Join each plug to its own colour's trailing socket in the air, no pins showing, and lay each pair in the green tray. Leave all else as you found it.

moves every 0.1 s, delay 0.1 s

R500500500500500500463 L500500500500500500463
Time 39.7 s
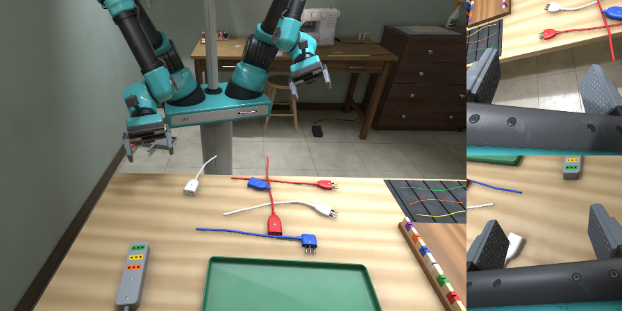C536 R445599392530541414405500467094 L559580451505545411412545518094

R504499498500501501500 L500501496502502498500
R510498495499502503500 L501502491504505496500
R520497489498504506500 L503504482507509494500
R531495484498507509500 L505507474512513492500
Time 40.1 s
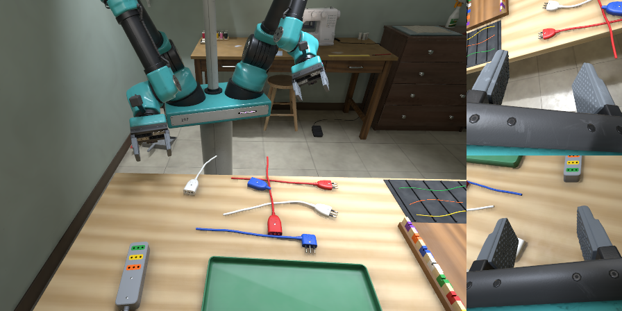C536 R449598390525541412405495471061 L559581447502550414417549527066

R541496480500510510500 L506511468516516494500
R548497479502512510500 L506513465518517498500
R551500480504512509500 L506515465520516502500
R551504481507513506500 L506518468521514506500
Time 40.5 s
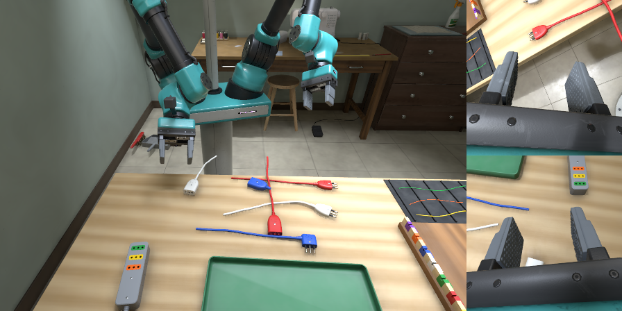C536 R469597381504545411403481486057 L562586432485571431429541558057

R551509481510513503500 L506521469521515506500
R552512482512512501500 L505524467520519504500
R551515483514511499500 L506527468517525502500
R552519483516510496500 L506531467514530500500
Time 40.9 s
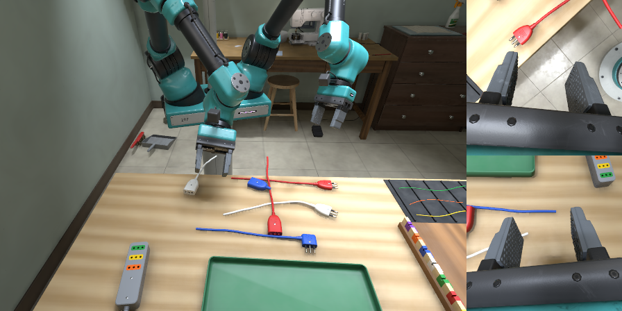C536 R492602373487560421402480501057 L564596418464585462449516584057

R551522483517507493500 L506533469511532500500
R551525483518505491500 L506535469509532501500
R548524484517503490500 L506533473507529503500
R542522486515501489500 L505528478505524503500
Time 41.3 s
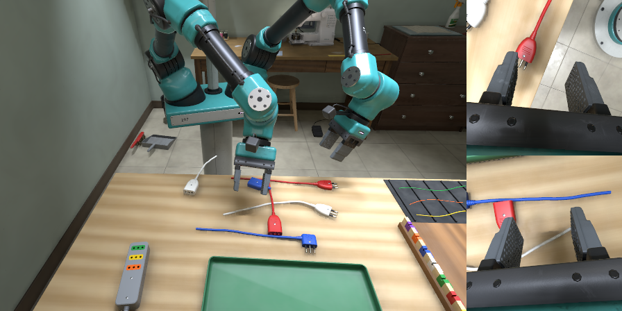C536 R514611366488579440401490506057 L566610404453588494493503600057

R532518489511500490500 L504522484503517503500
R521513492507500493500 L502515490502511502500
R510507496503500496500 L501507496501505501500
L500503498500502500500
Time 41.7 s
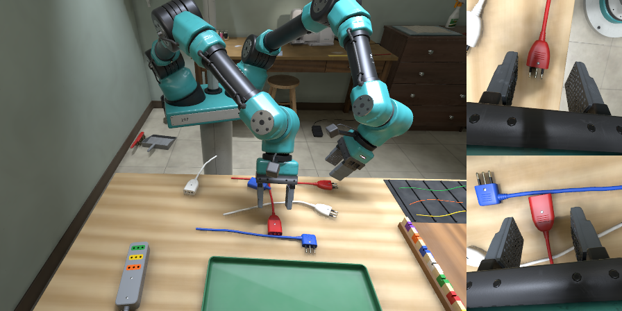C536 R525617363497586450400499506057 L568617400450587506511500599057

hold
hold
hold
hold
R500504499500500500492 L497504500500500500492
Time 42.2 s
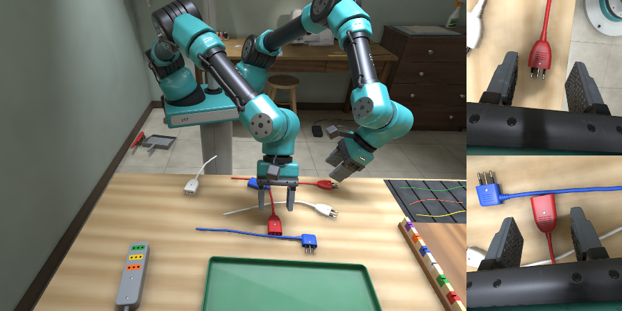C536 R525617363497586450400500506057 L568617399450587506512500599057

R500509498 L495509500
R501515496 L493514500
R501518495500499500500 L492517500
R501520496 L492520500
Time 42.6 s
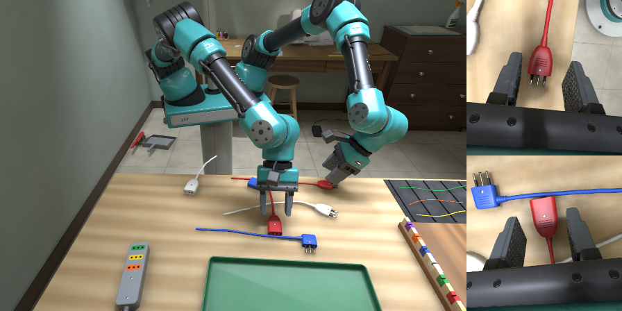C536 R525623361498586450400500505049 L565623399450587506512500599049

R500519497 L493520501
R501516498 L496515501
R500511498 L498510500
R500507500 L500507500
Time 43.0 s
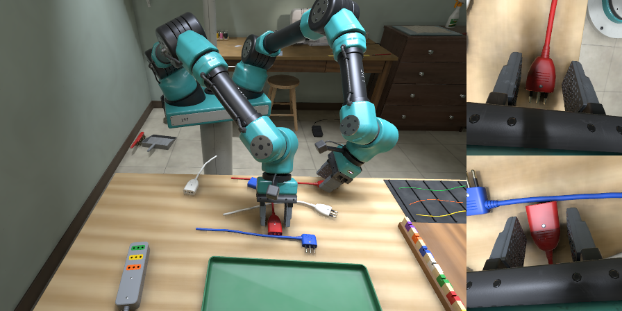C536 R525630360498586450400500505049 L563630399450587506512500599049

R500504500 L500504500
hold
L500502500
R500501500
hold
R500501500500500500460 L500502500500500500460
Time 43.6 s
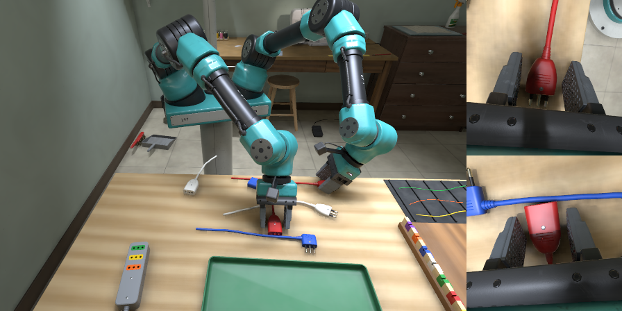C536 R525631360498586450400500505049 L563630399450587506512500599049

R500501500500500500460 L500502500500500500460
R500501500500500500460 L500502501501500500460
R500501499500500500461 L500502501501500500464
L500502501
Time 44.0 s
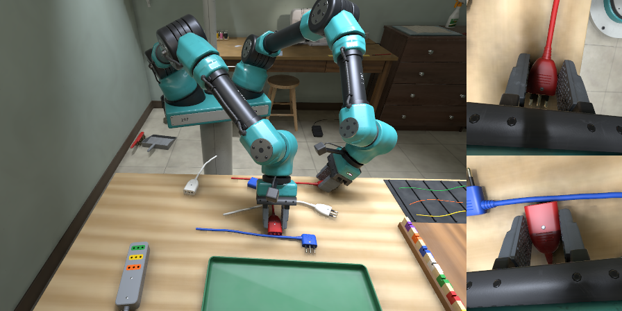C536 R525631360498586450400500505034 L563630399450587506512500599033

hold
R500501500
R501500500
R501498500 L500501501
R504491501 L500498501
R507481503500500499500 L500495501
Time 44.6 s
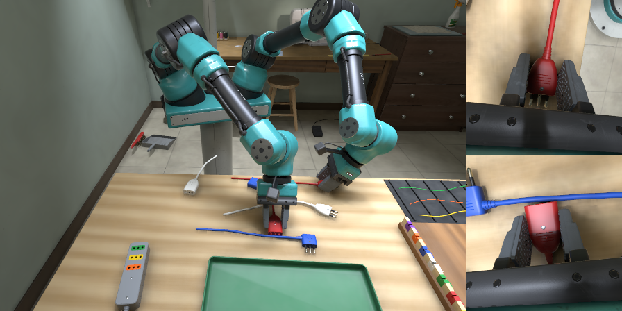C536 R525630360498586450400500505034 L563630399450587506512500599033

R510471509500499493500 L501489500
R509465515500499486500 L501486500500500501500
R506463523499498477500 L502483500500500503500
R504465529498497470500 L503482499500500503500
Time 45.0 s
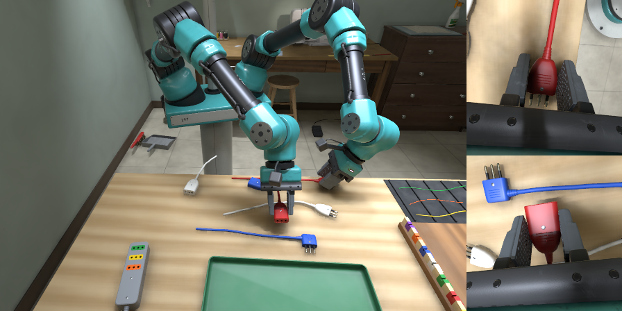C536 R529617365511585449401514503034 L563626400450586506512500599034

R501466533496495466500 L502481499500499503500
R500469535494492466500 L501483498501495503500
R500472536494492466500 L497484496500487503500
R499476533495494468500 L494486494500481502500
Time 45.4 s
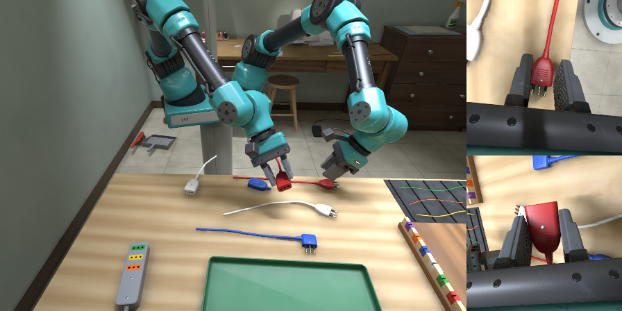C536 R530603379553566447419558492034 L564618399445584504506500600018

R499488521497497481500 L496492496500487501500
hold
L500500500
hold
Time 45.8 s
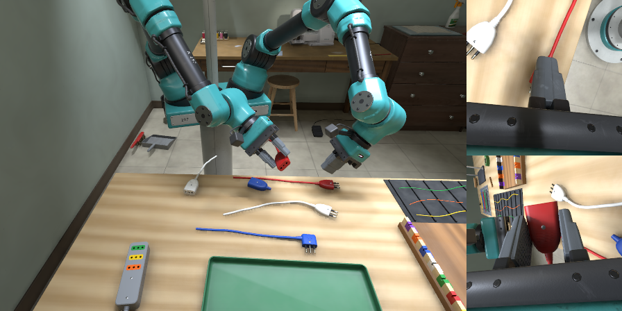C536 R530598386569550447435575487034 L562615398444583495491500600000

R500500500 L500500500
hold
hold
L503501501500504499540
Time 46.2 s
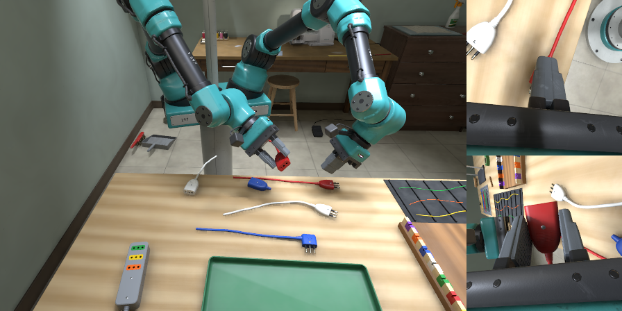C536 R530598386569550447435575487034 L562615398444583495491500600000

L506502503500508498540
L509502504500511497540
L511502504500512496540
L509503504500511496538
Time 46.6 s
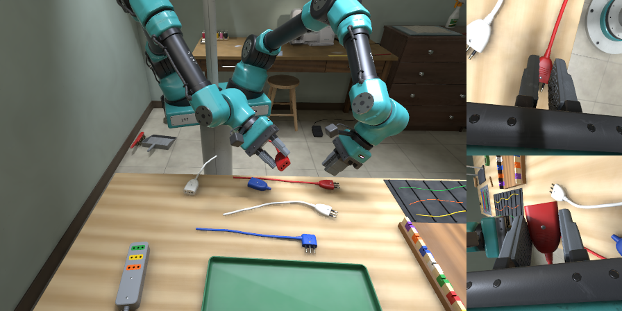C536 R530598386569550447435575487034 L565616399447585502504500600024

L507502503500509497500
L504501501
hold
hold
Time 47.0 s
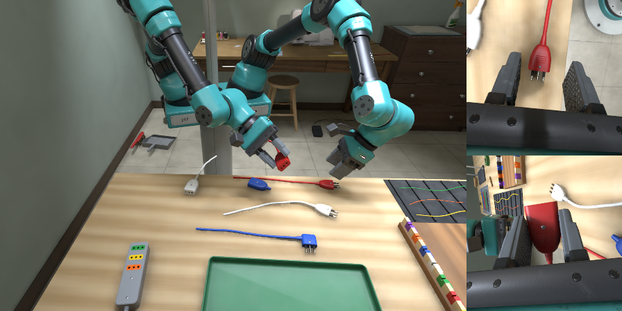C536 R530598386569550447435575487034 L568616400450587507514500599057

hold
L498505500500501500492
L497510500
L495515500
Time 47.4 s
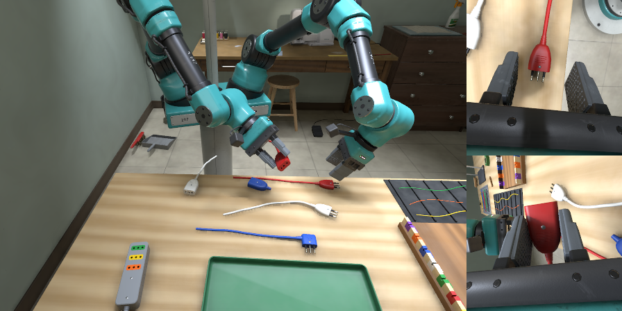C536 R530598386569550447435575487034 L567618400450587507515500599049

L494519501
L494521501
L496520500
L498516500
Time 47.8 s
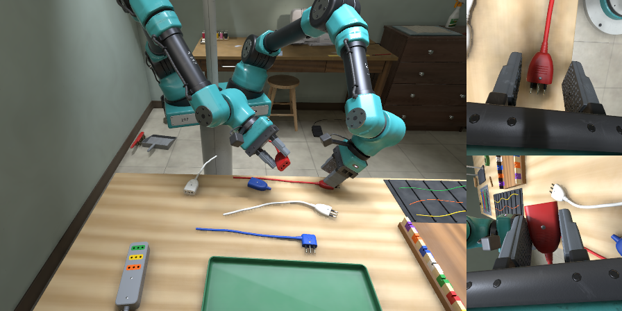C536 R530598386569550447435575487034 L565626400450587507515500599049

L499511500
L499507500
L499505500
hold
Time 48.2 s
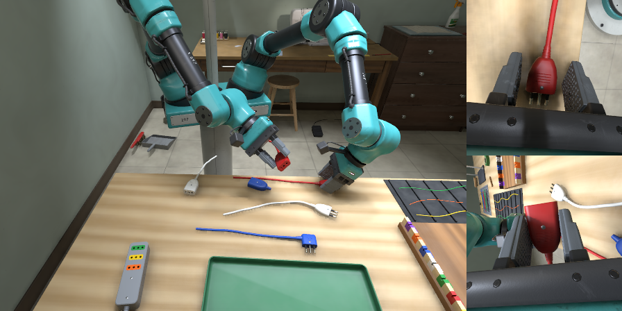C536 R530598386569550447435575487034 L564630400450587507515500599049

hold
R500497505501501494500 L500502500500500500460
R500493512502501487500 L500502500500500500460
R499488520503503478500 L500501501501500500460
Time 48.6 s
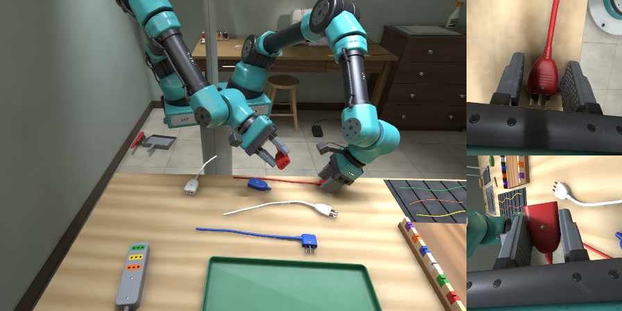C536 R530598388571546447440579488034 L564630400451587507515501599040

R498485527504504469500 L500499501501500500464
R496486528504505466500 L500494501500500501500
R496488525505506466500 L501487500500500502500
R499492512504505474500 L502479499501499504500
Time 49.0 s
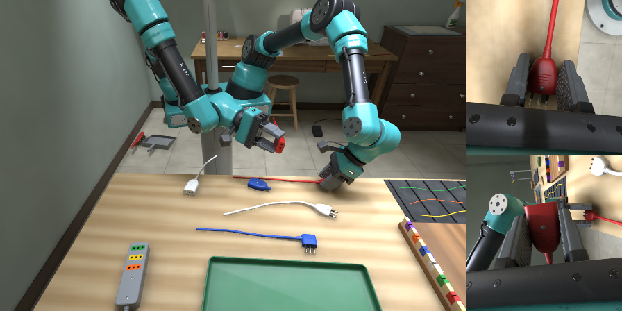C536 R529591400581512443484599498034 L565627400449586507515501599033

R503497499502503483500 L502474498501497506500
R506499492501501491500 L500474496500490507500
R506500490 L495478494500481507500
R504500493 L489483492502472507500
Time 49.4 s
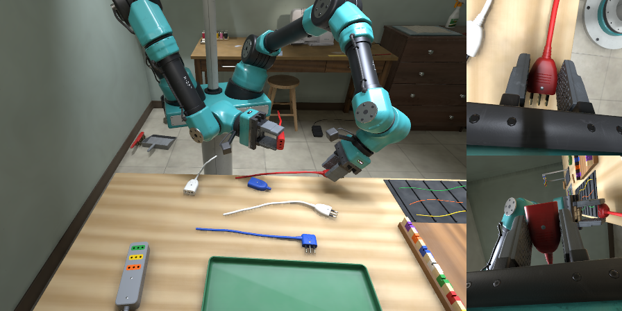C536 R530590398581500441500600500034 L564617398441581499500500600033

L485483489505466508500
L482480486510465514500
L480476483514466520500
L480475482516470525500
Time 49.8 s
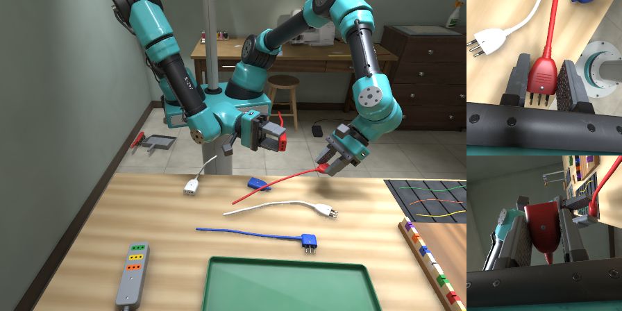C536 R531590397581500441500600500034 L558610394434572480458485589033

L479474482518473528500
L479476482520475530500
L478478481521478532500
L479481481522481533500
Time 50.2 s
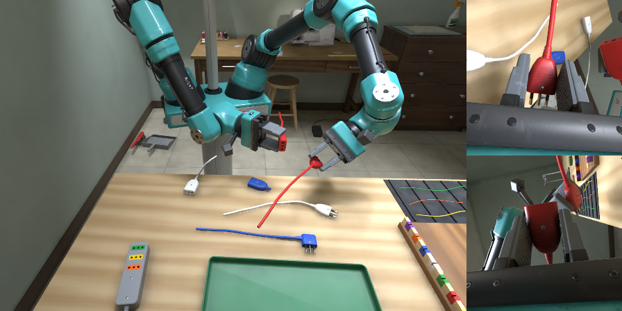C536 R531590397581500441500600500034 L547598385417545467444437553033

L478483482523483535500
L479486483523486534500
L480490484522489533500
L481493489519493528500
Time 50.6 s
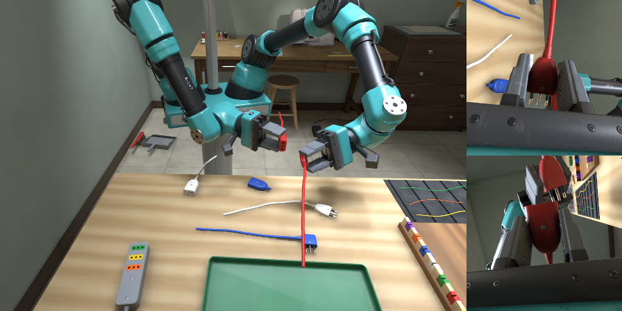C536 R531590397581500441500600500034 L538592377410514459478404515033

L482495494514495522500
L485497499508497514500
L489500503504499506500
L494500503
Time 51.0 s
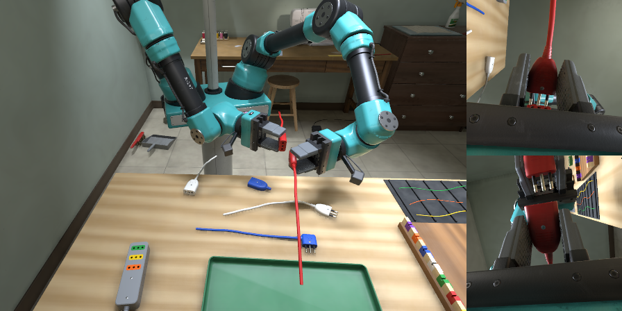C536 R531590397581500441500600500034 L532591376410501456499400500033

hold
hold
L495499501500502501500
L491499503500503502500
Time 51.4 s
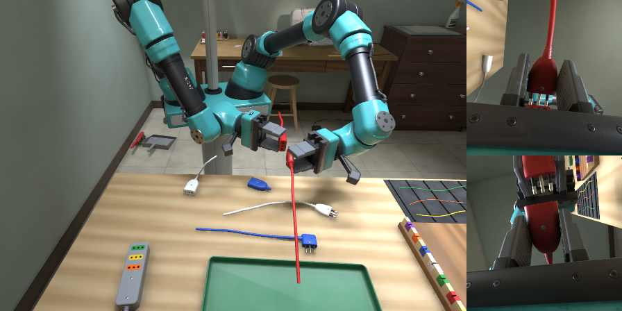C536 R531590397581500441500600500034 L531590377410500457500400500033

L491499504500503502500
L492498504501502502500
hold
hold
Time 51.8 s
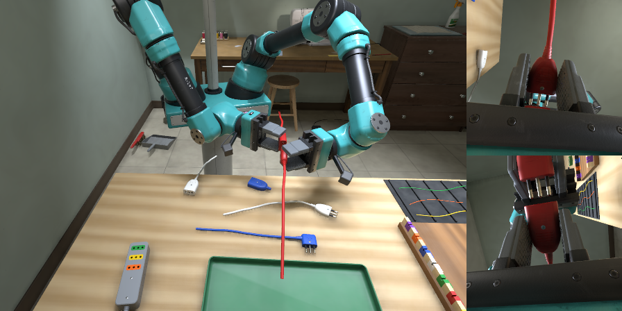C536 R531590397581500441500600500034 L527590378408499460502400498033

hold
hold
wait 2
R500500499
R500500498 L500500501500501500500
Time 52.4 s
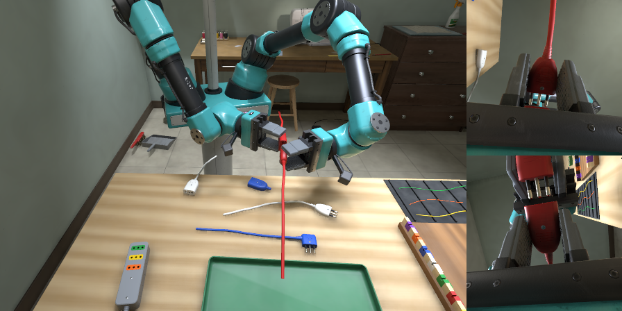C536 R531590397581500441500600500034 L527590378408499460502400499033

R500500497 L500500502
R499500497 L500500503
R499500496 L500500504
R500500495 L501500505
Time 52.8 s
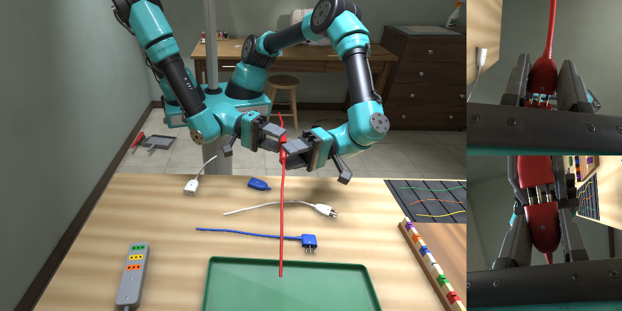C536 R530590396581500441500600500034 L527590379408499460502400499033

R500500495 L501500505
R499500494500501500500 L500500506
R499500493 L501500507
R500500492 L501500507
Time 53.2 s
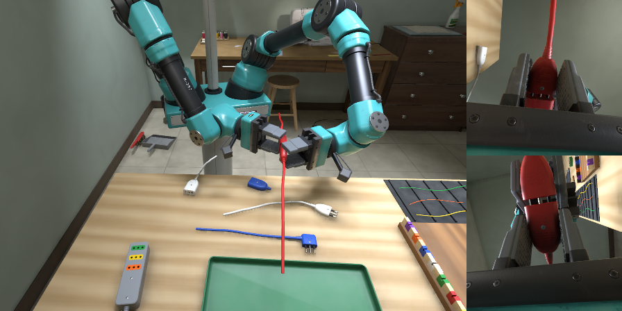C536 R531591395581500442500600500034 L528590381409499459502400499033

R500500490 L501500508
R500500489 L501500509
L501500508
hold
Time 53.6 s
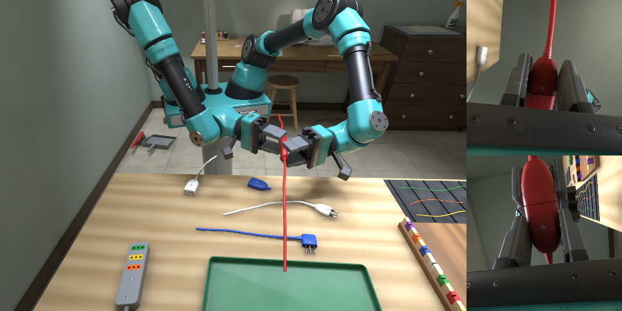C536 R531591394582500443500600500034 L528590382409499458502400499033

R499499492 L500500505
R499499494 L499500502
R499499497 L499500500
R499500500 L499500499
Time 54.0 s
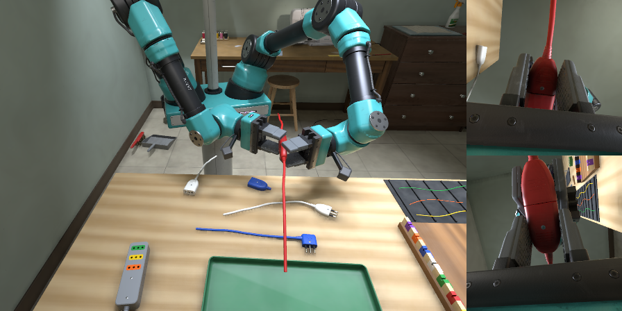C536 R530590394581500441500600500034 L528590381408499460502400498033

R500500501 L499500499
hold
hold
hold
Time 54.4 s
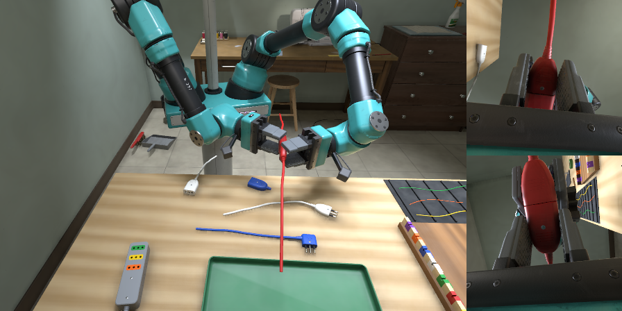C536 R530590394581500441500600500034 L528590381408499461502400498033

L500501499500500500524
hold
hold
hold
hold
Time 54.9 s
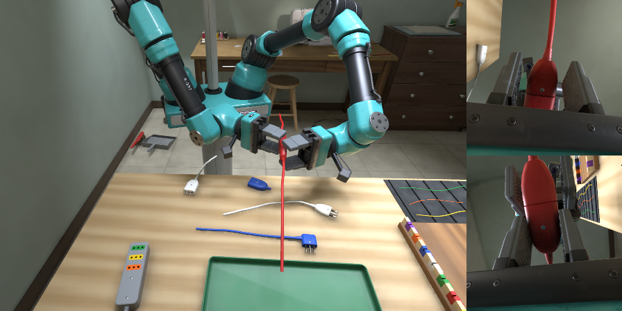C536 R530590394581500441500600500034 L528590381408499461502400498057

hold
hold
L505500502
R499499500 L511500504500499500500
R497497498497498501500 L519501505499494498500
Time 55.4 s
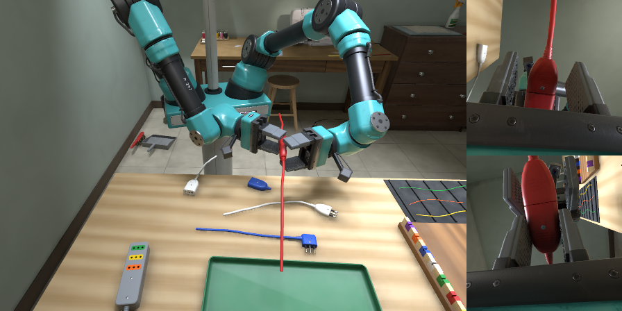C536 R530590394581500441500600500034 L530590382408499460502400498057

R494493493492495502500 L523502504499488495500
R492487483484491506500 L522504498500479489500
R491483472477487511500 L517507491501472483500
R490483463471485516500 L516511488503469477500
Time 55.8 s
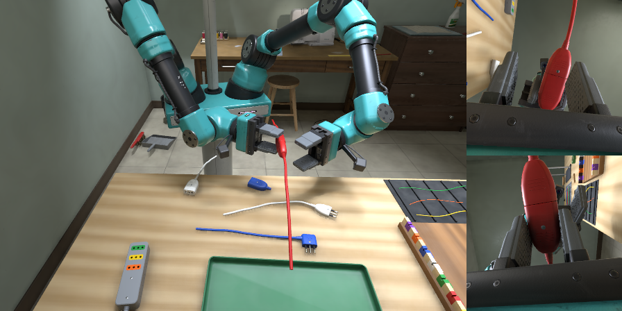C536 R528586389586496450494598482034 L538591381421508440491400498057

R489487457467485520500 L516515489507469472500
R489493456466487523500 L515517492512474469500
R488498454466489526500 L515519494517477468500
R487505454468491527500 L514519494519479470500
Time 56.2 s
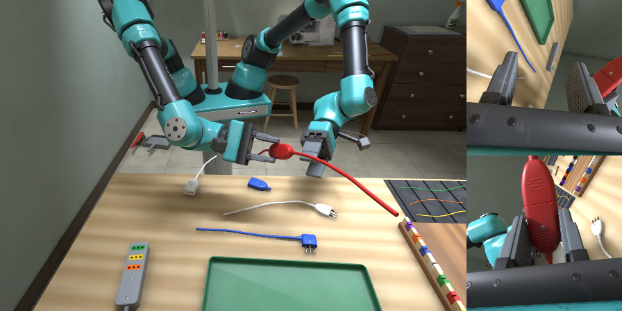C536 R522582368595508471474567431034 L546599377468548418452417471057

R487510453469492529500 L513519495520480472500
R487516451469493531500 L514519495522480472500
R488521452470495531500 L515518495523480474500
R486527449470495532500 L515520496526482476500
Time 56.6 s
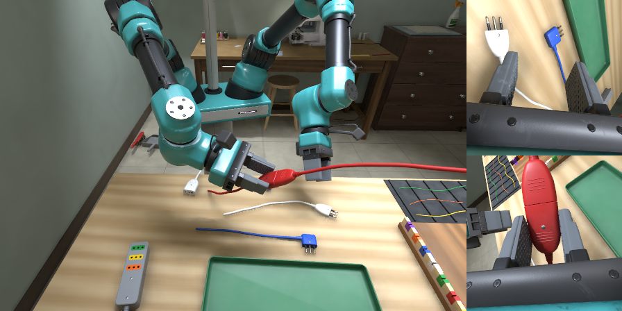C536 R516588347588537471464514408034 L552608375516575436440455434057

R485532448471496532500 L513522498528484480500
R486537449472496532500 L508519500525488486500
R486541449472496532500 L503515501520491492500
R490542455475497528500 L501508500511495496500
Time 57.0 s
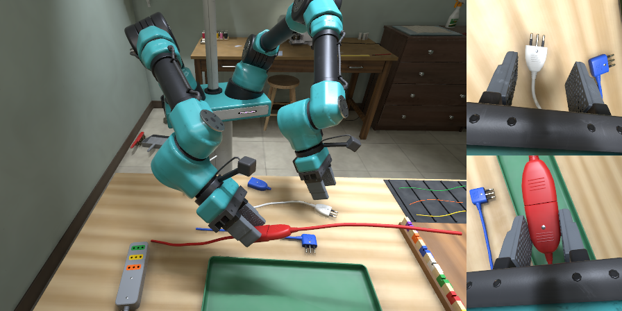C536 R509602325568559456477460411034 L556615375542586470448496415057

R493545460479498524500 L500505499505498499500
R498541471485498516500
R501538482492499509500
R503530491496500504500
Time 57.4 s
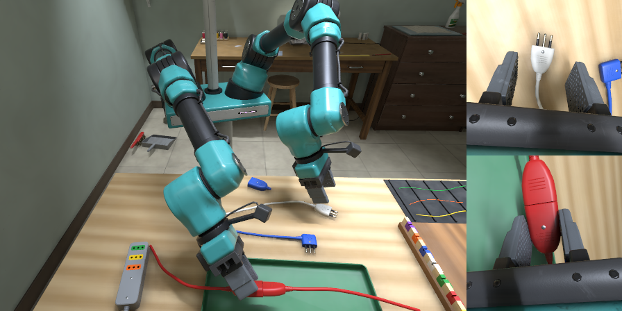C536 R507619311553564444493437423034 L556617375543587475450500414057

R504523497
R502512500
R501506500
R501503501
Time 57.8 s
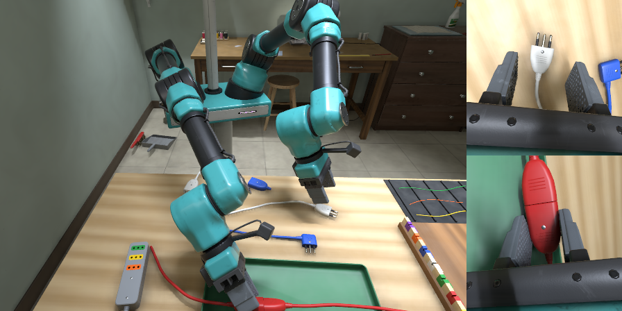C536 R507625310552563443494436424034 L556617375543587475450500414057

hold
hold
hold
hold
R500500500500500500510
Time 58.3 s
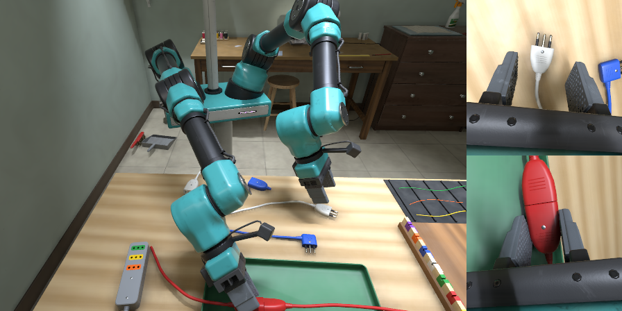C536 R508625310552563443494436423034 L556617375543587475450500414057

hold
hold
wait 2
R501502501
R501499501
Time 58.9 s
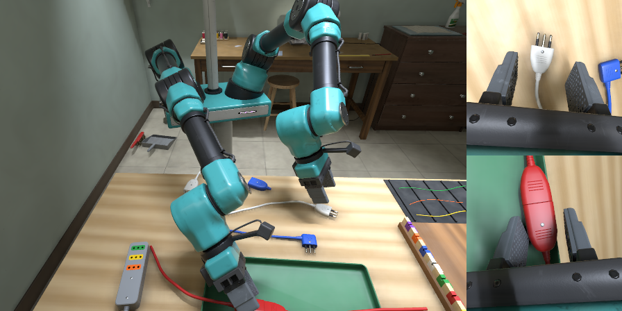C536 R508625310552563443494436424044 L556617375543587475450500414057

R500492502
R498483503501500499500
R495475509503502496500
R492474518506504493500
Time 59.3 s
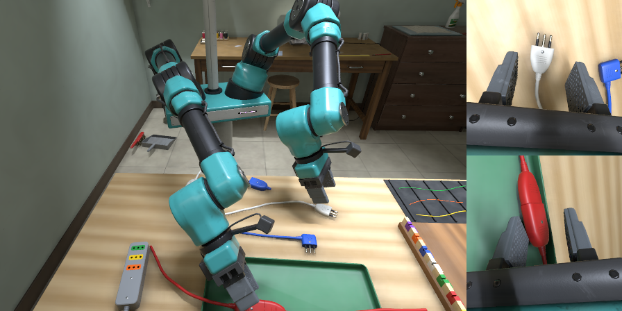C536 R507620311553563443492437423044 L556617375543587475450500414057

R489475528511508487500
R486480536516512481500
R484484541515516480500
R483487543513518484500
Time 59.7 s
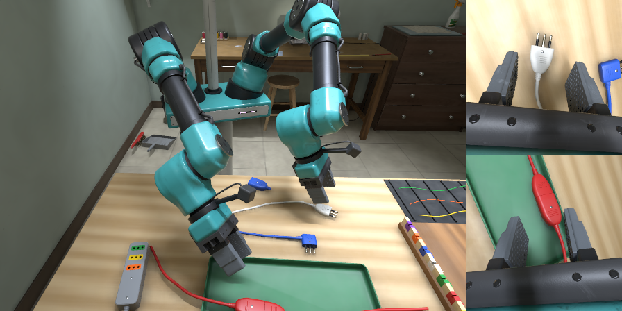C536 R501609327559559445464458417044 L556617375543587475450500414057

R482490543507517491500
R480493543500517499500
R479497544496517504500
R478498547495518506500
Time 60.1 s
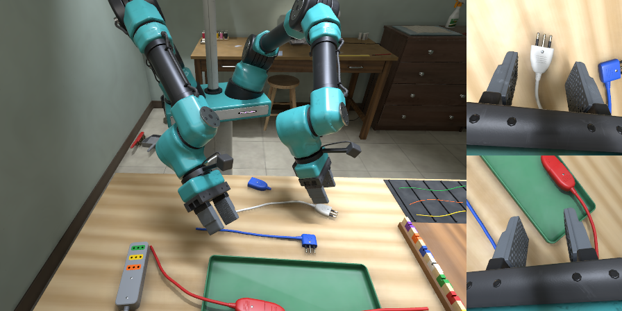C536 R493606345546558433441463428044 L556617375543587475450500414057

R475501550499522502500
R474504553505526497500
R474508550511529492500
R476510549515532488500
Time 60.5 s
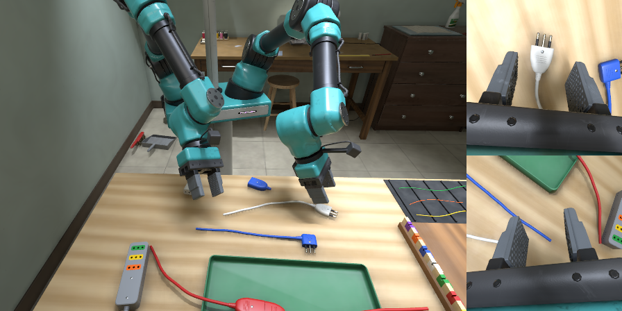C536 R483606364524560423421466448044 L556617375543587475450500414057

R477513549518534487500
R478515549519535487500
R480516546519533489500
R483516541517530491500
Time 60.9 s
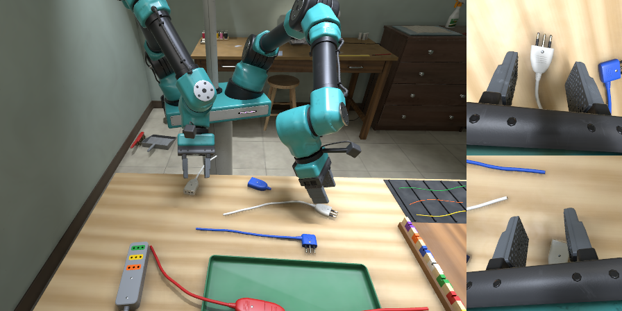C536 R473613388499578437400494494044 L556617375543587475450500414057

R488513532514524494500
R493509521510516496500
R496505511505508498500
R499502503502503499500
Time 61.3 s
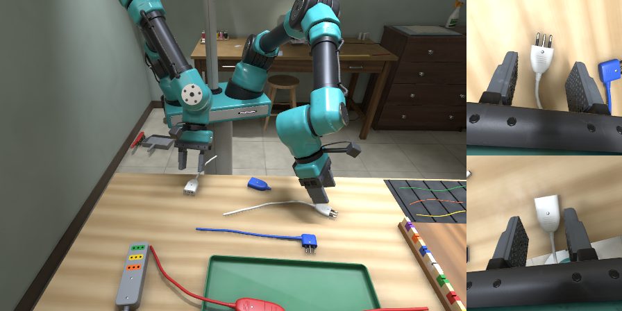C536 R469617398490586450402500519044 L556617375543587475450500414057

hold
hold
R500505498500499500505 L501504499500500500492
R499510497 L503509499
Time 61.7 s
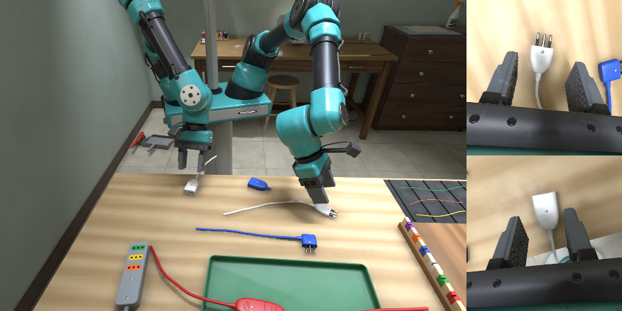C536 R469617398490587451402500520044 L556617375543587475450500414057

R498516495 L504516498
R498519495500499500500 L505519498
R499520495 L505521498
R500520497 L504520499
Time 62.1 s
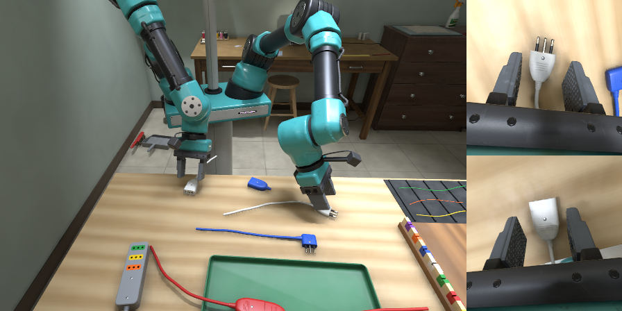C536 R468625396491587451402500518049 L558625374543587475450500414049

R499515498 L502516499
R499510499 L501511499
R500506499 L500507500
R501504500 L500503500
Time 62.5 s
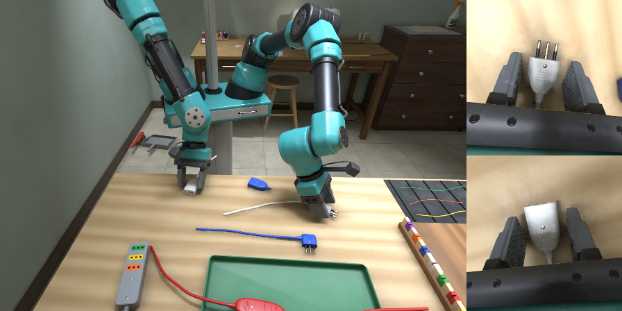C536 R468630395491587451402500518049 L558630373543587475450500414049

R500502500
hold
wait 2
R500500500500500500460 L500502500501500499460
R500500500500500500460 L500502500501500499460
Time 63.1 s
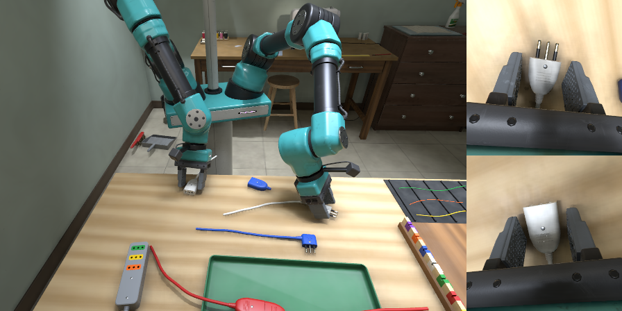C536 R468631395491587451402500518048 L558630373543587475450500414048

R500500500500500500460 L500502501500500500460
R500500500500500500465 L501502502500501500465
hold
L501502500501500500500
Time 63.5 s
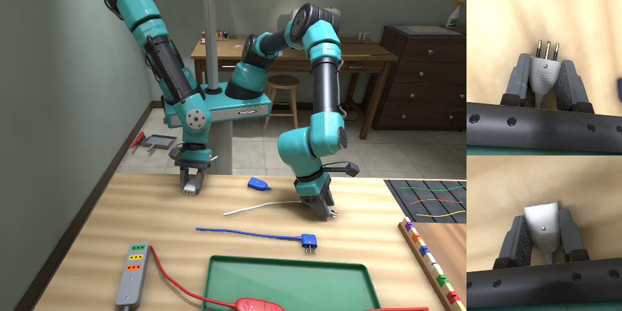C536 R468631395491587451402500518034 L558630373543586474449500414032

R500499500
hold
R501493500500499500500 L500501500
R501485501
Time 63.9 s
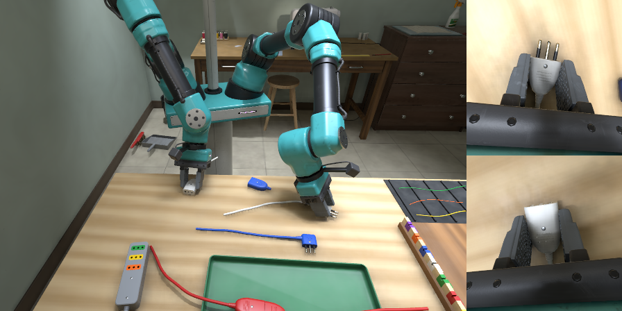C536 R468630395491587451402500518034 L558630373543587475449500414032

R503474502499495502500 L500497500
R505466501498488505500 L499492501
R508462497496478508500 L498485501499500500500
R511465491494470512500 L496480501497501501500
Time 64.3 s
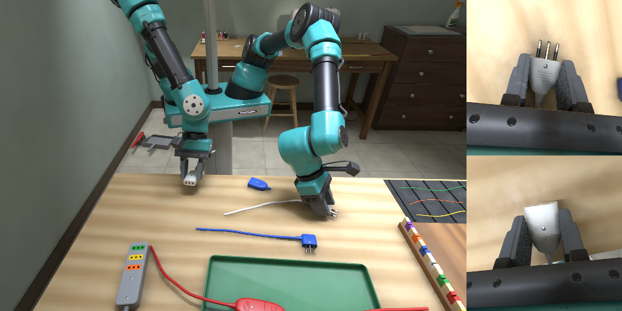C536 R470618396493585448400495505034 L558628374543587475449500414032

R513468488492465515500 L493476503494503502500
R514470487491463517500 L491474503491506503500
R514472486490461519500 L488474504488508505500
R514474486490462521500 L486475505484510508500
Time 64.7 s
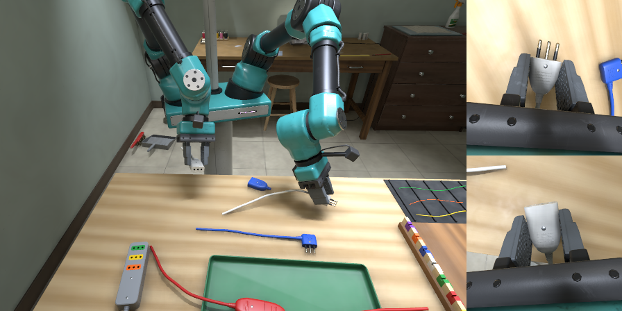C536 R475604391505578437415470457034 L555617375539585463444489418032

R514476487489464522500 L483478506483512511500
R515477487488464522500 L481480508483513514500
R515480486487465523500 L480482509484514517500
R514483487487467522500 L480483509485514518500
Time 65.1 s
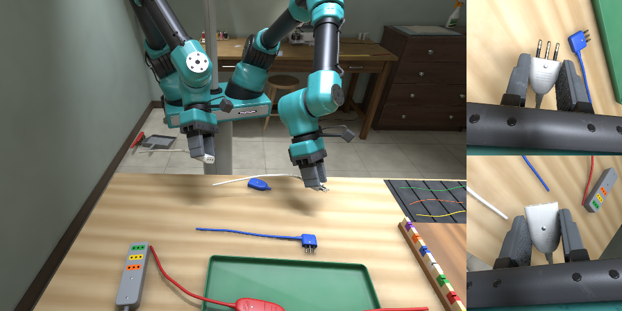C536 R481594385517570430463439430034 L547608378515577438436460435032

R515485487489469516500 L481485510486514519500
R517487487492471505500 L481486509487514519500
R517490488496475495500 L484488508488513517500
R515493491501481489500 L487491507490510515500
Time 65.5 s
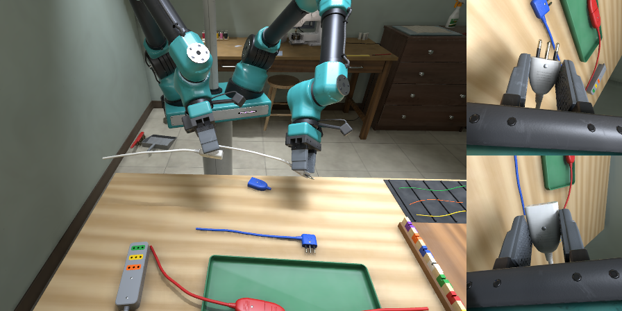C536 R488588379537563432506425434034 L539601382482562424440432459032

R514494492503484486500 L489492506492509513500
R514493492503484485500 L490492506493509512500
R516492489501478482500 L486491507492511516500
R520494489499471480500 L484489510491514520500
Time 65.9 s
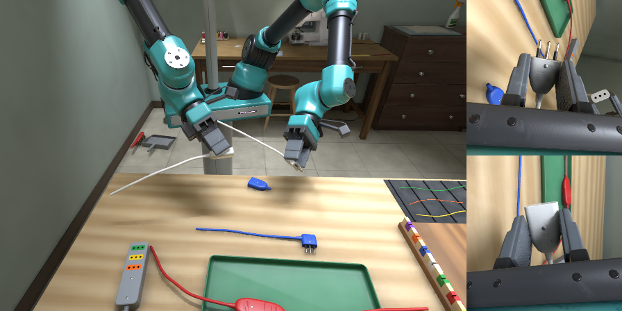C536 R495585376565555447509425434034 L534597385460547421450417476032

R520498487494466480500 L481489511492517522500
R520499488488464480500 L481490512494518522500
R518503489484464480500 L481493513496520521500
R516506490482465481500 L482493513497520519500
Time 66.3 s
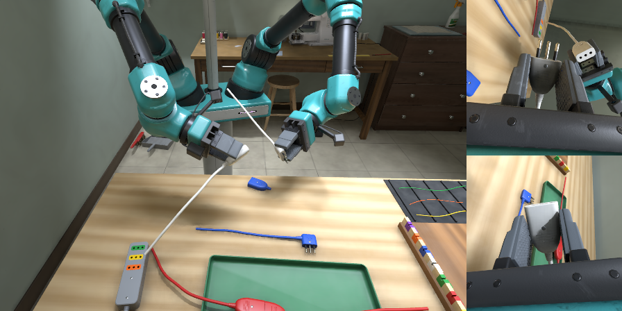C536 R503584371592533479517417447034 L527593389434525429472404493032

R514510491480467482500 L484496509498518516500
R512511493480471482500 L486497504499515513500
R511512497482476484500 L487499497500512509500
R511512502485480487500 L488500493500508505500
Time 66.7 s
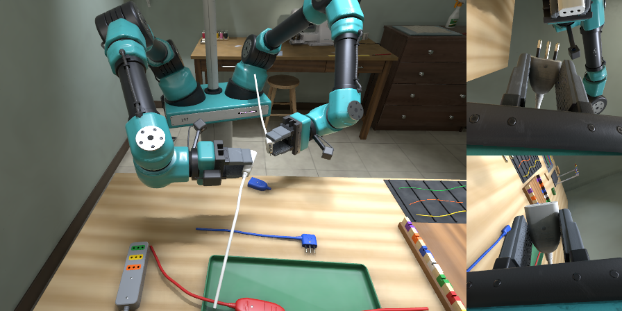C536 R508587368598508521512402481034 L520591394414505449494400500032

R512508510490487492500 L490500491500504503500
R513505514494493495500 L493500490
R510501513 L496499493
R507501510499499500500 L498500496
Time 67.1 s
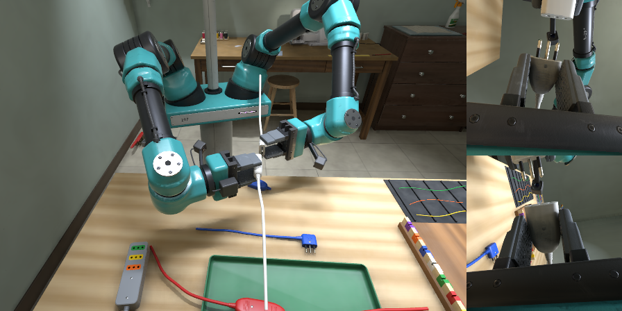C536 R513591371591500541500400499034 L516590390410500456500400500032

hold
R501500501
hold
hold
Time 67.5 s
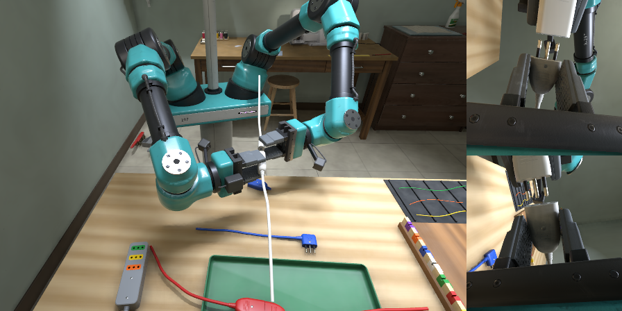C536 R515591374591500542500400500034 L515590389410500456500400500032

hold
hold
L499499499501499500500
R500500501 L498498499503497500500
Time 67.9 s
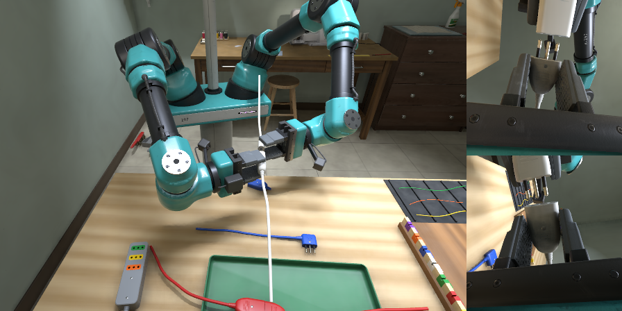C536 R515591374591500542500400500034 L515590389410500456500400500032

R500500502 L498497498503496500500
R500499503 L499498497
R500500504 L500499496
R501500504 L500500496
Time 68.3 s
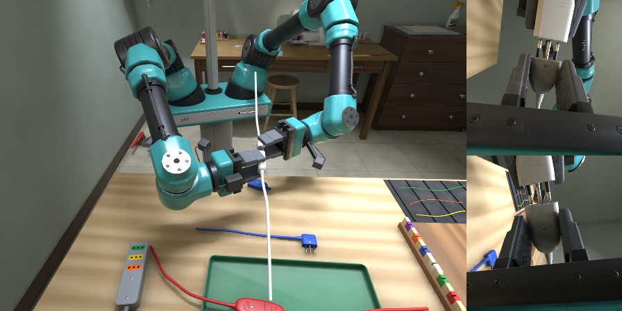C536 R515591375591500541500400500034 L514590388412501452500400497032

R501500505 L500500495
R501500506 L499500494
R501500507 L499500493
R501500507 L499500494
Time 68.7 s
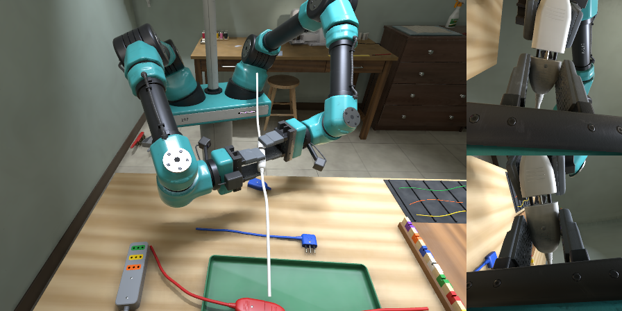C536 R515591376591500541500400500034 L515590387412501453500400497032

R502500508 L499500492
R503499509 L498500490
R503500509 L498500491
hold
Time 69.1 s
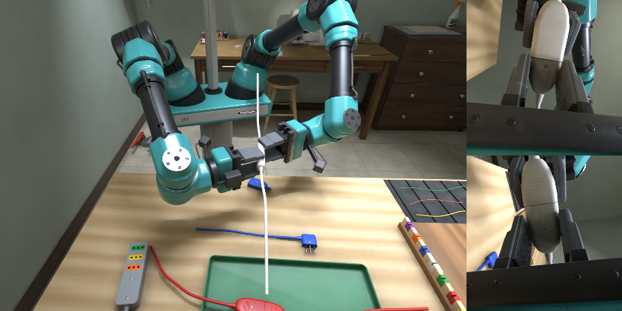C536 R515591377592500539500400501034 L514589386411501454501400497032

R504500508 L499500493
R503500506 L499500495
R503500503 L500500498
R502500501 L500500500
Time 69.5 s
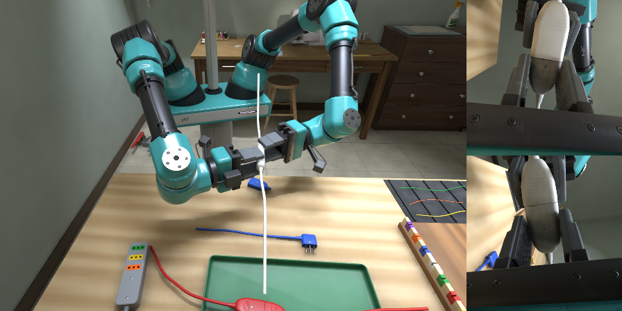C536 R515591377592500540500400500034 L514590386412501453500400497032

R501500499 L500500501
L500500501
hold
hold
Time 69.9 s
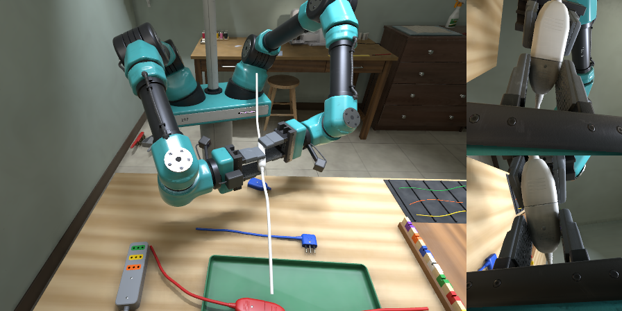C536 R515591377591500542500400500034 L515590386412501452500400497032

hold
hold
L500500501500501500525
hold
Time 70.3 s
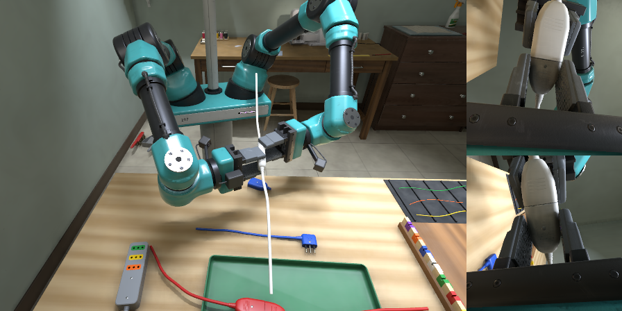C536 R515591377591500542500400500034 L515590386412501452500400497032

hold
hold
hold
hold
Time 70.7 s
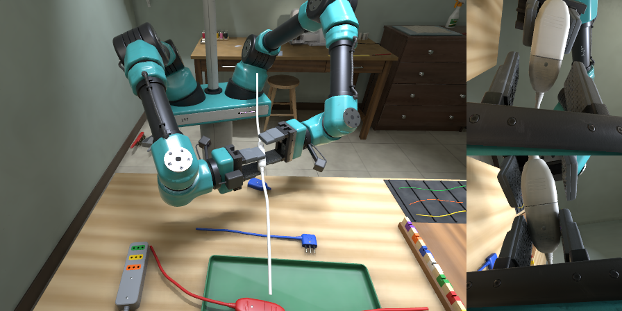C536 R515591377591500542500400500034 L515590386412501452500400497057

L503500502
L509500505
R499499496 L519499511
R497497490 L530499517
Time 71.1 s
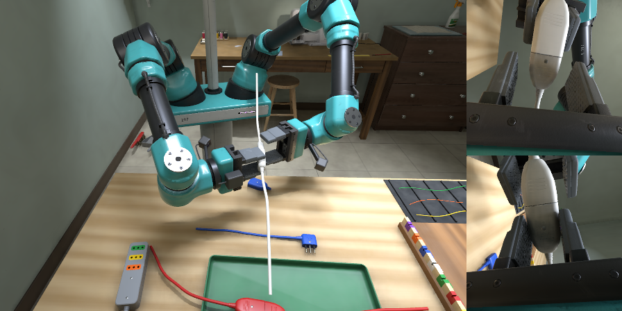C536 R515591377591500542500400500034 L517590388412501452500400497057

R496495484502501504500 L535499520501497498500
R498493479505503510500 L534500520503493496500
R502492476509506519500 L525501519506487491500
R507492476513510527500 L516504517510480485500
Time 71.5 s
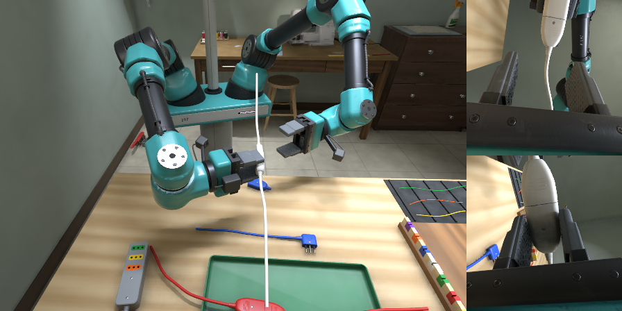C536 R514588369592508539511401495034 L532590396416507446496400493057

R509493475516516532500 L509507517513476478500
R511496475517521532500 L505511518516477474500
R510499474517526530500 L504512521518479472500
R511502472517530528500 L505514523519481470500
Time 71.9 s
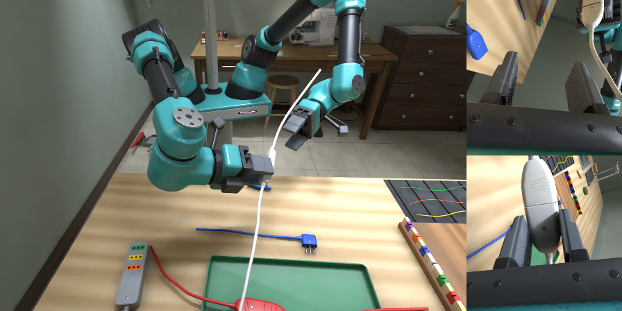C536 R518586358588542522547419464034 L535593404446543427471410468057

R511507471516534525500 L505515523519484468500
R511512472514536521500 L505515522519486468500
R509516472512536517500 L505514521519488469500
R510520472510537513500 L505515521520488469500
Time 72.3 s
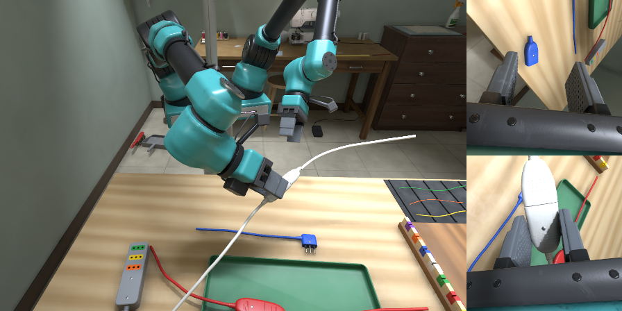C536 R522590346574568495542449425034 L538600414491577437447442438057

R510524472507538509500 L505515521520488471500
R510527473505536505500 L503513519519489476500
R510531473503534501500 L502511516518490481500
R512537473501533498500 L501508512514493486500
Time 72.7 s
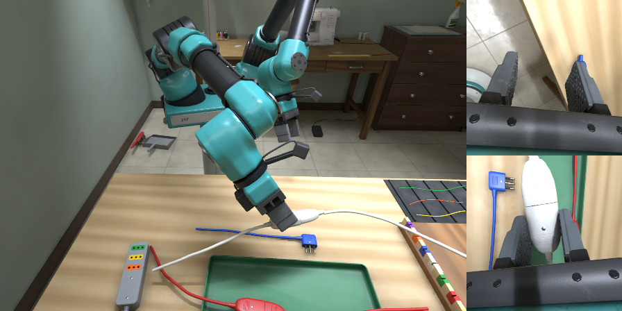C536 R526600334555577468501462408034 L540606423532587463445485418057

R513540474500530495500 L500505506508496492500
R512541478499523494500 L499502502504498497500
R510540482499516495500
R507532489499508497500
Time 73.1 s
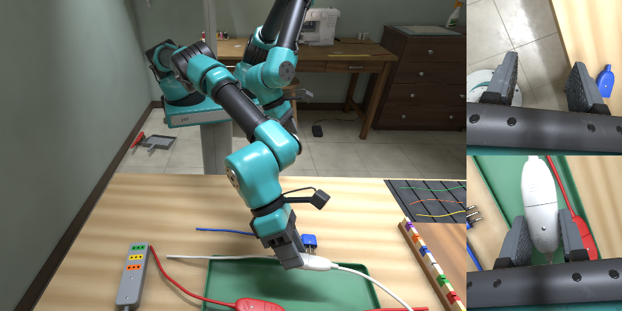C536 R531617324544574450463464414034 L540607426543587475449500414057

R505526495
R502516498
R500509499
hold
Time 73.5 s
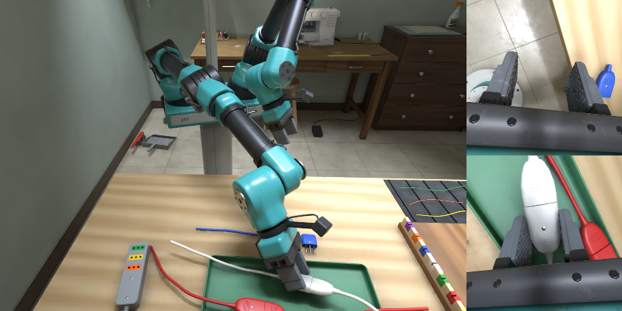C536 R532626321543573447459464416034 L540607426543587475449500414057

R500502500
hold
hold
hold
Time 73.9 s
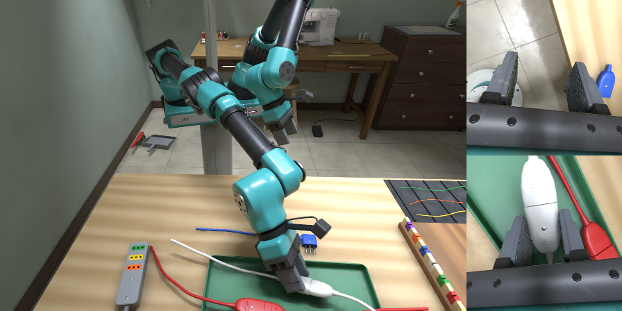C536 R532626321543573447459464416034 L540607426543587475449500414057

hold
hold
hold
R500500500500500500510 L504499499
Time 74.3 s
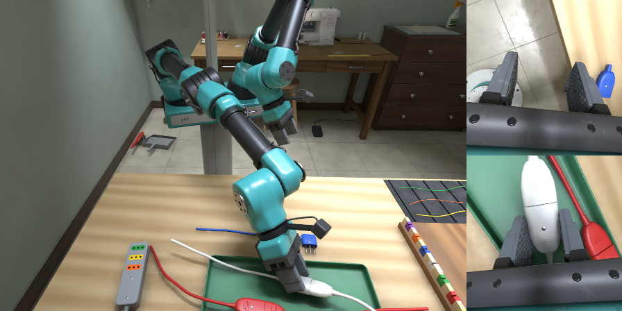C536 R532626321543573447459464416034 L540607426543587475449500414057

L508498498
R501498500 L514497496
R500495501 L519496495
R499488502 L524496495
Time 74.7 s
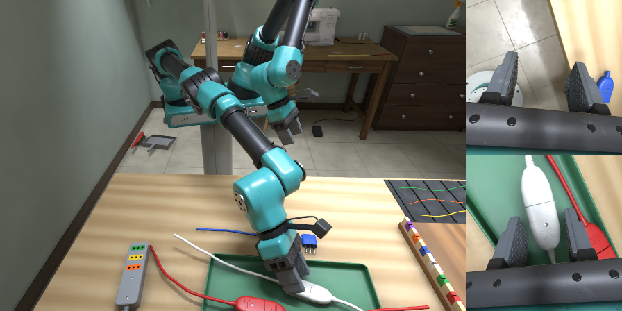C536 R533626322543573447459464416044 L545606424543587475449500414057

R498481502500500499500 L524497496
R500477506500500496500 L522498496
R501477510501500492500 L517499497
R503481513502501487500 L511500498
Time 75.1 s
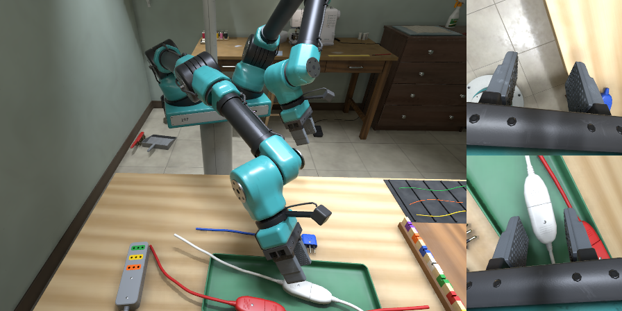C536 R532617324548571448457467416044 L554605422543587475449500414057

R507486514501503483500 L506500499
R509491513497505482500
R510493511493508484500 L501500500
R508493509488511488500
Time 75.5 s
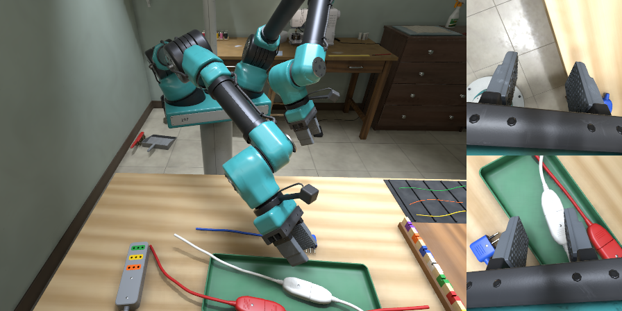C536 R536612329559555441443476421044 L556605422543587475449500414057

R507493510484514491500
R506494511484517492500
R505495511488519493500
R504497511494521493500
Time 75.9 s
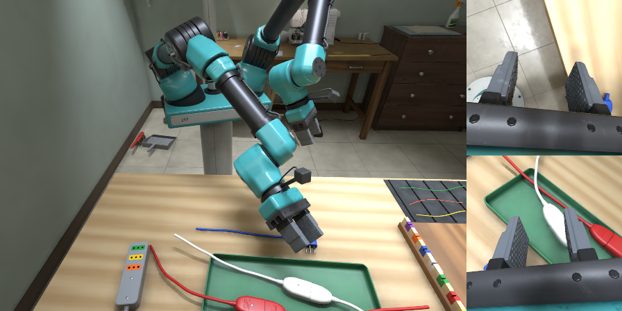C536 R538609333550534421426470440044 L556605422543587475449500414057

R503500511500522493500
R504502512505523494500
R504503513508523495500
R504505514512522495500
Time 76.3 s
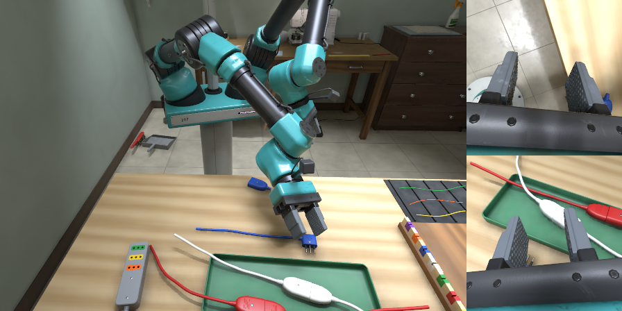C536 R540610339521534408406480472044 L556605422543587475449500414057

R504507515515521494500
R505508515518520494500
R506509516520518494500
R507508515521515493500
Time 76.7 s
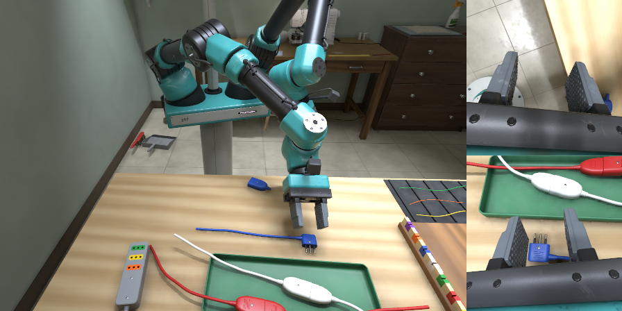C536 R542612345500552415401491495044 L556605422543587475449500414057

R507508514520512493500
R506505510515507494500
R504503507510503496500
R501502503506501498500
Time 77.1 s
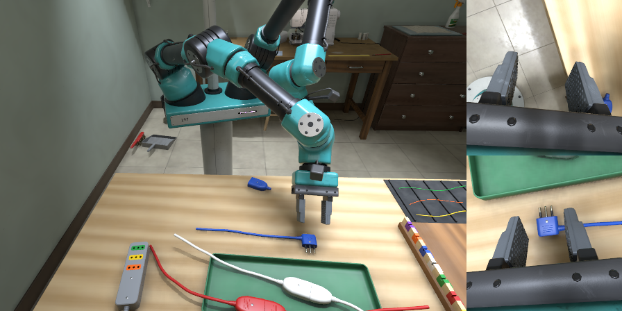C536 R545615351494573432400499508044 L556605422543587475449500414057

R500501500
hold
hold
R500504497500500500505
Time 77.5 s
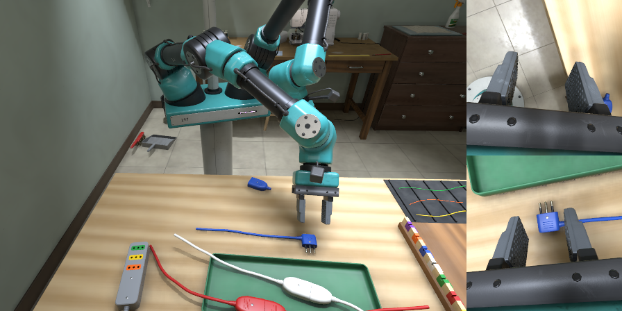C536 R545615351494575434400500509044 L556605422543587475449500414057

R500508494
R499515491
R499517490500500499500
R499520491
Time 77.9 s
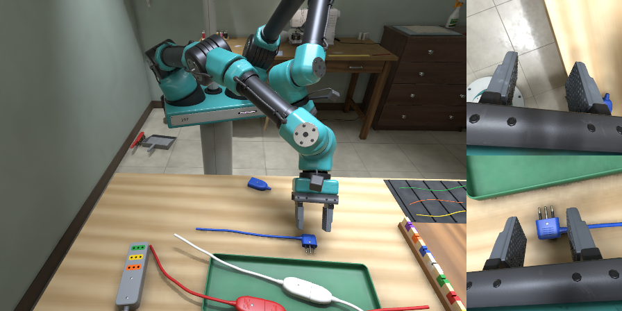C536 R544621348494575434400500509049 L556605422543587475449500414057

R499518492
R499516495
R500511498500500500500
R500507500
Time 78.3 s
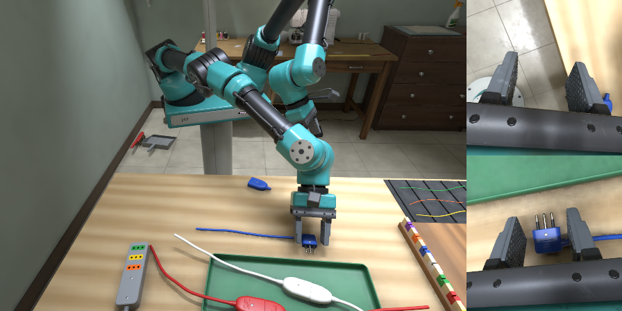C536 R544628345494575434400500509049 L556605422543587475449500414057

R500504499
hold
hold
hold
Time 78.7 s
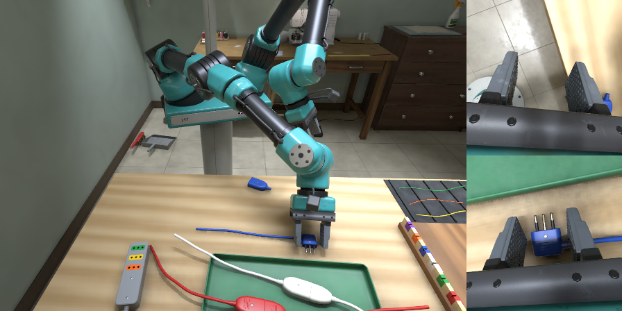C536 R544629345495575434400500509049 L556605422543587475449500414057

R500500501500500500460
R500500501500500500460
R501500500500500500460
R500500500500500500464
R500500500
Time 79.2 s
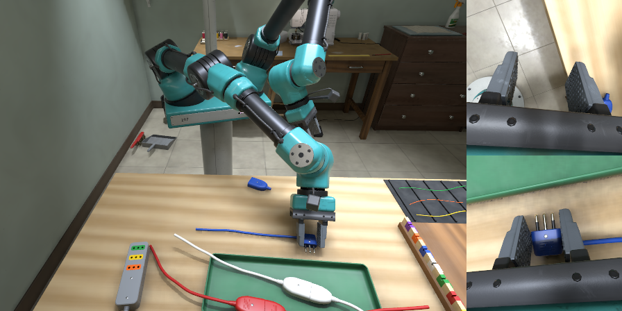C536 R544629345494575434400500509034 L556605422543587475449500414057

hold
hold
R500499500
R500493501
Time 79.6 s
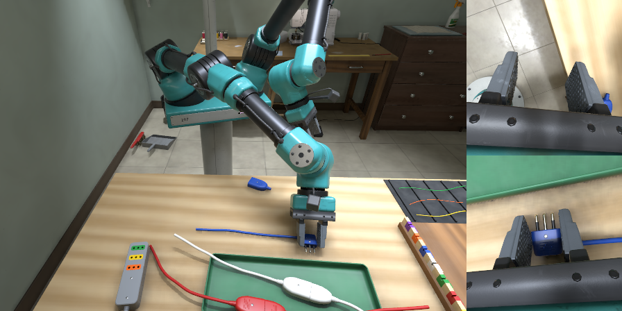C536 R544629345494575434400500509034 L556605422543587475449500414057

R500484502
R497474505500500499500
R492466509500499497500
R485462512499498494500
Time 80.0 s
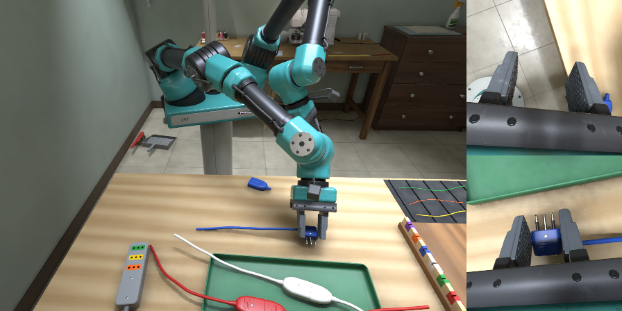C536 R543618348497575433400503508034 L556605422543587475449500414057

R476464515499498490500
R469465519499497486500
R464464522499497482500
R460462525500496479500 L496499497
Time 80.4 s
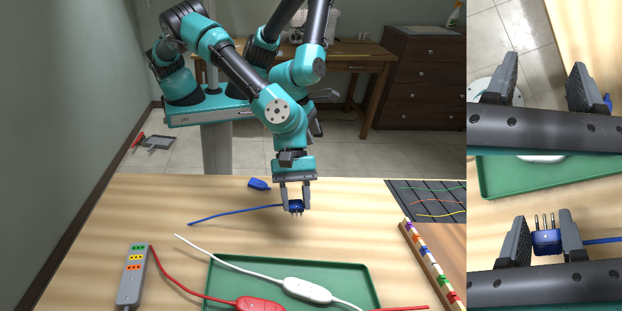C536 R533605354511572432402519504034 L556605422543587475449500414057

R458463527500494477500 L489499492499500499500
R458464528499492476500 L477500485
R457465529499490475500 L463501478499501500500
R455465529498489474500 L453505471
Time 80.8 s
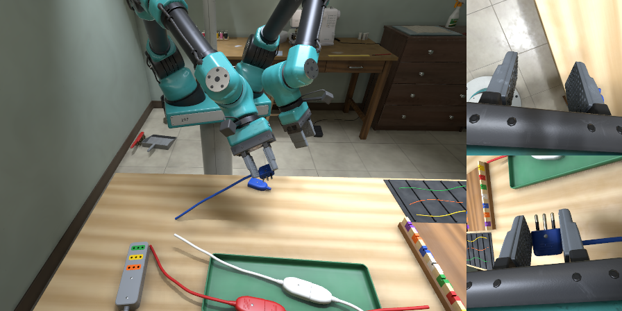C536 R512587368545560434417555492034 L546605416543586473448499414057

R455467529498490473500 L450510468
R453470531499492472500 L450516469
R452471532502494470500 L451520471500500500500
R451473531506495469500 L460521476501499500500
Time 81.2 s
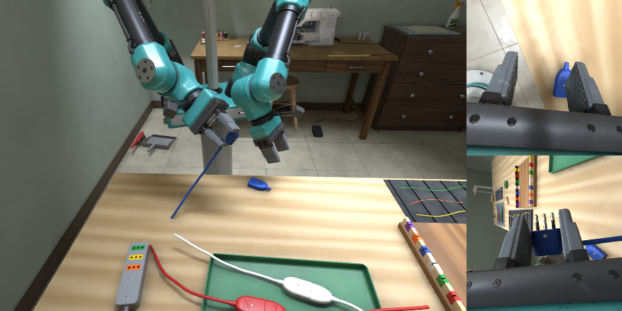C536 R492573381572535440447583484034 L525611403543586474448500414057

R449475531509494469500 L470517483
R451477531510494471500 L482511490
R457482528511494475500 L492505496
R466487521509494480500
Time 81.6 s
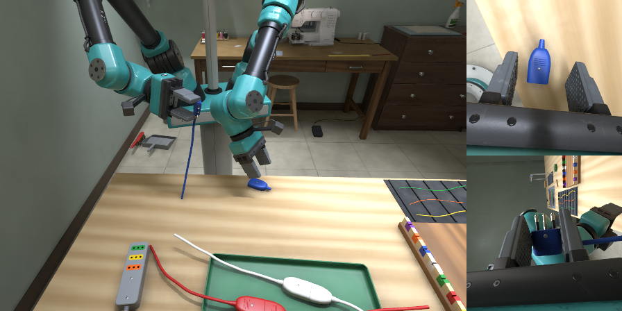C536 R472563394586509450486599495034 L516616398543587475449500414057

R478493513505496487500
R489497506503498494500
hold
R499500499500499499500
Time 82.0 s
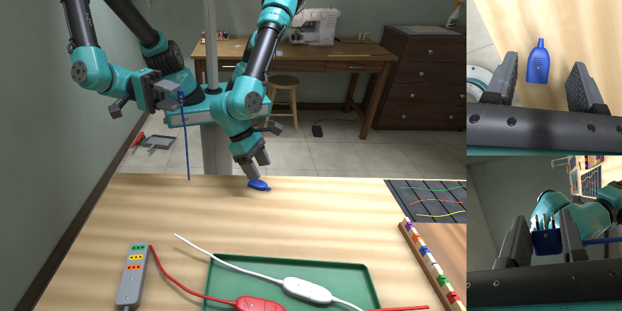C536 R466561398589502454498600500034 L516616398543587475449500414057

R500500499
hold
hold
hold
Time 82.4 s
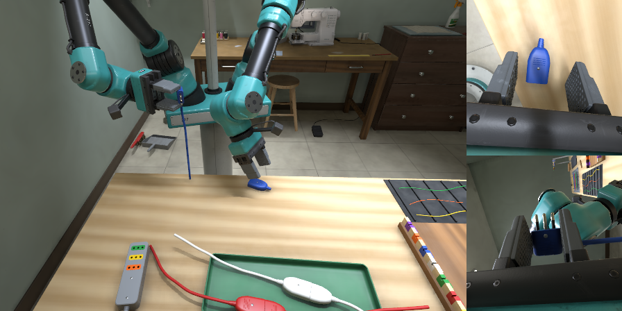C536 R466561398589501455499600500034 L516616398543587475449500414057

hold
hold
hold
hold
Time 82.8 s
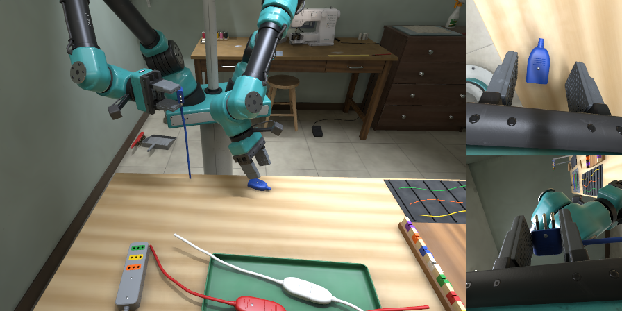C536 R466561398589501454499600500034 L516616398543587475449500414057

hold
L501504500500499500492
L503510499
L505516499500498500500
L505520499500498500500
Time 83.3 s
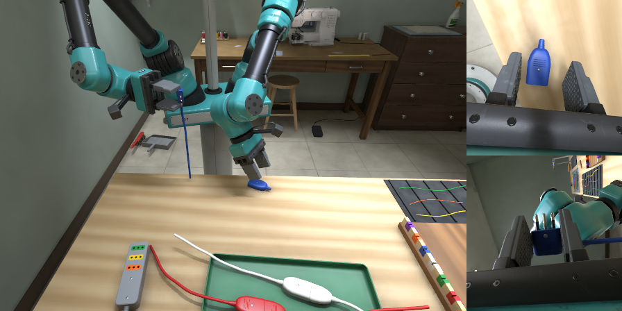C536 R466561398589501454499600500034 L517619398543587475450500413049

L504521500500498500500
L504520500
L503516500
L501512500
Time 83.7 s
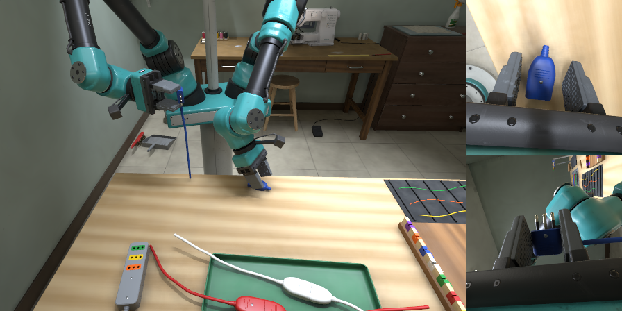C536 R466561398589501454499600500034 L519628397544587476452500412049

L500506500
L500504500
hold
hold
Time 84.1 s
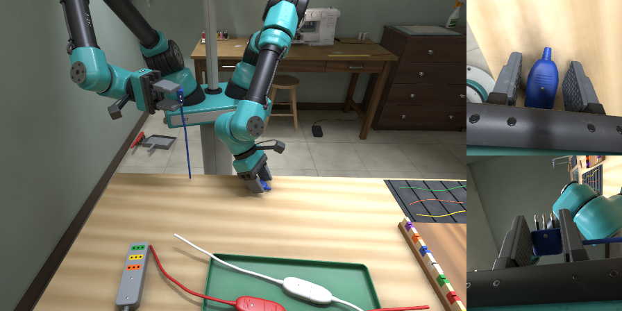C536 R466561398589501454499600500034 L519630397544587476452500412049

L500501500500500500460
L500501500500500500460
L500501500500500500460
L501501500501500500461
hold
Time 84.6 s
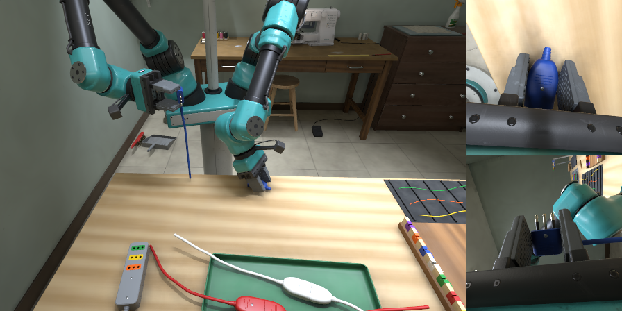C536 R466561398589501454499600500034 L519630397544587476452500412034

hold
hold
L500500501
L500494501
L498485500499500500500
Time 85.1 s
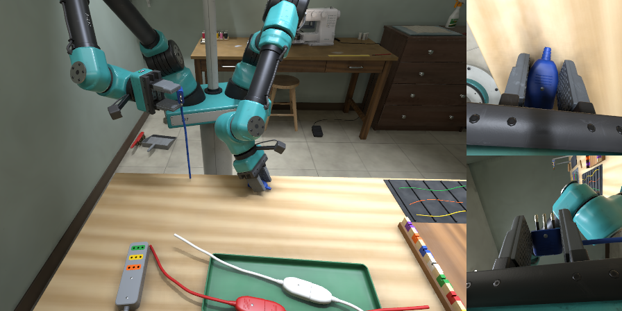C536 R466561398589501454499600500034 L519630397544587476452500412034

R505499500 L499472497495501503500
R513499499499500500500 L501460493489503507500
R528499498499500499500 L506451486482505514500
R543499498498500498500 L510449480475508521500
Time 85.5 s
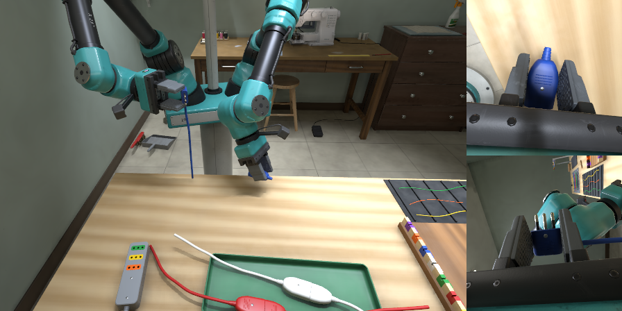C536 R472561397589500454499600499034 L519614394533586461450481416034

R555502498 L513451477472510526500
R561507498499500499500 L513453477472512529500
R562513497 L513457477474514530500
R562519498501500500500 L514460478475515530500
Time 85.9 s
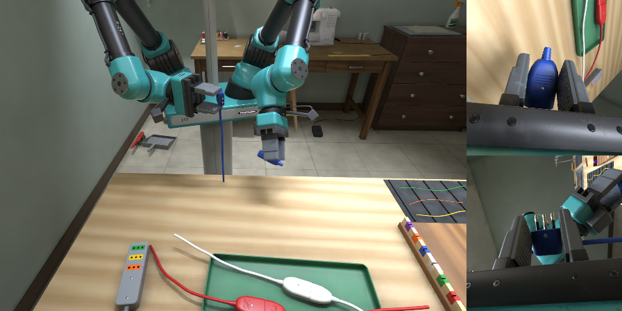C536 R497564396589498455501600497034 L525593384491568428456432441034

R557523496502500501500 L514465478475516529500
R553523494501500502500 L516467478475517529500
R543520490501501502500 L516472479477519527500
R533514485 L515477482479521525500
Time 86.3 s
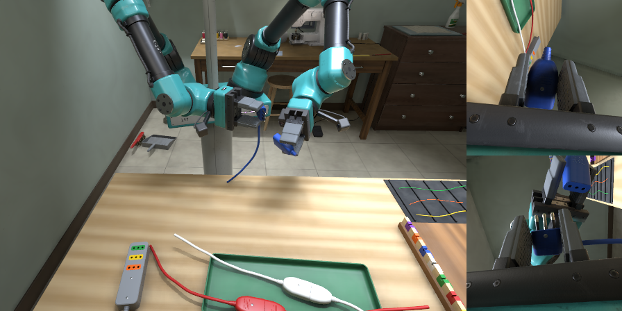C536 R517572394589500455499600499034 L530580376456534417477406474034

R522507484 L509485489483520520500
R513503488 L503492496488516514500
R506500493 L497496499493510508500
L495499500
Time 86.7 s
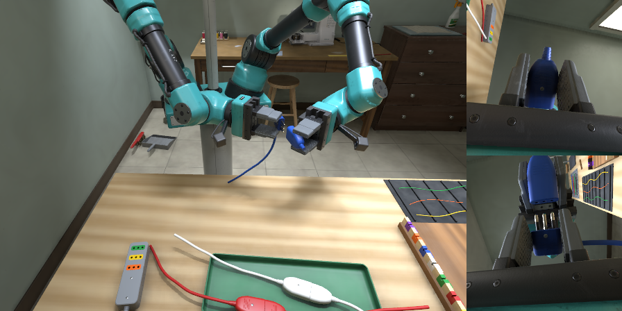C536 R526575388589501454499600499034 L533574373430501429499400499034

L495500501499501501500
L497500501
hold
hold
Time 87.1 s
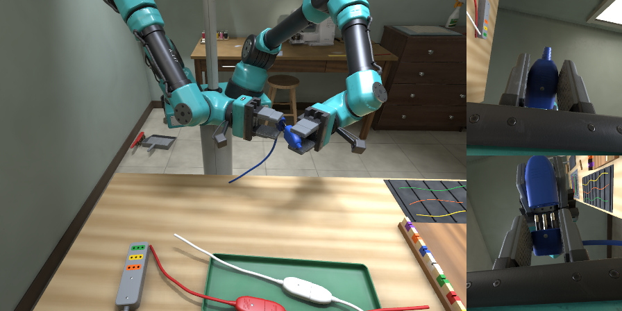C536 R526575388589501454499600499034 L531574373429500429500400500034

hold
R500500499500499499500
R502501498500497497500 L500500501
R502502497499497497500 L499500503
R502501496 L499500504
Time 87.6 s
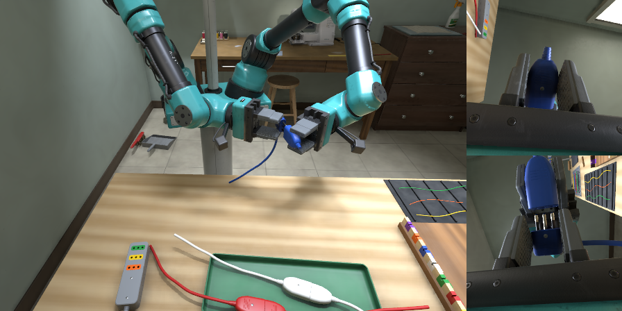C536 R527575388590498457501600499034 L531574373429500429500400500034

R501500496 L499500504
R502500496 L499500504
R501500496 L499500504
R501500495 L498500505
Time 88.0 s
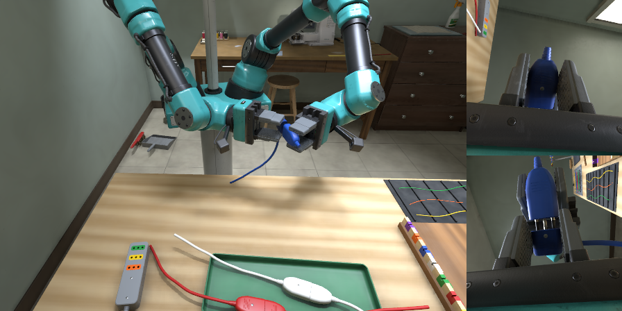C536 R527575386590498457502600498034 L531574375430500429500400500034

R502500493 L498500506
R503500493 L499500507
R503500492 L498500508
R504500490 L498499509
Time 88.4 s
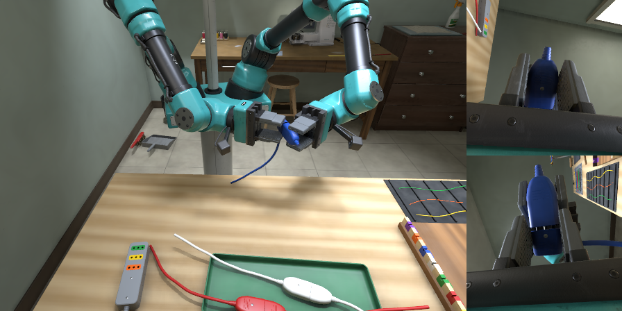C536 R528575385591498459502600498034 L531574376431500428500400500034

R504500490 L498500509
hold
R502499492 L497500507
R501499494 L497499505
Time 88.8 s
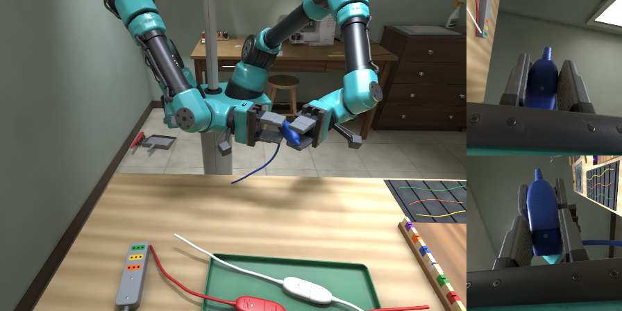C536 R528575385591498459502600499034 L531574376431500427500400500034

R500499496 L497500502
R499500498 L498500500
R499500501 L499500499
L500500499
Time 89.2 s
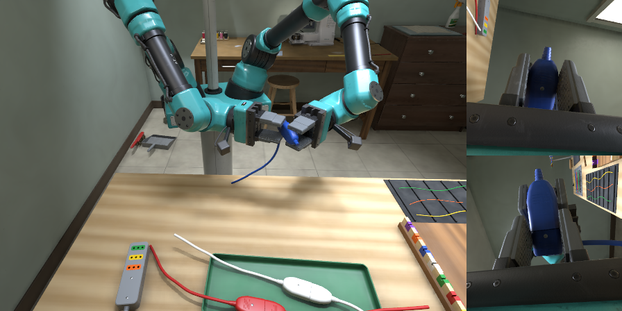C536 R527575385590498457502600499034 L530574376429500429500400500034

hold
hold
hold
L500500499500500500523
hold
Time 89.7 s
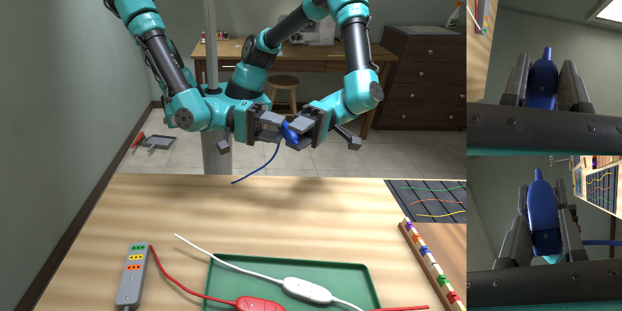C536 R528575385590498456502600498034 L530574376429500430500400500034

hold
hold
hold
hold
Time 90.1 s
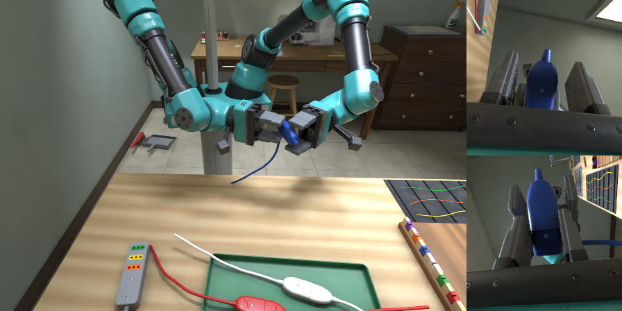C536 R527575385590498457502600498034 L530574376429500430500400500057

L502500502
R499500501 L507500507
R498498500498499500500 L516499515
R495495498495497502500 L526499524
R492491493488494505500 L530499529
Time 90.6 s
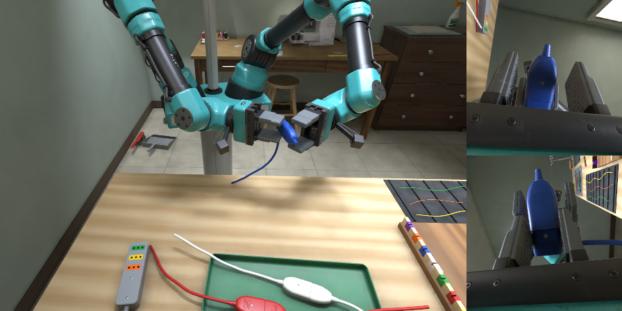C536 R527575385591497458501600496034 L535574380429500429500400500057

R488486486479490509500 L528499529
R486484478472487514500 L520501522
R485485472467486518500 L511501512
R485490468466486521500 L504501504
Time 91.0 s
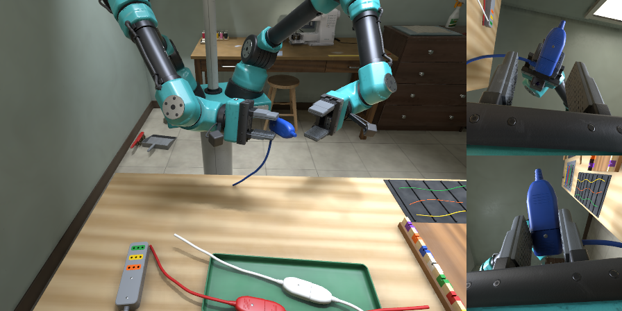C536 R521569378596501473488592462034 L546574391429500429500400500057

R484497464466487523500
R482506460467488526500
R479517457469489528500 L500500500
R478526455472490528500
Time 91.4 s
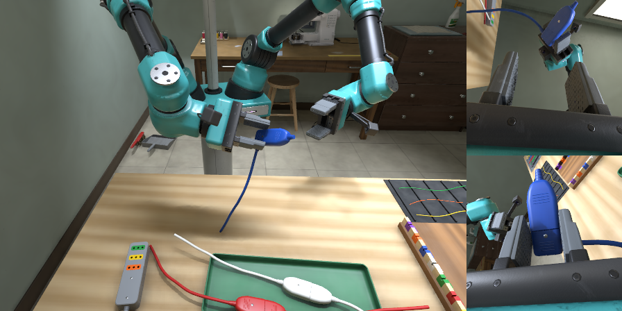C536 R514569362595527486473554420034 L546574392429500429500400500057

R478535455476492527500
R479544456480494525500
R481550459484496523500
R482553462487497520500
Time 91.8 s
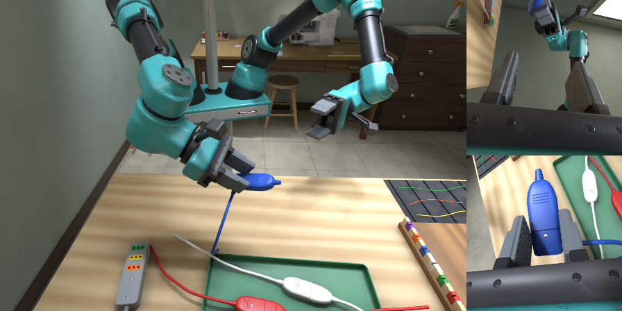C536 R504585343581557483471513405034 L546574392429500429500400500057

R483556465489498516500
R486557469492499513500
R491555475494500511500
R496552481495500508500
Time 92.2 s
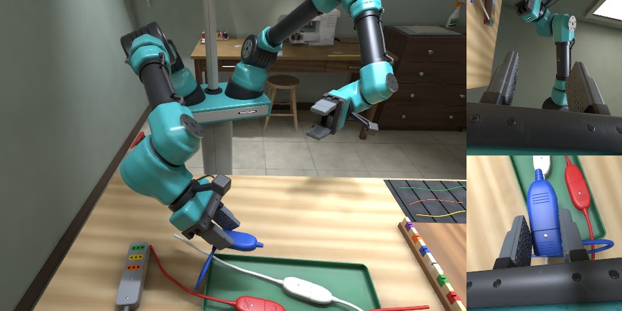C536 R497607328566571476473492404034 L546574392429500429500400500057

R501544488497500504500
R504535494
R504522498
R502513499
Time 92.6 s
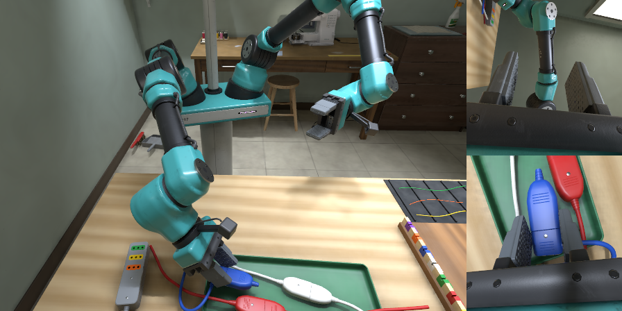C536 R497624323562574473474487404034 L546574392429500429500400500057

R501507500500500500500
R501505501
hold
hold
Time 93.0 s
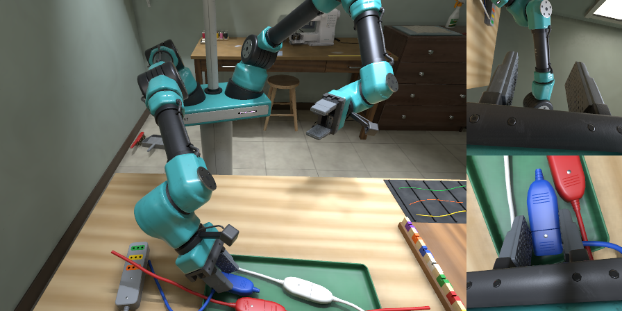C536 R497626323562574472474486405034 L546574392429500429500400500057

hold
hold
hold
hold
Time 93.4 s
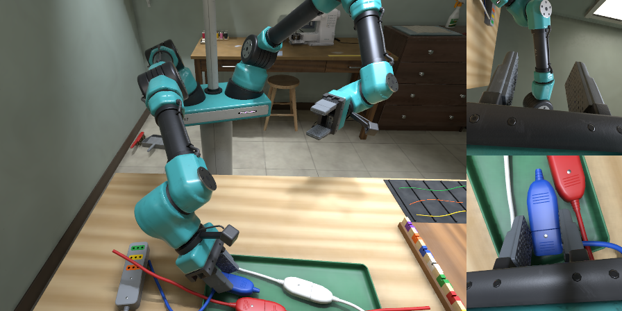C536 R497626323562574472474486405034 L546574392429500429500400500057

hold
hold
R500500500500500500500
hold
hold
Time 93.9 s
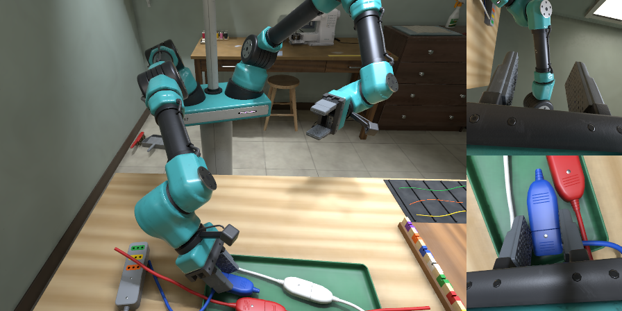C536 R497626323561574472474485405034 L546574392429500429500400500057

hold
hold
R500502501501500500510
hold
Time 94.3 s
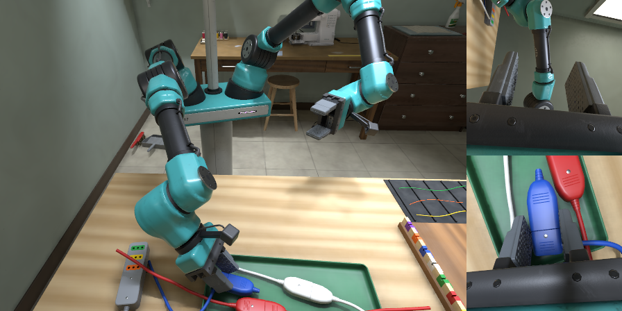C536 R497626323561574472474486405037 L546574392429500429500400500057

hold
R500500500
hold
R501498501
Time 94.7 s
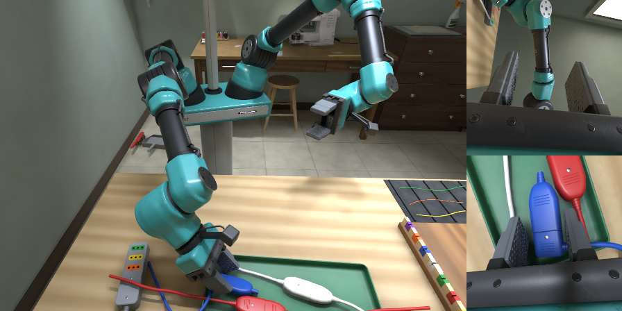C536 R497626323561574472474486405044 L546574392429500429500400500057

R500494502501500499500
R498483503
R495472507
R493461515
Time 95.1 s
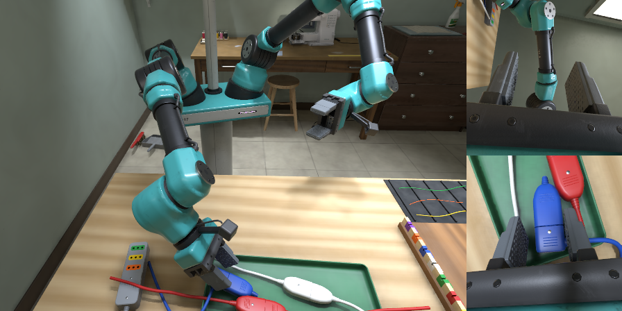C536 R496620324562574473473487404044 L546574392429500429500400500057

R489456524501499500500
R486456534
R484460541500499500500
R483468544
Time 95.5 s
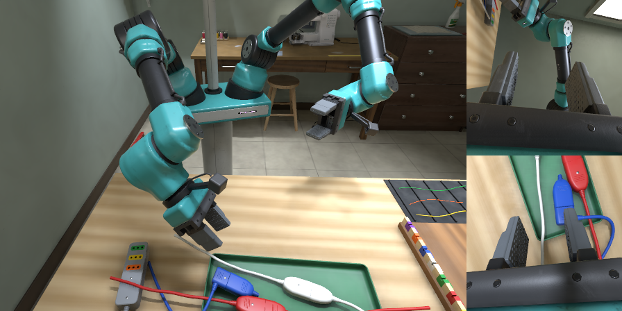C536 R491601338563573473474487404044 L546574392429500430500400500057

R484477542500500500500
R488487532
R492494520
R497499509501500501500
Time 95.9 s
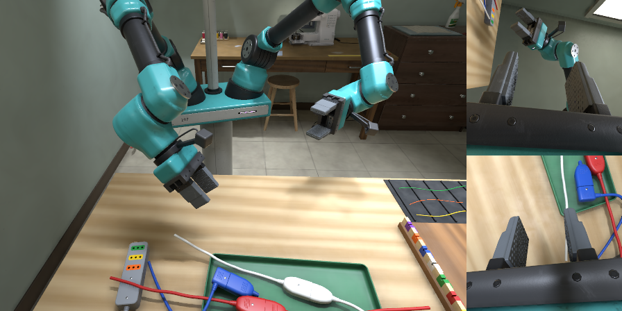C536 R485595352563573473474487404044 L546574392429500429500400500057

R499499503
hold
hold
hold
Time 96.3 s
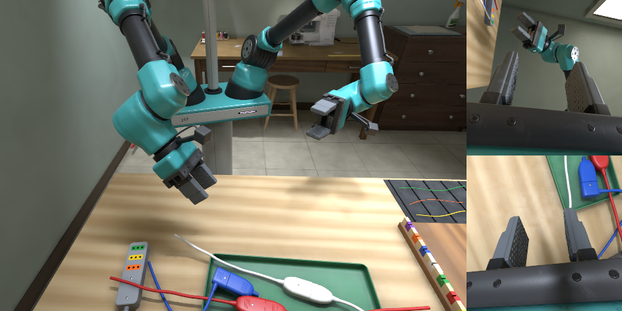C536 R485594353562574473474487404044 L546574392429500429500400500057

hold
hold
hold
hold
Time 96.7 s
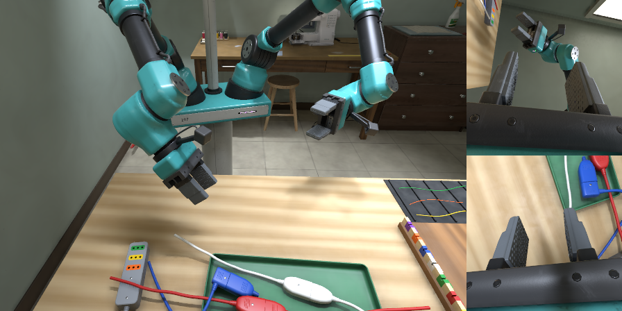C536 R485594353562574473474487404044 L546574392429500429500400500057

hold
hold
hold
hold
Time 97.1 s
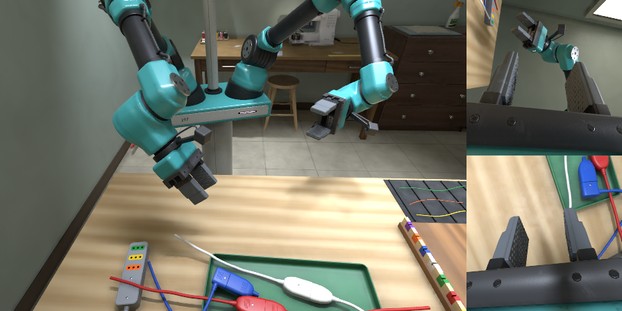C536 R485594353562574473474487404044 L546574392429500429500400500057

done
